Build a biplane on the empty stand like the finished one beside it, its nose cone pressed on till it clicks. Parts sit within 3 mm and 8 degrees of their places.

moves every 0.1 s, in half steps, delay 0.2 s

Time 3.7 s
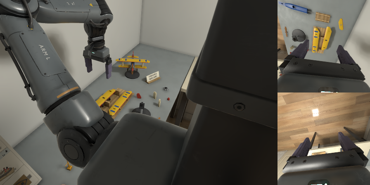C538 R671597360500600500409500541094e649528289 L461614423500600500409500541094e430530356

hold
B501499502
B503497507
B507493513
B511489520
B514486527
B517483533
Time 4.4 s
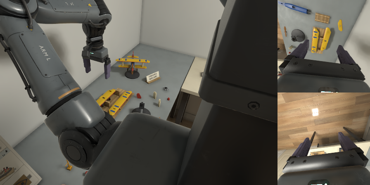C538 R671597365500600500408500539094e650528292 L460614422500600500408500539094e430530355

B521480539
B524477545
B527475551
B530472556
B532470560
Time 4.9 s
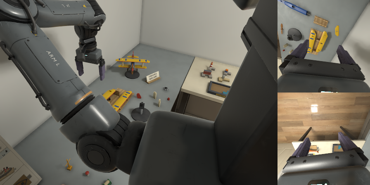C538 R671597391500600500403500524094e660528314 L453614416500600500403500524094e433530346

B535468564
B537467568
B539465572
B540463575
B542462578
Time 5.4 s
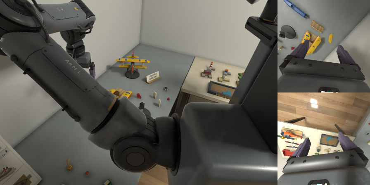C538 R661597434500600500400500500094e670528355 L444614404500600500400500500094e442530332

B543462579
B544461581
B545461582
B545460582
B544460581
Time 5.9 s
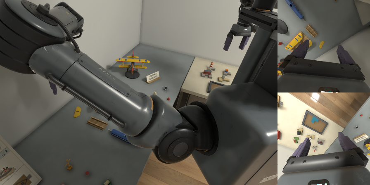C538 R634597482500600500405500469094e667528409 L437614387500600500405500469094e457530318

B544461580
B543462579
B542462578
B541463575
B539465572
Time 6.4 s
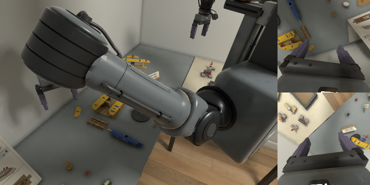C538 R593597520500600500419500441094e647528461 L435614369500600500419500441094e476530309

B537467568
B534468564
B532470560
B530473556
B527475551
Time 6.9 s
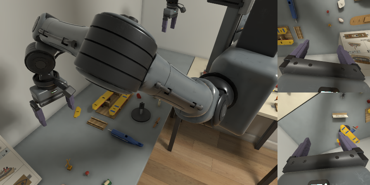C538 R551597541500600500438500422094e617528500 L439614353500600500438500422094e494530306

B523477545
B520480539
B517483533
B514486527
B511490520
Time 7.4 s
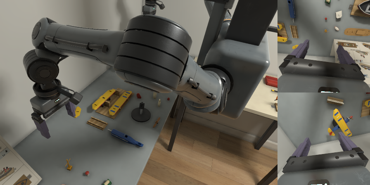C538 R520597549500600500453500412094e591528520 L444614344500600500453500412094e507530307

B507493513
B504496507
hold
hold
hold
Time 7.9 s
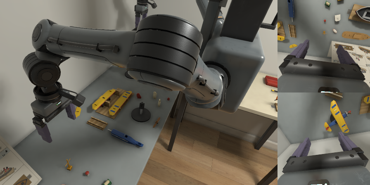C538 R509597550500600500458500409094e580528527 L445614341500600500458500409094e512530309

hold
hold
R493510484500494500468e500494494
R487520468500484500500e499490490
R482526457500464500500e496494493
R478530450500446500500
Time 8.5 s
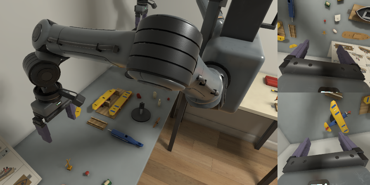C538 R509598548500600500460500408094e581527527 L445614341500600500458500409094e512530309

R476530448500436500500
R478530450501434501500
R478530450500434503500
R478528450499434501500
R478528450500436500500e479508495
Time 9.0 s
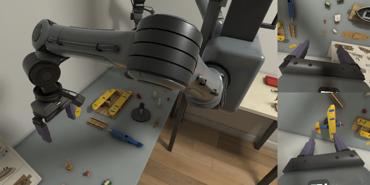C538 R503606535500600501509501400062e578527525 L445614341500600500458500409094e512530309

R478528450500436500500e477518502
R478528450501434501500e476516498
R478528450501434501500e475514496
R479528448500434500500e470514495
R476528448500434500500e471512489
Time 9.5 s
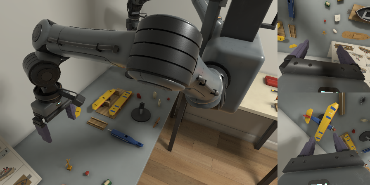C538 R497614521499600501567501426062e572530524 L445614341500600500458500409094e512530309

R476528448501434501500e469518490
R479528448503434500500
R478528447501436499500
R476530448500436500500e467518485
R476530448501434501500e468520486
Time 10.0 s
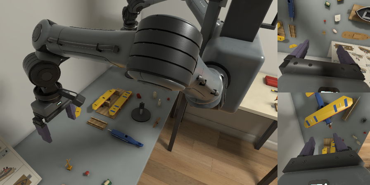C538 R491622506499600501598502481062e563534520 L445614341500600500458500409094e512530309

R478528450501434501500e468508475
R478528447501436501500
R478528447501436499500
R478528450501434499500
R478528450501434501500
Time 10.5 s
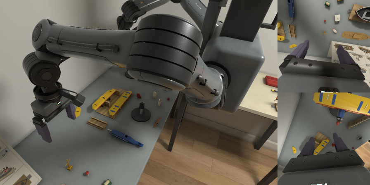C538 R484630491497600501590502543062e554536514 L445614341500600500458500409094e512530309

R478528450501434501500e470516468
R478528450503434500500e469518466
R478528450503434500500e470512459
R479528451501434499500
R480530453501434499500e473520465
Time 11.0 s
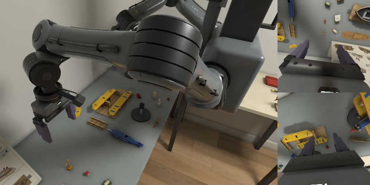C538 R478638477497600502546500589062e545540503 L445614341500600500458500409094e512530309

R479528454501434501500e474520467
R479526457501434501500e477516461
R482528457503434500500e477522464
R483528458503434500500e475530471
R482526460503434500500e478530471
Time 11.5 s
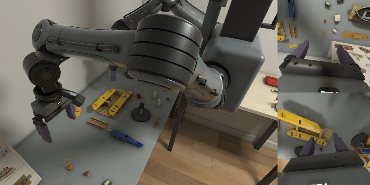C538 R472646464497600502483498598062e538544492 L445614341500600500458500409094e512530309

R483526464503434500500e480532475
R486528467503434500500e481536480
R487526474503438500500e484534482
R491524481501446499500e488528487
R493526487501466499500e490528493
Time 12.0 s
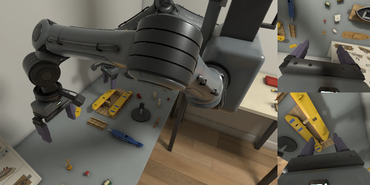C538 R467654453496600502427495568062e532553484 L445614341500600500458500409094e512530309

R496528493500484500500e490530498
R497518497e494520503
hold
hold
hold
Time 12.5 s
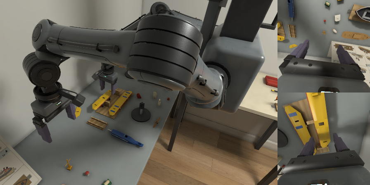C538 R465661450496600502411496545062e529560482 L445614341500600500458500409094e512530309

R501518501
R503534503
R501532501
R499522501e496520501
R499512501e497516503
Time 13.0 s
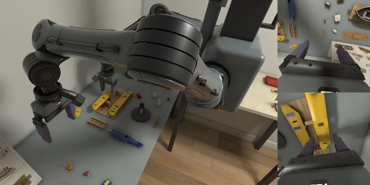C538 R466664450496600502411496545062e528563482 L445614341500600500458500409094e512530309

hold
R500500500
hold
R500500500500500500460 L500500500500500500460
R500500500500500500460 L500500500500500500460
R500500500500500500460 L500500500500500500460
hold
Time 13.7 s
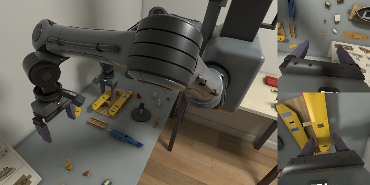C538 R465667450496600502411495545062e528566483 L445614341500600500458500409094e512530309

R500500500500500500460 L500500500500500500463
R500500500500500500490
R500500500500500500490
R500500500500500500490
R500496500 L501502501500502500500
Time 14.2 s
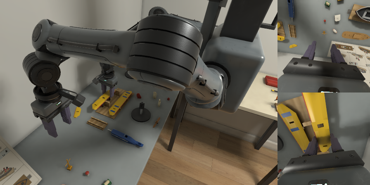C538 R465667450496600502411495545043e528566483 L445614341500600500458500409046e512530309

R500482500 L508510509500508500500
R506464497500504500500 L516520518499520499500
R524452488500522500500 L523528528499538496500
R547446478499540499500 L527534532499556496500
R566446468499546499500 L530534532500564494500
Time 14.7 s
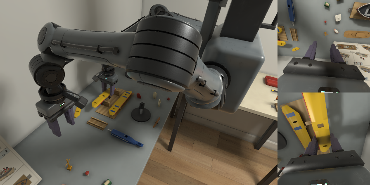C538 R467662450496600502413495549043e528563483 L448617343501600499448500415046e512530308

R579452462497546497500 L530534532500566494500
R583456457496544498500 L530534532500568494500
R588460456497542500500e516470520 L529532533502568493500
R591464456499542499500e517462506 L529532533502566493500
R591470453497542497500e513470502 L530534532502566493500e480512511
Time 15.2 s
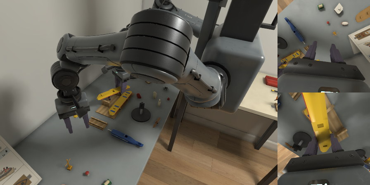C538 R487648440497600501441497581043e533555493 L456627353505600497408504462046e509529312

R592478455497544497500e511470495 L531534534503566492500e477516511
R592486455497546497500e507480490 L530532535503566492500e480508519
R591502453497546497500e495504489 L530532535504566493500e475514515
R585520456499548496500e485522484 L530532535506566492500e475516515
R566540468500542497500 L530534532506566489500e473518517
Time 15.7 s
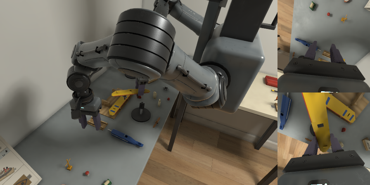C538 R512642427498600500479499598043e537547493 L464637362510599494404511526046e504531317

R543552479499534499500 L529534533507566490500e473520517
R522548488499520499500 L530532535507566490500e471524516
R507534496 L529532533507566490500e471524519
R500518500 L529534531507566490500e474520525
L529534531509566489500e474524522
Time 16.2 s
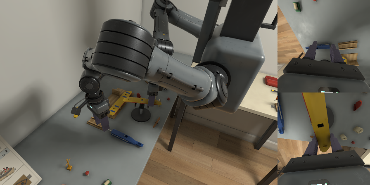C538 R526653420500600500509500600043e532555488 L473646372515599492441516579046e496536322

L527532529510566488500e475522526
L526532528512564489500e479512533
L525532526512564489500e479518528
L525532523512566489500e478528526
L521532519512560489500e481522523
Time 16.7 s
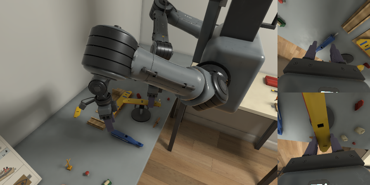C538 R526654421500600500509500600043e531556488 L480655380520597490501510599046e489541330

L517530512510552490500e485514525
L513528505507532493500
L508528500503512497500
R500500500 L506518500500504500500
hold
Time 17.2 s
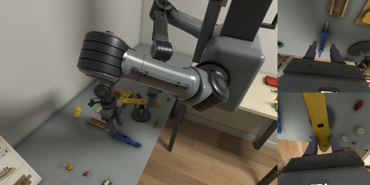C538 R526654421500600500509500600043e531556488 L485664384523597488545500589046e484547336

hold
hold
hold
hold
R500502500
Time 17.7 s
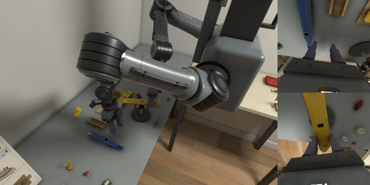C538 R526654421500600500509500600043e531556488 L486665384523597488546500589046e483548338

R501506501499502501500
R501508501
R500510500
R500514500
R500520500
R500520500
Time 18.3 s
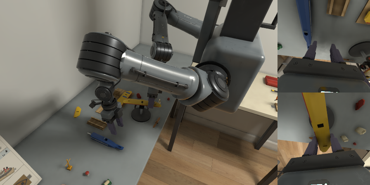C538 R526656421499600499510501600043e531557488 L486665384523597488546500589046e483548338

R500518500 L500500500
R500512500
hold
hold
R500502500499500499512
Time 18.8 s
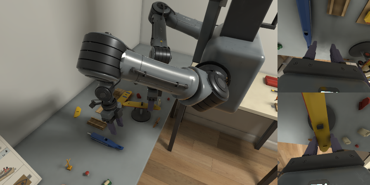C538 R526660421499600500510500600043e530560488 L486665384523597488546500589046e483548338

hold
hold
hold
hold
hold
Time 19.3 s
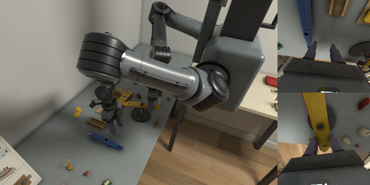C538 R526660421499600499510501600050e530560488 L486665384523597488546500589046e483548338

R500488500 L490496498
R500470500 L472492493500498500500
R495454518 L447480487500496500500
R486444549 L421464480500496500500
R478450581501500499500 L413472480500494500500
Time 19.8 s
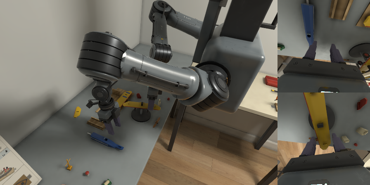C538 R526656421500600499510501600055e531559489 L481664383523597488545500589046e483547337

R473468602 L420500482500494500500
R472482611 L445524483500496500500
R471488612e557486584 L478532491
R469490614 L499526496
R469488614
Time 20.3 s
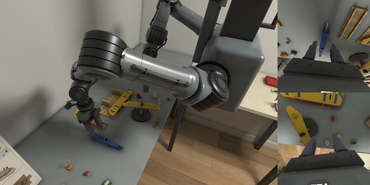C538 R519646447500600500510500599055e542552509 L462663377524596489541500591046e483547338

R471488607
R474488595 L500500500
R479490577
R486492552
R491494528
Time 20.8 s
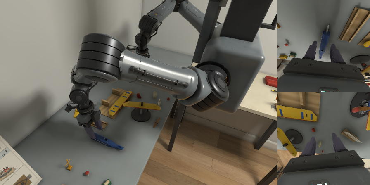C538 R511643476500600499510501599055e557550527 L463665377524597489541500591046e482549338

hold
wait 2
R500500500
L500502500
L506514500
L510528499
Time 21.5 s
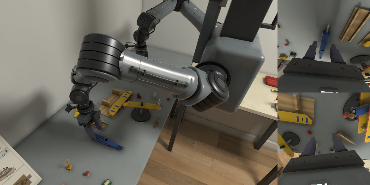C538 R509642481500600500510500600055e560550530 L463665377524597489541500591046e482549338

L511536498
L510536496
L507528496
L506518497
hold
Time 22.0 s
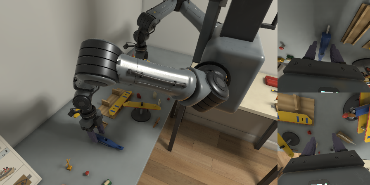C538 R509642481500600500510500599055e560550530 L465672377524597489541500591046e481553339

L500502500
hold
hold
L500500500500500500460
L500500500500500500460
L500500500500500500460
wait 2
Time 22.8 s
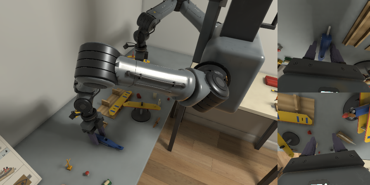C538 R509642481500600500510500599055e560550530 L465675376524597489541500591046e480554339

L500500500500500500467
hold
hold
L500496500
L500478503
L500458508499494501500
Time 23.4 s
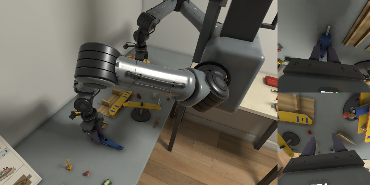C538 R509642481500600500510500599055e560550530 L465675376524597489541500591025e480554339

L498442532498472504500e512478486
L497432558500452508500e510482488
L506434574498444510500e509482497
L516442581500442508500
L528450583501440507500
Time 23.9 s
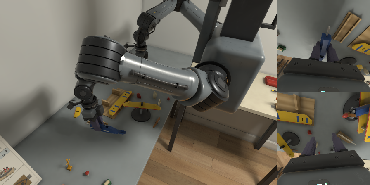C538 R509642481500600500510500599055e560550530 L465661386521598495516502599025e483549337

L540456581500438506500
L550464574501438504500
L559472568503436503500
L567478563504436502500
L575482556506436500500e496508501
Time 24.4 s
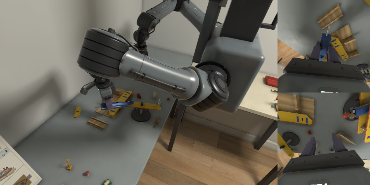C538 R509642481500600500510500599055e560550530 L476648408514599505459501591025e484546338

L581488545507436499500e496510501
L584492534506436497500e496506504
L586496521507436496500
L586502510509436495500
L571506500507446493500
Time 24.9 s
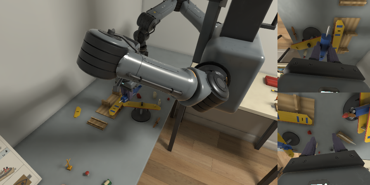C538 R509642481500600500510500599055e560550530 L498644421507598518414497550025e483547340

L551510493506458492500e490522498
L538516491504466493500e475564494
L524526494503482497500e477560502
L510530496e491522508
L501518499
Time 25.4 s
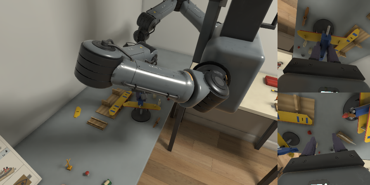C538 R509642481500600500510500599055e560550530 L514648420503597526400500510025e480554341

L499504499500500500500
hold
L500500500
hold
L500504500
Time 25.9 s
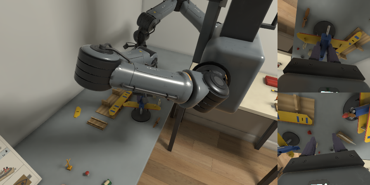C538 R509642481500600500510500599055e560550530 L514651419503597526400500509025e479557342

L499508499
L499508499e501494504
L501510499e501488504
L501512499e503490509
L500516500e500496511
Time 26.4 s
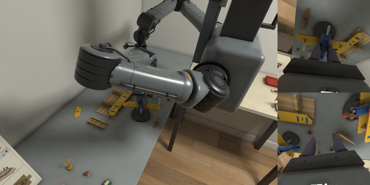C538 R509642481500600500510500599055e560550530 L514652419503597526400500509025e479556342

L499514499e501496513
L500512500e501492510
L500508500
hold
hold
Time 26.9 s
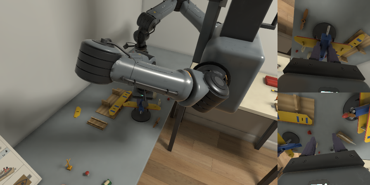C538 R509642481500600500510500599055e560550530 L514656419503597526400500510025e479555345

R500500500500500500475 L499502499500500500511
hold
hold
hold
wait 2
R501500499 L503494503
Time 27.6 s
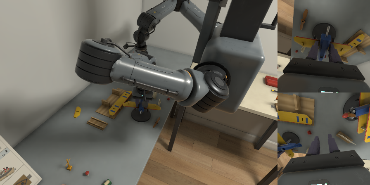C538 R509642481500600500510500599030e560550530 L514656419503597526400500510036e479555345

R512506492500506500500 L504478510
R523514481500514500500 L495460515
R539522469500528500500e496508501 L474444510493500501500
R552528456500542500500e492508497 L448440497489500502500
R558528451500548500500e487512495 L419462472487500501500
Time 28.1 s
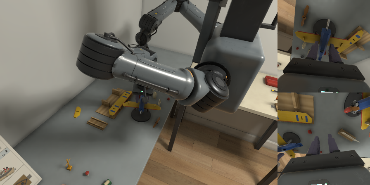C538 R513644478500600500518500598030e560551530 L513650421502597525400500510036e480551345

R563528447500552500500e485496484 L398486450484498501500
R564530448500552500500e478496477 L392496443484500501500
R559534455500552500500e472514482 L390500441486500502500
R545538463500546500500e469526485 L390500441486500502500
R532540473500536500500e471528483 L393500441486500502500
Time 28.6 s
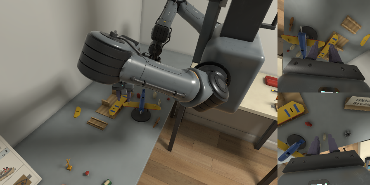C538 R530653464500600500561500579030e556552527 L488643411502599512400500509036e485546334

R517536486499520499500 L400500446487500501500
R506528497 L414498455489500502500
R500514503500502500500 L437498468
L461498482497500503500
L483500491
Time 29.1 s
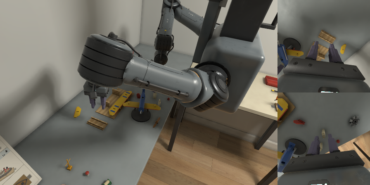C538 R536662460500600500577500564030e550559524 L461642396501600501400500509036e486546331

R500500500 L496500498
hold
L500500500
R500504500
R499516499
R499526499
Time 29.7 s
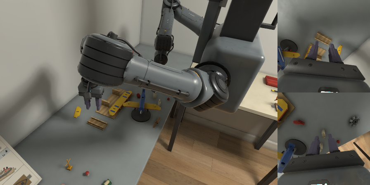C538 R536662460500600500577500563030e550559524 L458642395500600500400500509036e486546331

R501532499
R500534500
R500526500
R500514500
R500506500
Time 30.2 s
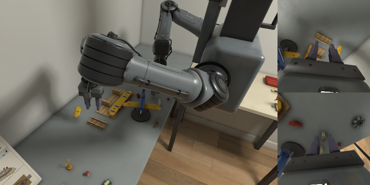C538 R536669459500600500577500563030e547565523 L458642395500600500400500509036e486546331

hold
hold
R500500500500500500470
hold
hold
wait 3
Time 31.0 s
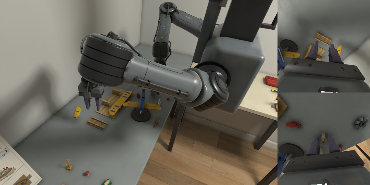C538 R536671459500600500577500563030e547567523 L458642395500600500400500509036e486546331

hold
hold
hold
R500486500
R500466500500502500500
R498448480500516500500
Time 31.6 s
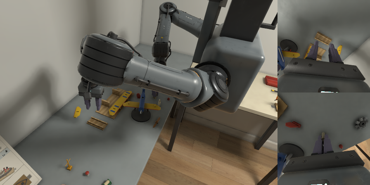C538 R536671459500600500577500563009e547567523 L458642395500600500400500509036e486546331

R495436447500536500500e482454460
R491434420500546500500
R490438408501548499500
R489442401500550500500
R489448398500550500500e469456406
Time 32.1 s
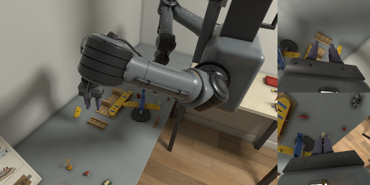C538 R535655447500600500592500540009e544557515 L458642395500600500400500509036e486546331

R490464405499548499500e479454407
R493484416499548499500e481478422
R496506446500536500500e480508450
R498524477499516501500e485520478
R499526496
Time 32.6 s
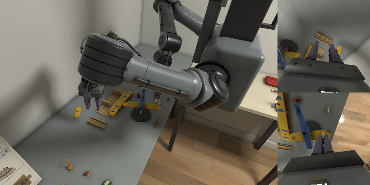C538 R532645421501600501600500495009e535547491 L458642394500600500400500509036e486546331

R500512503500500500500
hold
hold
R500500500
R500504500
R499506499
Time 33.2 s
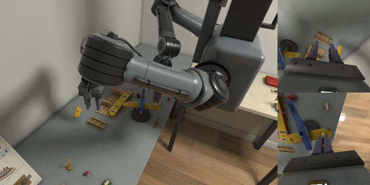C538 R532649420500600501600500491009e533550488 L458642395500600500400500509036e486546331

R501508499
R501510499
R500508500
R499506501
R499506501
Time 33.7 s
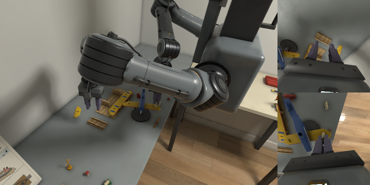C538 R532651420500600501600500491009e533552487 L458642395500600500400500509036e486546331

R500506500
hold
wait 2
R500500500500500500512
hold
hold
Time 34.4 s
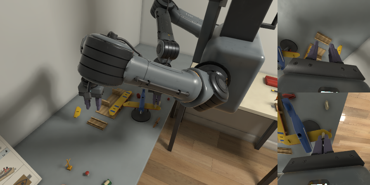C538 R532652420500600501600500491009e532553487 L458642395500600500400500509036e486546331

hold
hold
hold
R500488500
R500466500
R500454500
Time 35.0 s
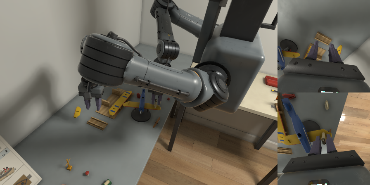C538 R532652420500600501600500491021e532553487 L458642395500600500400500509036e486546331

R499456499
R499470499
R500486500
hold
hold
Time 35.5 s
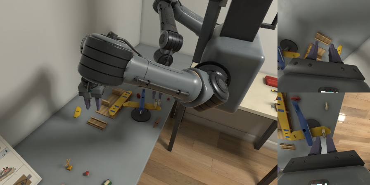C538 R532642420500600500600500491021e535547489 L458642395500600500400500509036e486546331

hold
L499498499
L497496497
L493494493
L489490488501500501500
L486486485503500503500
L484484482504502502500
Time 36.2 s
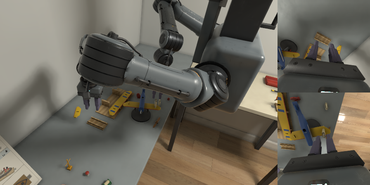C538 R532642420500600501600500491021e535547489 L457641393500600500400500509036e486545330

L479482478506502503500
L478478474506502503500e518492472
L478474471507502504500e522488468
L476472468507502504500e522490465
L474470467508502506500e524494464
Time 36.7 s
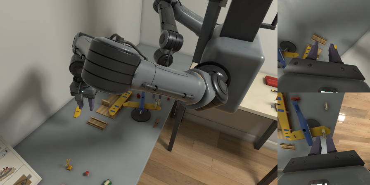C538 R532642420500600500600500491021e535547489 L452636387497600505401496511036e490544324

L474470464508504506500e527496458
L477470461511504506500e530500456
L476468460514504506500e533502453
L477468458514506506500e533508453
L479468460515508508500e534512452
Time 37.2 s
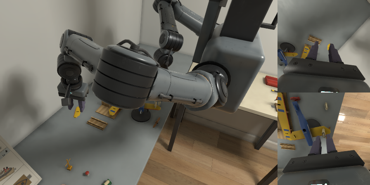C538 R532642420500600500600500491021e535547489 L445627377492599515401490513036e497543312

L482470460517510509500e536518450
L484472463517510509500e534520454
L486474467518510511500e534528454
L485476470521514511500e533536453
L490478474522516512500e533540456
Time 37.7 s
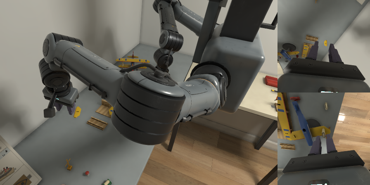C538 R532642420500600500600500491021e535547489 L440619366486594531404479519036e507547299

L491480481522516515500e530546459
L490482490524518516500e525554463
L489484500528520518500e521556470
L488482508528522521500e514562476
L488476519528524524500e506568480
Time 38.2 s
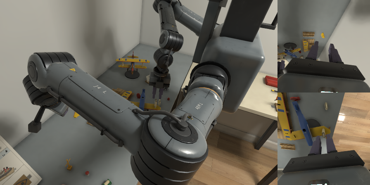C538 R532642420500600500600500491021e535547489 L436613361481582554412461528036e515559287

L486472532529524528500e500570489
L483466543530524532500e493574496
L483456555530524535500e484574504
L484446565530524538500e475574515
L483436573531524539500
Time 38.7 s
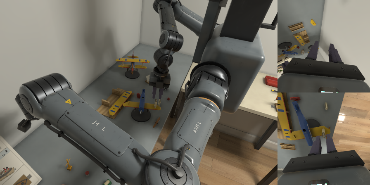C538 R532642420500600500600500491021e535547489 L433605369478557579434432531036e517578283

L489432579530524541500
L496432586527526543500
L503440591523526542500
L510456595517526536500e450532552
L518480598510528534500e449516553
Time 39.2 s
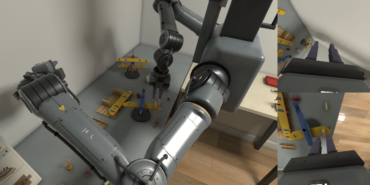C538 R532642420500600501600500491021e535547489 L430587391484525595473406520036e507596290

L526508601502530531500e449506556
L533534603493530528500e450502561
L539552598486532526500e454496562
L542562589482532525500e456480558
L545562581481532526500e460474557
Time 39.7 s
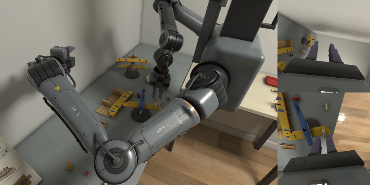C538 R532642420500600501600500491021e535547489 L437588420506521598509403520036e492600306

L547562571479532528500e463470557
L545562559478532529500e467464556
L542560548478534529500e474456554
L537558537478532529500e476452550
L530554524476532530500e477450552
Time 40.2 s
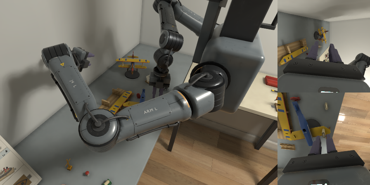C538 R532642420500600501600500491021e535547489 L450605440527544586542415530036e481593323

L522550512475530529500e484444550
L514546503476528528500e490442545
L507544493476528528500e493444542
L499536484475526529500e497442544
L489528477476524528500e500444538
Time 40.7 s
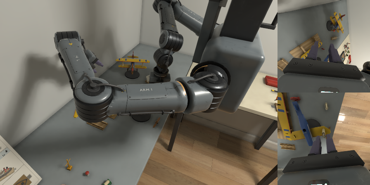C538 R532642420500600501600500491021e535547489 L456620444534569564572438529036e476578336

L483524470477524525500e503446535
L480518464475522523500e506446536
L476508462475518523500e509446530
L472502458477516522500e512446527
L470498457480516519500e513452523
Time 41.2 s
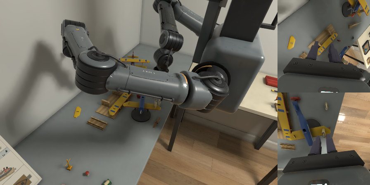C538 R532642420500600501600500491021e535547489 L452627437526589538591464522036e476563347

L467492456481514518500e513458520
L467488456481512518500e513460520
L470484459481510515500e515462516
L473482459483508514500e515464516
L474482461484506512500e514468512
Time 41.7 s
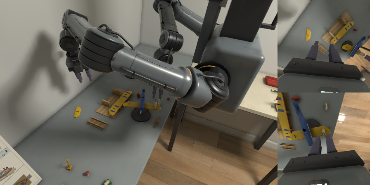C538 R532642420500600501600500491021e535547489 L443625424513598517598485514036e480550353

L477482467485506511500e512476510
L480482472490504510500e511478509
L482484475491504508500e511480506
L488486478491504505500e510484507
L491490484493502504500e507488504
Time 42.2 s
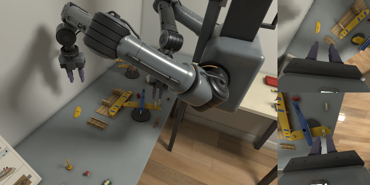C538 R532642420500600501600500491021e535547489 L437620415503600504599497510036e483542356

L493492490e504492502
L496496496499500501500
L499500499
hold
hold
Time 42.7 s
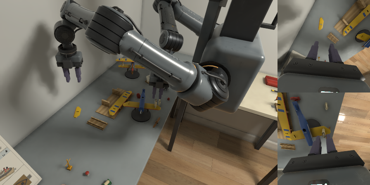C538 R532642420500600501600500491021e535547489 L435618412500600500600500508036e485539357

L498518504500500500511
L494538511
L488566522
L485588531
L483602535
L480606538
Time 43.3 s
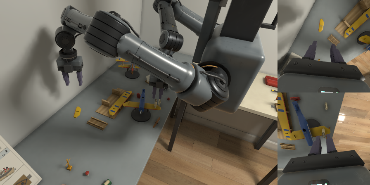C538 R532642420500600501600500491021e535547489 L433626414500600500600500508047e483544359

L479606536
L480604535
L485596528e490574539
L489584521
L494562511
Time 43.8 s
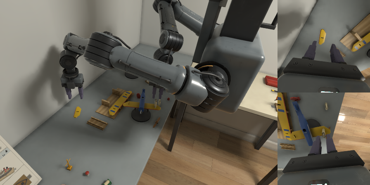C538 R532642420500600501600500491021e535547489 L428655424501600500600499508047e477562372

L497538503
L497518500
hold
hold
hold
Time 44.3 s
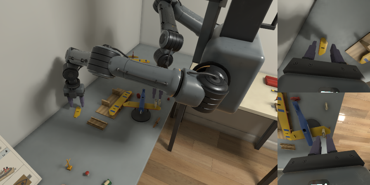C538 R532642420500600501600500491021e535547489 L427670427500600500600500508047e477573378

L501518501
L503536503e497534503
L504536502
L499524499
L497512500
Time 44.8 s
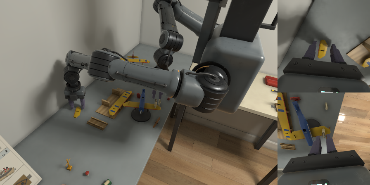C538 R532642420500600501600500491021e535547489 L427675427500600500600500508047e476577378

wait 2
L501504499500500500460
L501504499500500500460
L501504499500500500460
hold
L500504500500500500461
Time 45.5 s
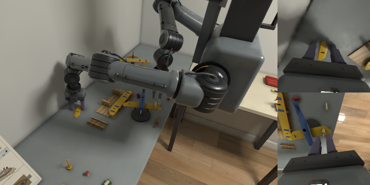C538 R532642420500600501600500491021e535547489 L427677427500600500600500508047e476579378

hold
R500494500 L501494499
R500484500 L501476499
R500478500 L514454503500492500500
R499478501 L539436513500478500500
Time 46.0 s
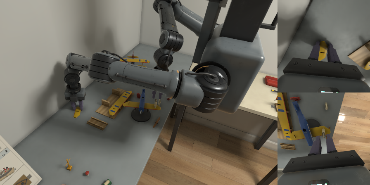C538 R532642420500600501600500491021e535547489 L427677427500600500600500508029e476579378

R500484500 L565432516500468500500
L583438521500466500500
L591446524499464499500e504456475
L595448526500464497500e509446489
L591452524500468497500e511450495
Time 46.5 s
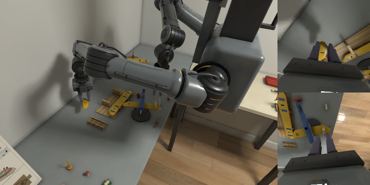C538 R532637420500600500600500491021e537544490 L440661431499600500596501529029e476569369

R500500500 L580456521499472499500e514452500
L562464516499480499500e513460505
L541474511501490499500e507478502
L522486506501496499500e504488499
Le501496501
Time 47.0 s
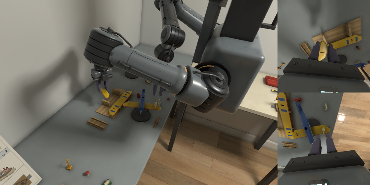C538 R532637420500600501600500491021e537544490 L463648437499600500584501555029e479555368

hold
L500500500
hold
B499497504
B498488516
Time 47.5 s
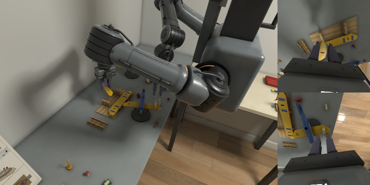C538 R532637420500600501600500491021e537544489 L466646437500600500583500556029e479554368

B497476533
B496464548
B495456558
B495453564
B495453564
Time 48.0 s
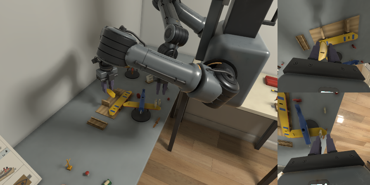C538 R537637423500600501600500503021e535544492 L469646433500600501576500565029e488554366

B496457558
B496465547
B497476532
B499489516
hold
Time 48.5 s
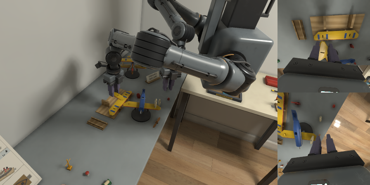C538 R546637432500600501597500524021e528544498 L478646427500600501560500580029e512554365

hold
hold
hold
hold
hold
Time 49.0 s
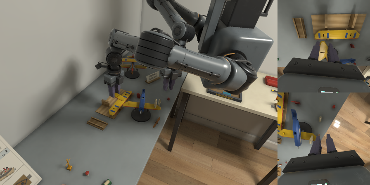C538 R547637432500600501597500526021e527544499 L478646426500600500559500581029e514554365

R511500512e508484506 L517498512500494500500
R523500525e514472515 L536496524500486500500
R537500537e511478523 L562492540500476500500e504480516
R545500543 L583486554500466500500e505474526
R537500537 L593482561500458500500e500486530
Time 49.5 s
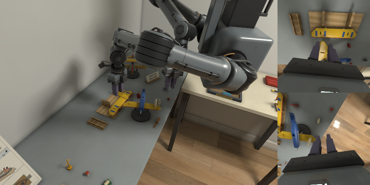C538 R550637436500600501597500526021e529541500 L484646429500600500552500585029e514554365

R522500523 L593484561500456497500e504478540
R510500510 L582500552500458497500e503484544
L564518542500464500500e495506538
L537532522500478500500e489520524
R500500500 L512532507
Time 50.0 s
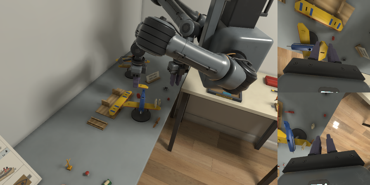C538 R557637443500600500597500526021e530540505 L508643445500600500516500599029e516548375

L500520500
hold
hold
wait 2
L499504501
L500510503
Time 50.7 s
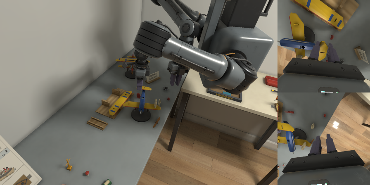C538 R557637442500600501597500526021e529540505 L511649447500600500510500599029e514552378

L500512503
L500512500
L501512499
L501510499
L500510500
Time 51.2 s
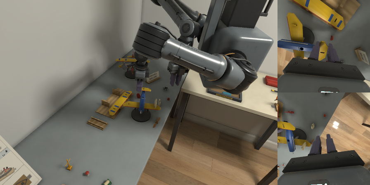C538 R557637442500600501597500526021e529540505 L511651447500600500510500599029e513553379

L499508499
hold
L500500500
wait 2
R500500500499500501509 L500500500500500500512
hold
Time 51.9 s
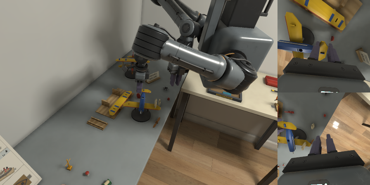C538 R557637442500600501597500526021e529540505 L511653447500600500510500599029e513554379

hold
hold
hold
hold
R494508500500502500500 L500488500
R483522499500506500500 L500468500
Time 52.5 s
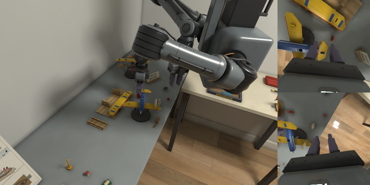C538 R557637442499600500597501526030e529540505 L511653447500600500510500599041e513554379

R466542499499516499500 L481456482
R446562498499526499500 L452456452
R438574498500530500500 L427466428
R446576498500530500500 L416484417e516488435
R465564500500522500500 L415496412e515494442
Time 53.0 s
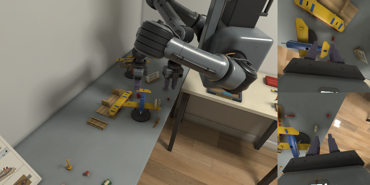C538 R550646442500600500599500514030e526547506 L506645442500600500510500599041e515550373

R484546501 L415498412e512502451
R496528498500502503500 L414500414e508504459
L412502412e507506469
R501502501500500500500 L412502412e505506479
L414500414
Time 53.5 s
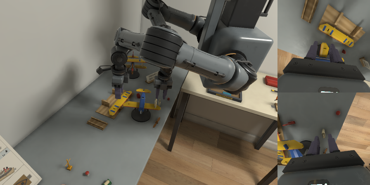C538 R541662442500600500600500498030e522558504 L482643418500600500510500599041e518549358

R500498500 L418498418
L426498424
L440496439
L459496459
L477498478
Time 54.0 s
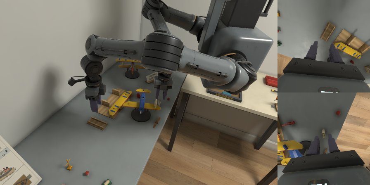C538 R541662442500600500600500498030e522558504 L459643395500600500510500599041e518551355

L489500491
hold
hold
R500514500 L501500501
R500528500500502500500
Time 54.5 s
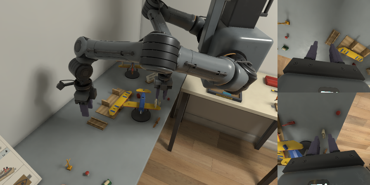C538 R541662442500600500600500498030e522558504 L453642388500600500510500599041e518552356

R499534499e495518489
R500534500
R500526500
R500516500
hold
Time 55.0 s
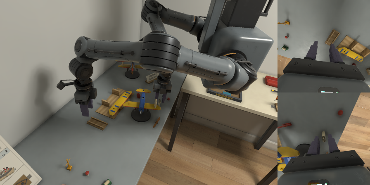C538 R541669442500600500600500497030e521562502 L453642389500600500510500599041e518552356

R500502500
hold
hold
R500500500500500500470
hold
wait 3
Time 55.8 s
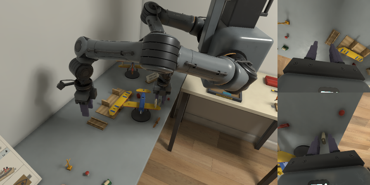C538 R541671442500600500600500497030e520564502 L453642389500600500510500599041e518552356

hold
hold
hold
R500496500
R500480500
R497456500
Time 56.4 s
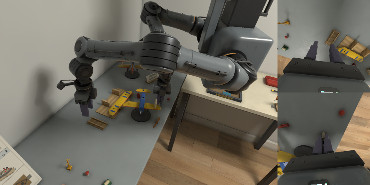C538 R541671442500600500600500497009e520564502 L453642389500600500510500599041e518552356

R485426495
R469404488500502500500e522434518
R450402479e525434509
R433410469501502499500
R416432463501504499500
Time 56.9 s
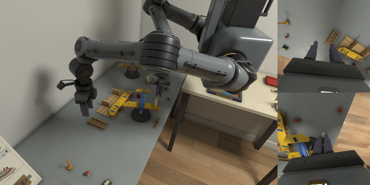C538 R536653440499600500600501496009e523553505 L453642389500600500510500599041e518552356

R402456457500504500500
R394482454
R394504454499504501500e501508439
R405526460
R423540468500504503500
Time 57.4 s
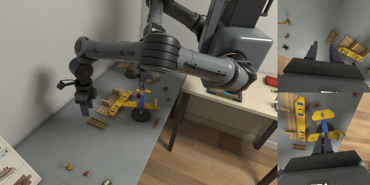C538 R511639429501600500600499493009e526546499 L453642389500600500510500599041e518552356

R455544482
R486538494
R500524500
hold
R500502500
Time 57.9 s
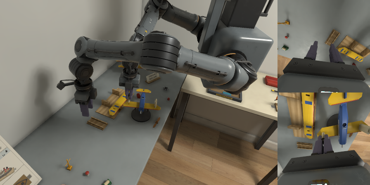C538 R497649423500600500600500491009e525553488 L453642389500600500510500599041e518552356

hold
hold
R500502500
R499506499
R499510499
R500510500
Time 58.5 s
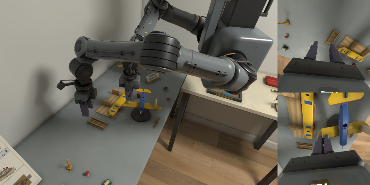C538 R497649423500600500600500491009e525553488 L453642389500600500510500599041e518552356

R500508500
R500506500
R501506499
R503506500
hold
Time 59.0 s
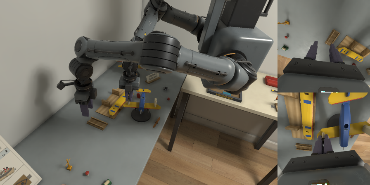C538 R497652423500600500600500491009e525555487 L453642389500600500510500599041e518552356

hold
R500500500
hold
hold
hold
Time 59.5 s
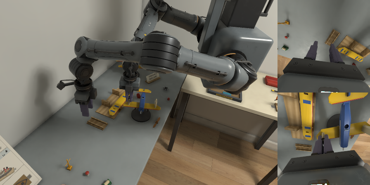C538 R497652423500600500600500491009e524555487 L453642389500600500510500599041e518552356

hold
hold
hold
hold
hold
R500500500500500500512 L500500500500500500513
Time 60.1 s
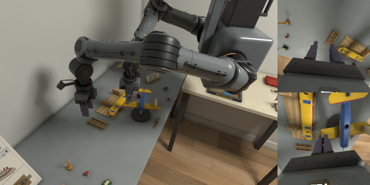C538 R497652423500600500600500491009e524555487 L453642389500600500510500599041e518552356

hold
hold
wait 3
R500492500
R500474500
R493456510 L505500506
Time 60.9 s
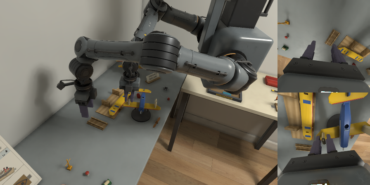C538 R497652423500600500600500491021e524555487 L453642389500600500510500599054e518552356

R478444532 L519502518
R460448557 L538502535500498497500
R444472580e503476550 L560496556500496494500
R435496594e500490552 L575490572500496494500
R433506598e497500552 L581486578500496494500e507482504
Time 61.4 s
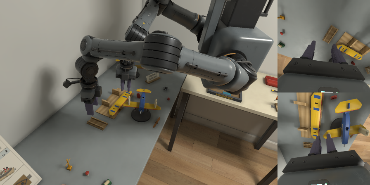C538 R491640432500600500600500491021e526549493 L459642394501600500509500600054e518552355

R432508597e497506547 L585486579500496494500e502484511
R432508597e496508539 L584486581502496493500e499490517
R433508595500500500500e498508532 L585490579502496493500e495494521
R439506587 L585494579502496493500e495490530
R450504572 L584498581500496492500e499480542
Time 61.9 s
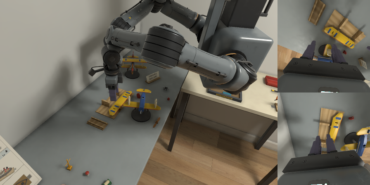C538 R472642459500600500600500491021e525549507 L482639416506600501505499600054e519548357

R466502548 L585502579500496492500e496488548
R479500528 L586506581500494494500e489502546
R491498511 L585512579500494494500e486510549
L582514579502496493500
R500500500 L584518578502496493500
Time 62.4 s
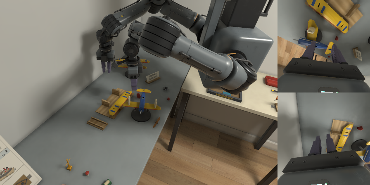C538 R461642474500600500600500491021e525551510 L506639439512599501500499600054e517546368

L584524578500496494500
L584530578499496493500
L581532578500496492500
L578538575502496493500
L578546572500496494500
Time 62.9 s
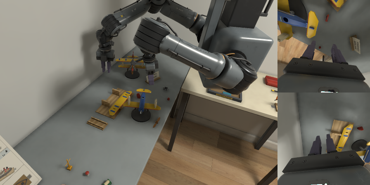C538 R461642474500600500600500491021e525550510 L529646461518598501496499600054e514552387

L576552569500494494500
L570556563500494494500
L561560553500496494500
L547558538500496494500
L528546521
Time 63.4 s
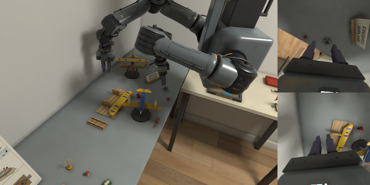C538 R461642474500600500600500491021e525550510 L550660480524597502491500600054e515565409

L512530507501500499500
L503514500
hold
L500500500
hold
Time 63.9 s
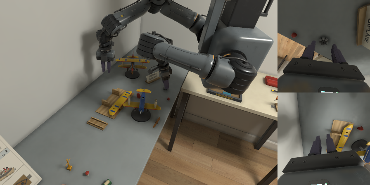C538 R461642474500600500600500491021e525550510 L556669484526597502490500600054e516573417

L503506500
L507522499
L510532499
L508528500
L506520500
hold
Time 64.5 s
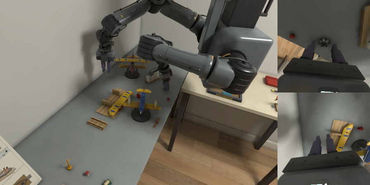C538 R461642474500600500600500491021e525550510 L557673484526597503490500600054e516576418

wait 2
R500500500500500500540 L499500499500500500460
R500500500500500500540 L500500500500500500460
R500500500500500500540 L500500500500500500460
R500500500500500500540
R500500500500500500540 L500500500500500500460
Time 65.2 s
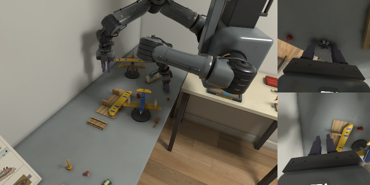C538 R461642474500600500600500491021e525550510 L558676484526597503490500600054e516578418

R500500500500500500533 L500500500500500500463
hold
hold
R503502497500496500500 L500492500
R509508489500486500500 L499474499501502501500
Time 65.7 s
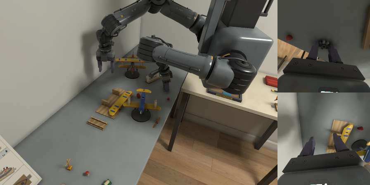C538 R461642474500600500600500491063e525550510 L558676484526597503490500600034e516578418

R513512482500470500500 L495458491508508500500
R518516475500452500500e497506497 L487448477524522499500
R519518471500438500500 L479444460540532501500
R519518471501432501500 L471442442542534504500
R521516470501430501500e500498492 L467444432541534506500
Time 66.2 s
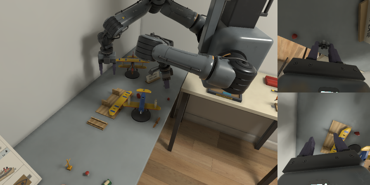C538 R464645471500600500599500514063e524551510 L556667482526596509499491600034e514573410

R522514471500430500500e499502493 L466448428539532507500
R522514471500430500500 L463450422539530510500
R522516471501430501500 L460454419538528511500
R521516470501430501500e499502487 L460458417538526514500e551500335
R521514470501430499500 L459462415536526515500
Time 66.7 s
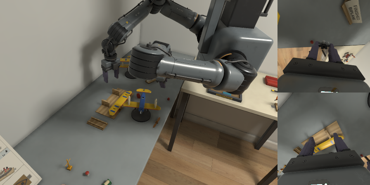C538 R470649462499600500568500573063e525550507 L547652463527588538531454583034e511568367

R522516471501430499500 L456466412536526518500
R522516471501430501500 L456470412536524521500
R522516471501430501500e500502486 L456476412536522521500
R521516472501430499500 L455482411536522524500
R521516472501430499500e501502480 L453488409537520525500
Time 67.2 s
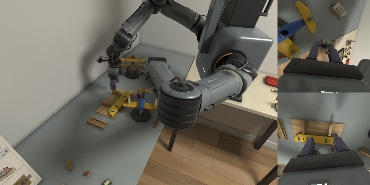C538 R476654454498600501507499600063e525549502 L536641439525575561557437553034e532571324

R519516474503430500500e498506483 L455498411537518528500
R518518475503430500500e496510484 L456508415537518531500
R516520476501430499500e498512486 L456520415539516532500
R516522479500432500500e496514487 L459532421538514535500
R513524482501438501500e495516491 L461544432538512535500
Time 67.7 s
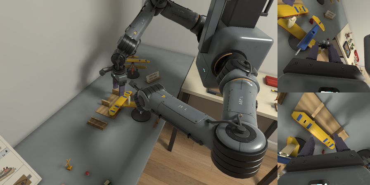C538 R482658446498600501442497581063e524551497 L523639414522555581580443517034e560580303

R507524488501450501500e490526495 L465554445537510537500
R503528494501470499500e490530501 L473560465533506535500
R500526500500488500500 L485554490526504528500
L497532514
R500502500500500500500 L501512524503500503500
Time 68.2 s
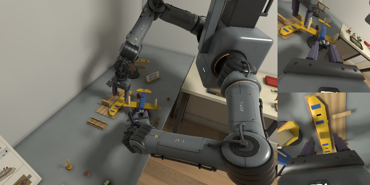C538 R484665442497600501410497542063e523557495 L513652396517530594595471492034e565586301

R500500500 L500502514
hold
hold
hold
L501500504
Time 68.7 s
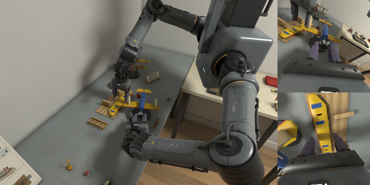C538 R485667442497600501409497541063e522558495 L513656399516525595597478490034e561588303

L501500507
L500500508
L501498510
L502498514
L502500517
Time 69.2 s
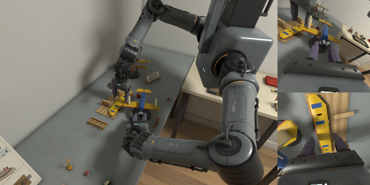C538 R485667442497600501409497541063e522558495 L513656401516525595597477490034e561588303

L502500520
L502500520
L502502520
L502502517
L501500510
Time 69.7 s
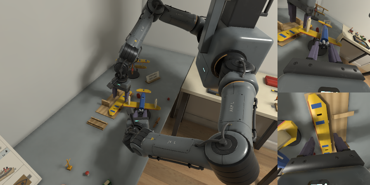C538 R485667442497600501409497541063e522558495 L514656405516525595597478490034e559589304

hold
hold
L500500500500500500512
hold
hold
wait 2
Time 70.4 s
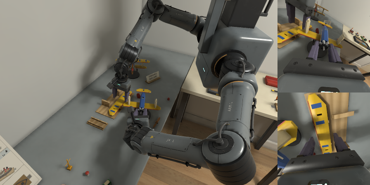C538 R485667442497600501409497541063e522558495 L514656408516525595597478490034e558589305

hold
R500504500 L500500497
R500518500 L496496484
R499532501e492530500 L494492470
R499532499e490538504 L494492470
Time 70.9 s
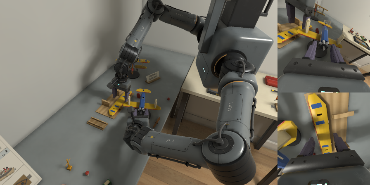C538 R485667442497600501409497541063e522558495 L514656408516525595597477490046e558589305

R500522500e493528504 L498494480
R499510501 L499498490
R499504501
hold
hold
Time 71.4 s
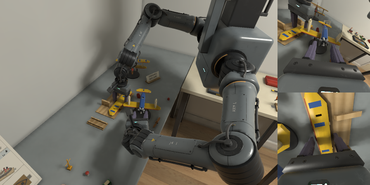C538 R484674442497600501409497541063e520565495 L513655402516525595597478490046e561588303

R500498500500500500460
R500498500500500500460
R500500500500500500460
hold
R500500500500500500460
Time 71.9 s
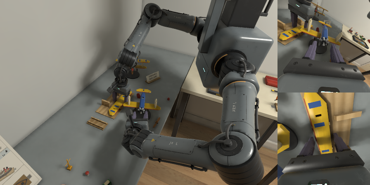C538 R484674442497600501409497541057e520565495 L513655402516525595597477490046e561588303

R500500500500500500490
R500496500500500500490
R500478500500500500490
R501454499500506500500
R510424493500522500500
R522402485499536499500
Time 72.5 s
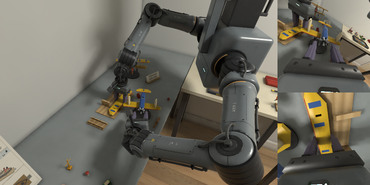C538 R484672442497600501409497541045e521563496 L513655402516525595597477490046e561588303

R532394478499544499500
R539396474500548497500
R546402468500550497500
R554408464499552499500e524448491
R559426461499556499500e529446481
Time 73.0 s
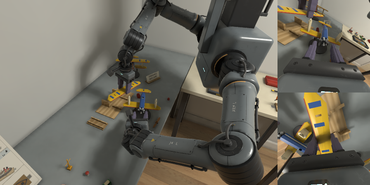C538 R491646438498600501428497569045e524550499 L513655402516525595597478490046e561588303

R564448457499562499500e526454475
R564484457499564499500e511486473
R558522459500564497500e492520474
R545558469500556497500
R528574480500542500500
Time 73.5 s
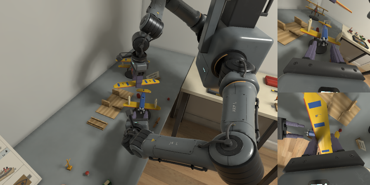C538 R507629426499600501476499597045e530539495 L513655402516525595597478490046e561588303

R516566491500522500500
R506544497
R500522500
R499506501
hold
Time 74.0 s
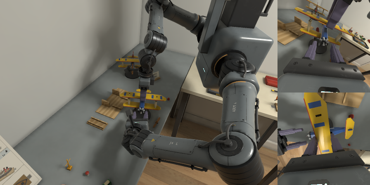C538 R515645422500600501508499600045e526551490 L513655402516525595597477490046e561588303

hold
R500502500500502500500
R500506500
R500508500
R500508500
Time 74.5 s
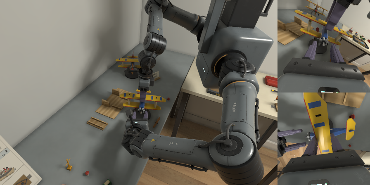C538 R515646422500600501509499600045e525551490 L513655402516525595597477490046e561588303

R500510500
R500510500
hold
R500502500
hold
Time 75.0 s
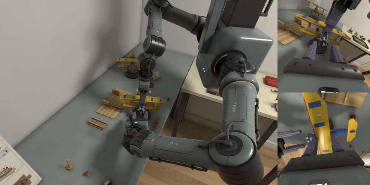C538 R515649422500600501509499600045e525553490 L513655402516525595597477490046e561588303

hold
R500502500500500500512 L500500500500500500486
hold
hold
hold
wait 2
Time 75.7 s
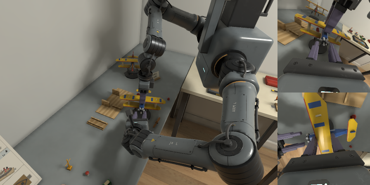C538 R515649422500600502509498600054e525553489 L513655402516525595597478490032e561588303

R500490500 L506500495497498497500
R500476500 L516504485493496487500
R501464513 L528506466487494474500
R503456538 L539508445479490460500
R505468567 L545510434475486452500
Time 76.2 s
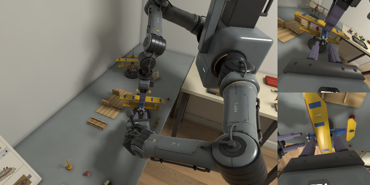C538 R515646422500600501509499600057e525552490 L514655400516527595596473492032e563588302

R507494589497500500500 L548510431473484448500
R510510595e504496595 L549508432472482447500
R509510585 L545508436469480447500
R506506562 L543508443469478447500
R504502543 L537506452468474448500
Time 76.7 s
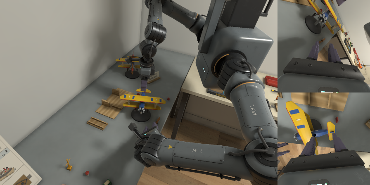C538 R516641441500600500509500600057e526547510 L526657382518541589574435515032e579586298

R502500523 L534508463468472448500
R500500508 L531508474468470448500
L525508485466468449500e516510499
L520508498466466452500e510508499
L515506510466464455500
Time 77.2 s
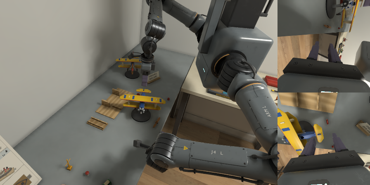C538 R517642451500600500509500600057e527547520 L537659370520557580526418552032e590585297

L512508519466462455500
L505508531466460458500
L499508545466458461500
L494508555467458462500
L489508565467456465500
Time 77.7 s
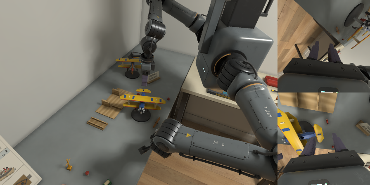C538 R517642451500600500509500600057e527547520 L541662374523572566470441575032e589586297

L486510573467456468500
L483512579468456469500e386480533
L482512580471456472500
L481512576474460478500
L488516560481470485500
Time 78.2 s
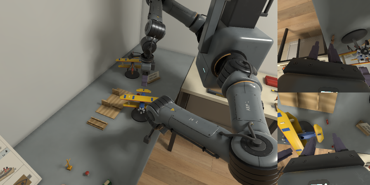C538 R517642451500600500509500600057e527547520 L538665393524583551426482565032e564582302

R501500501 L496518539490484493500
L499514520
L498508507
L500502500
hold
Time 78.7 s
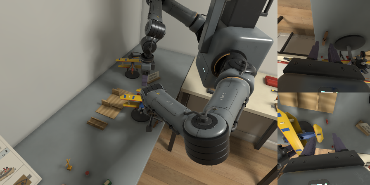C538 R517642451500600500509500600057e527547520 L535669407524587544412500548032e544581312

hold
L500500500
L500502503
L504514507
L509528513
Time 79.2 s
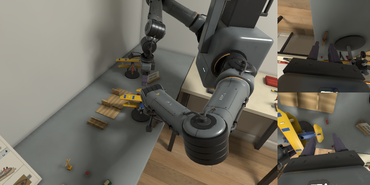C538 R517642451500600500509500600057e527547520 L535669407524587544412500548032e544582312

L508528514
L505520511e485504511
L501510504
L500502500
hold
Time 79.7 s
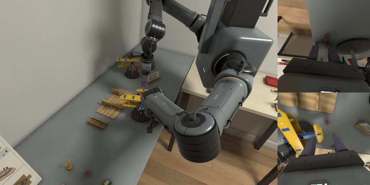C538 R517642451500600500509500600057e527547520 L537675410524587544412500548032e541584315

hold
R500500500500500500468 L500500500500500500467
hold
hold
hold
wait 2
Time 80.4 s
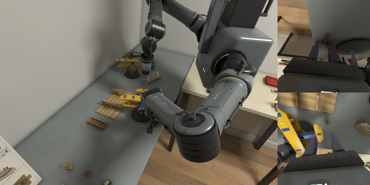C538 R517642451500600500509500600038e527547520 L537675410524587544412500548032e541584315

hold
hold
R500502503 L500496500
R498508513499498496500 L502478493
R499514528500498492500 L502454484
R504522554499498484500 L501424475
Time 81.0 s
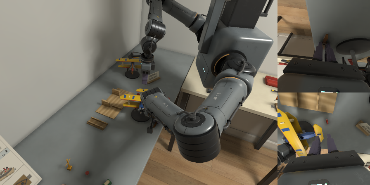C538 R517642452500600500509500600025e527547520 L537675410524587544412500548013e541584315

R505528575499498476500 L502404468500502500500
R492536573498496466500 L501414472507516507500
R476544556498494460500 L498436477515530516500
R456544511498494460500e471536448 L491462484523542525500
R447540467498496463500e461536397 L483486488527552532500
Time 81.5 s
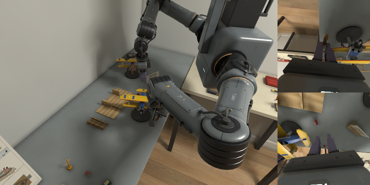C538 R517649467519598499506499600025e528554532 L537655403523586545415496552013e553577307

R455536443498496472500e466540381 L481498488529554536500
R471532445498498480500e478538397 L480502491530552538500
R488528464499500490500 L479504489530550541500
R502522484 L476506489528550542500
R506512497 L475508491527550543500
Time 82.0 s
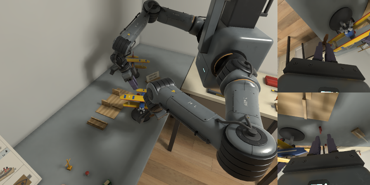C538 R506660460549587499502500600025e520565509 L533650400521580555454458578013e563579302

L473510489527548546500
R499500499500500500500 L473510489525546548500
L473510489527546549500
L472510488525546550500
L473510489524544552500
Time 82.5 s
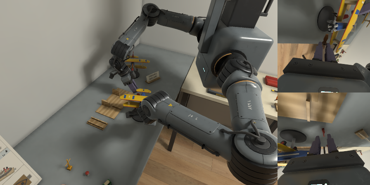C538 R506663458550587499502500600025e520567507 L526652397517573567515431571013e568582300

L475508491524542552500
L475510491524540552500
L475510491524540555500
L476508495524538557500
L479506498522536559500e500498500
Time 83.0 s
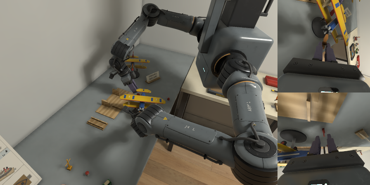C538 R506663458550587499502500600025e520567506 L519655394514563576572441536013e569583300

L482506501521534557500
L483504505519530556500
L490504512515526549500
L498502524509516530500
L499500531
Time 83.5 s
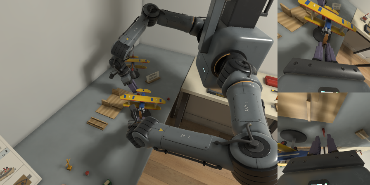C538 R506663458550587499502500600025e520567506 L513657393509553585599486498013e568584300

L501498521501500501500
L501500507
hold
hold
L500500503
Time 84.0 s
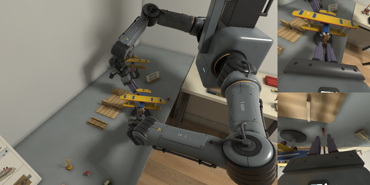C538 R506663458550587499502500600025e520567506 L512657399508550586600500491013e566585301

L500500506
L501500507
L503500509
L502500511
L501500513
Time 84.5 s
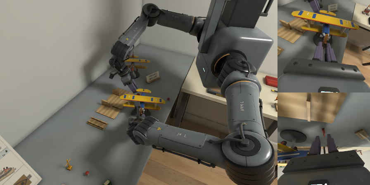C538 R506663458550587499502500600025e520567506 L513657400508550586600500491013e565585301

L501500513
L501500513
hold
L500502503
hold
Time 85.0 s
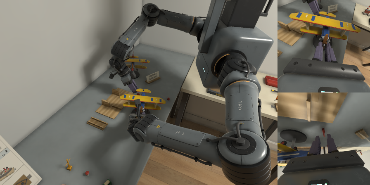C538 R506663458550587499502500600025e520567506 L513657403508550586600500491013e564585302

hold
hold
L500500500500500500512
hold
hold
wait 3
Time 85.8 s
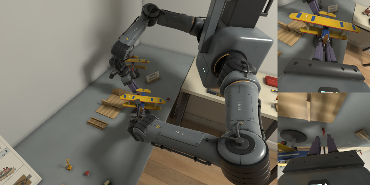C538 R506663458550587499502500600025e520567506 L513657404508550586600500491013e563585302

R501504501 L500498497
R508516500 L499490484
R517528501 L498482472
R521536499 L497484470
R521536499 L496488479
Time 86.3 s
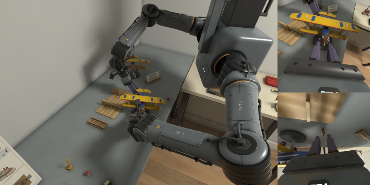C538 R507664458550587499502500600025e519568507 L513656402508550586600500491025e565585301

R517528501 L499494490
R510518499
hold
hold
hold
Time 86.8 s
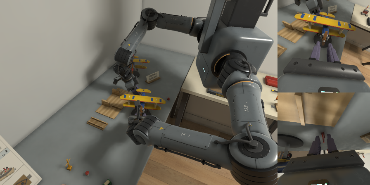C538 R512673458550586499502500600025e519574509 L512653397508550586600500491025e568584300

hold
R500500500500500500475
hold
hold
hold
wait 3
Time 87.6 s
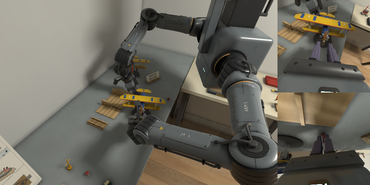C538 R512673458550587499502500600006e519574509 L512653397508550586600500491025e568584300

hold
R501490501
R501472501
R510460510501514504500
R526458525507536510500
R538456535507552513500
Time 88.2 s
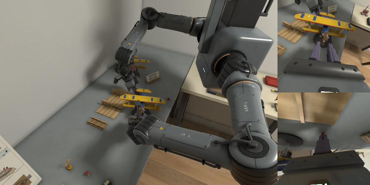C538 R512670458550587499502500600002e519572510 L512653397508550586600500491025e568584300

R543456534505560511500e541492629
R540456523504564510500
R534456512503564509500
R525456501500564506500
R517454489497566503500
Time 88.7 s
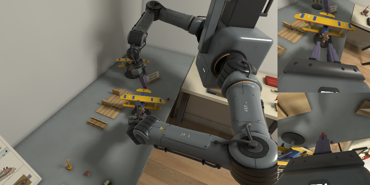C538 R521658465535592482549498587002e528569542 L512654397508550586600500491025e568584300

R506456478496566501500
R497458467494566500500e520498530
R486462456490564498500e511496515
R475468447486564497500
R469482441485558495500
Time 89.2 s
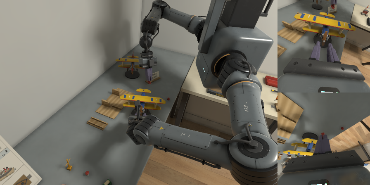C538 R525645462514592464591502541002e537570557 L512653397508550586600500491025e568584300

R468496445486550494500
R473512459490536495500
R488526481496516498500
R497524494
R500512500
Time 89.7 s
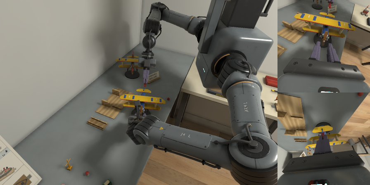C538 R517642447496587451600500492002e535574554 L512653397508550586600500491025e568584300

hold
hold
hold
R501504501
R500508503499500501500
R499510501
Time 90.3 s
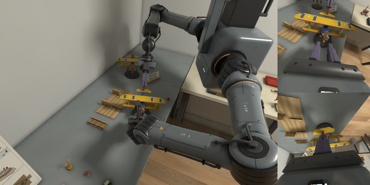C538 R517645447495587450600500490002e534576554 L512653397508550586600500491025e568584300

R500508500
R500508500
R500508500
R500506500
R501504499
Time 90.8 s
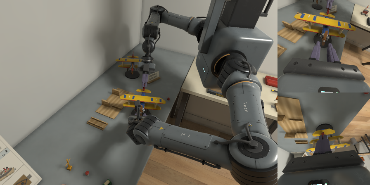C538 R517647447495586450600500490002e535578554 L512653397508550586600500491025e568584300

hold
hold
R500500500
hold
R500500500500500500512
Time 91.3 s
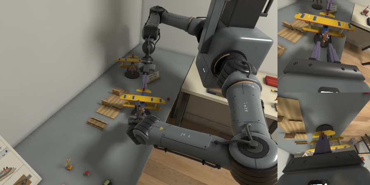C538 R517648447495586450600500490002e534579554 L512653397508550586600500491025e568584300

hold
hold
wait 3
R499498501 L500496500
R500482511 L500480500
R502460520e516470518 L500458500
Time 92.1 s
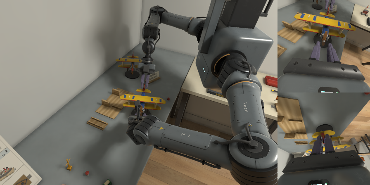C538 R517648447495586450600500490014e534579554 L512653397508550586600500491025e568584300

R502436520e519456520 L500432500
R501420516 L500418500
R500432506 L500432500
R500456500 L500456500
R500478497 L500478500
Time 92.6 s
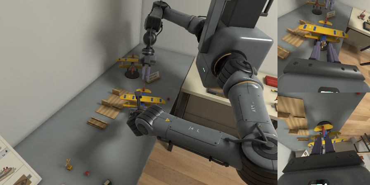C538 R517635451495586450600501490014e538570558 L512639397508550586600500491025e573583299

hold
hold
hold
B499496500
B495486501
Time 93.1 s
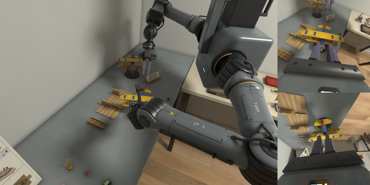C538 R517629451495586450600500490014e539567558 L512633397508550586600500491025e574582299

B490475503
B489472503
B492480502
hold
hold
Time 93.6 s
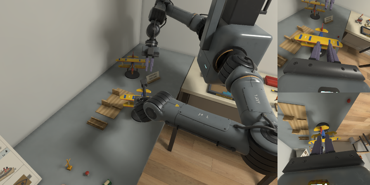C538 R523629461495587450600500491014e542567566 L518634407508550586600499492025e579582307

hold
hold
hold
hold
hold
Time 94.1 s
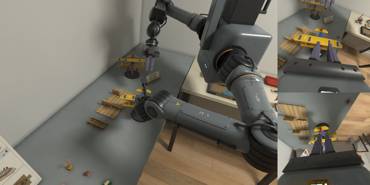C538 R522629461495586450600500491014e543567568 L518633407507550586600500492025e580582309

hold
R481500506507500499500 L511504515494500497507
R458502514520500498500 L522508532488498493500
R433506527535500497500 L532506549474494486500
R414506534550500495500e459424398 L545506562461490482500
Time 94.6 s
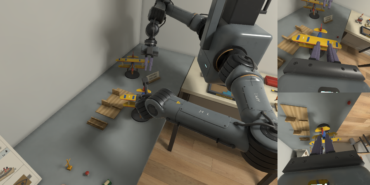C538 R519629461496588454600500491014e542567566 L520634409508552585600498492025e580582309

R411502534553500495500e472398376 L550512568454488480500
R417500534550500497500e489400371 L553520568451486480500
R437500529534500498500e501428398 L554528570450484481500
R458498517518500499500e505456438 L551534570452482484500
R480500511e502480470 L549540567455482487500
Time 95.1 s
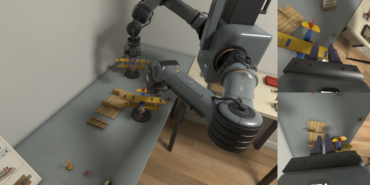C538 R498630470500600495600500491014e535546539 L533638427512580559598480508032e560575316

R494500503 L547544562457482489500
L546546561456480491500
L545548559458480493500
L545550557456480494500
L545552554453480497500
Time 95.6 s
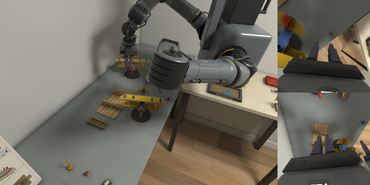C538 R494630472500600500600500491014e535540531 L546650445514596522591479534032e525563354

L542552545453480500500
L537550534456480503500e510504666
L526544519467486503500e524492628
L514538506484494501500e518494568
L506524497494498500500
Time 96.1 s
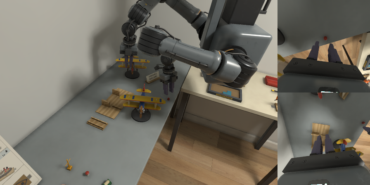C538 R494630472500600500600500491014e535540531 L557664457515597483582497557032e517564406

L503510497
hold
hold
hold
L502516496
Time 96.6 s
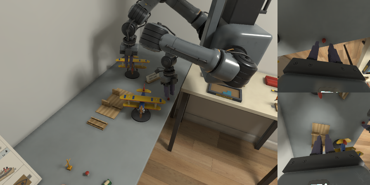C538 R494630472500600500600500491014e535540531 L558669457515597479581500558032e519564415

L504532493
L504532493
L503522494
L501510499
hold
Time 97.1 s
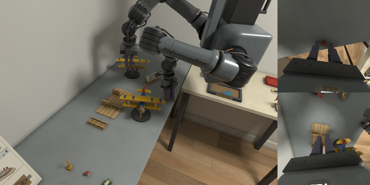C538 R494630472500600500600500491014e535540531 L559675456515596479581500558032e518567416

hold
hold
R500500500501500501532 L499500499501500501467
hold
L500500500500500500500
hold
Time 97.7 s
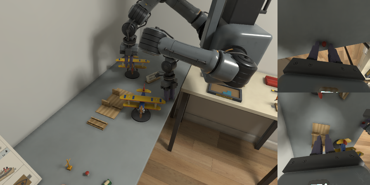C538 R494630472500600500600500491014e535540531 L559675456515597479581500558032e518568416

hold
hold
hold
hold
L500488500
L499468499501500499500
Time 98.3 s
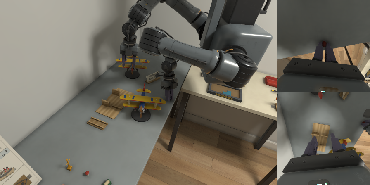C538 R494630472500600500600500491046e535540531 L559675456515597479581500558013e518568416

L493442493514504498500
L484418480530512497500
L473408465540516496500
L466412455543516496500e518454311
R503502494 L462420448542516499500e545460305
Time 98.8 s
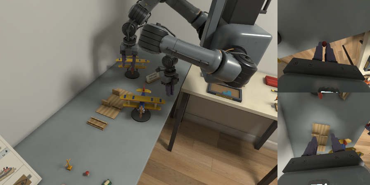C538 R494630472500600500600500491046e535540531 L557663454515598490584493554013e517560402

R510506485 L461430444541514500500e567480308
R517510471 L458440441540514501500
R526514454 L455448438539514504500
R536518439 L451456433539514504500
R545518425500502500500 L447466426541514506500
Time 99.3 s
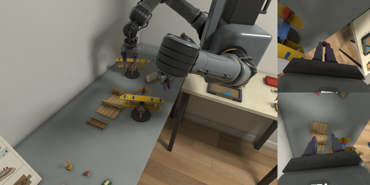C538 R496631468499600500600501491046e535541529 L546641439517595527590474534013e531553349

R549518418 L443474422544514509500
R551520414e492510433 L443486419546512511500
R550524412e495512428 L441500416549512514500
R542530425e494520435 L440520419549512517500
R535536440e493524446 L442534423549510517500
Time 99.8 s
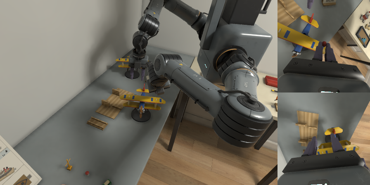C538 R508636447499600500600501490046e532544514 L532633419516577562595472510013e565572314

R520536465 L446552433547506519500
R507532488 L451568442546504520500
R501520499 L459576459543504520500
L470578479539502518500
L484558504526500514500
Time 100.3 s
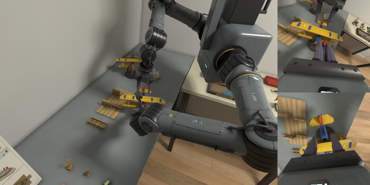C538 R516646434500600500600500490046e530550502 L516644398512543589599488492013e578583309

R501500501 L498530524
L501508524
L501500513
hold
hold
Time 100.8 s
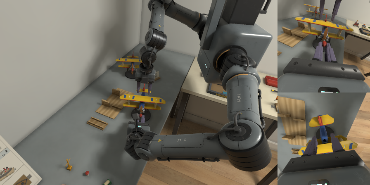C538 R516646434499600500600501491046e530550502 L512657399510526596599500490013e570587312

R500524500 L498500504500498500500
R500548500 L498500507
R500560500 L503500509
R499560499500502500500 L503500509
R500546500 L500500508
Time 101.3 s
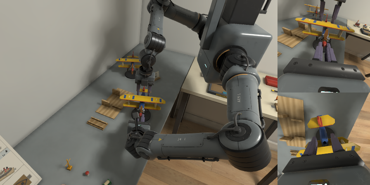C538 R516652434500600500600500491046e529554501 L512657400509526596600500491013e570587312

R500530500 L500500506
R500514500 L501500504
R500504500
hold
hold
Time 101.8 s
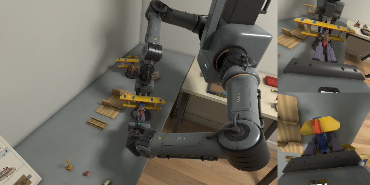C538 R516663434500600500599500490046e527561499 L513657402509526596600500491013e569587312

R500500500500500500460
R500500500500500500460
R500500500500500500460
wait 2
R500500500500500500468
hold
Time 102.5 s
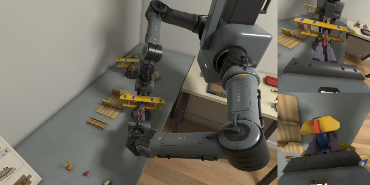C538 R516663434500600500599500490032e527561499 L513657402509526596600500491013e569587312

L500500503
R500498497 L501500504
R499498496 L501500507
R500498494 L503500509
R500498492e503494494 L502500511
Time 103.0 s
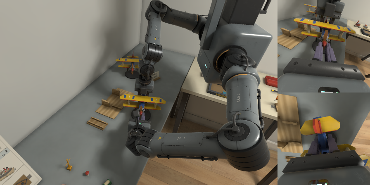C538 R516663434500600501599500490030e527561499 L513657402509526596600500491013e569587312

R500498492497498500500e503494494 L504500513501502501500
R500498489 L504498516
hold
L504500516501502499500
L504500516
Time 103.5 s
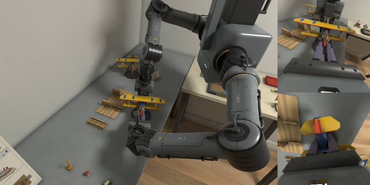C538 R516663434500600500600500490030e527560499 L513657402509526596600500491013e569587312

hold
hold
hold
L502500511
R500498492 L503500509
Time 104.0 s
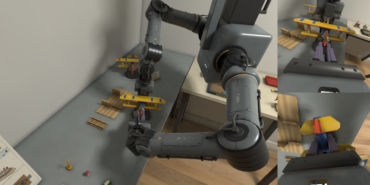C538 R516663434500600500600500490030e527560499 L513657402509525596600500491013e569587312

R500498494499500499500 L501500504500500500500
R500500497 L500500500
R499500499500500500500 L499500499
R499500501 L499500496499500501500
hold
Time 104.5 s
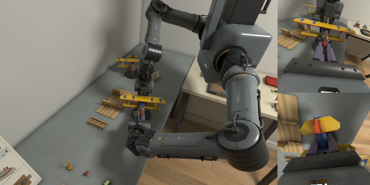C538 R516663433500600500600500490030e527560499 L513657402509525596600500491013e569587312

hold
R500500503
hold
hold
R500500503500500500516 L499500493500498500512
hold
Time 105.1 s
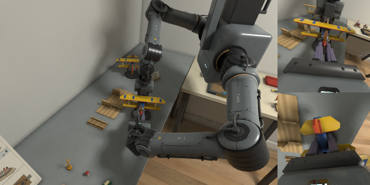C538 R516663433500600500600500490030e527560499 L513657402509526596600500491013e569587312

hold
hold
L499500496
hold
R500492500 L499498490
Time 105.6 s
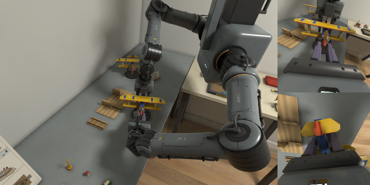C538 R516663434500600500600500490046e527560500 L513657401508526596600500491025e570587312

R500478500 L497492470
R500456497 L495474447
R500430497 L494452432
R500410500 L494446438
R499402501e522440509 L496458457
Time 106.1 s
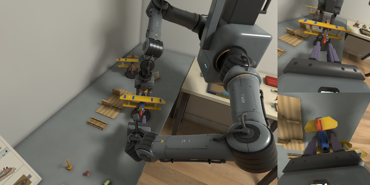C538 R516655434500600500600500490046e528557500 L512653393508526596600500492025e573586311

R499408501e525442506 L498476477
R500420500e524450505 L500490492
R500438500e524454499
R500458500e523462498
R500478500e514478498
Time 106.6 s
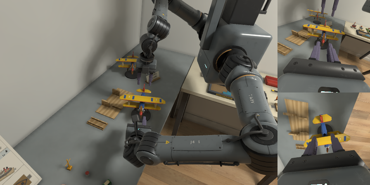C538 R516631434500600500600500490046e533542503 L511645384508526596600500492025e579585309

hold
hold
hold
hold
hold
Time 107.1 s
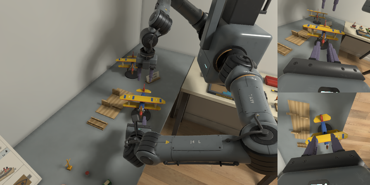C538 R516626434500600500600500490046e537537503 L511645384508526596600500491025e579585309

hold
hold
hold
hold
hold
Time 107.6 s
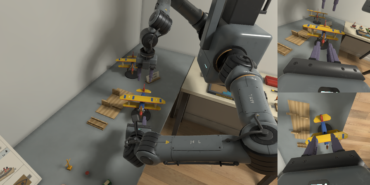C538 R516626434500600500600500490046e537537503 L511645384508526596600500491025e579585309

done
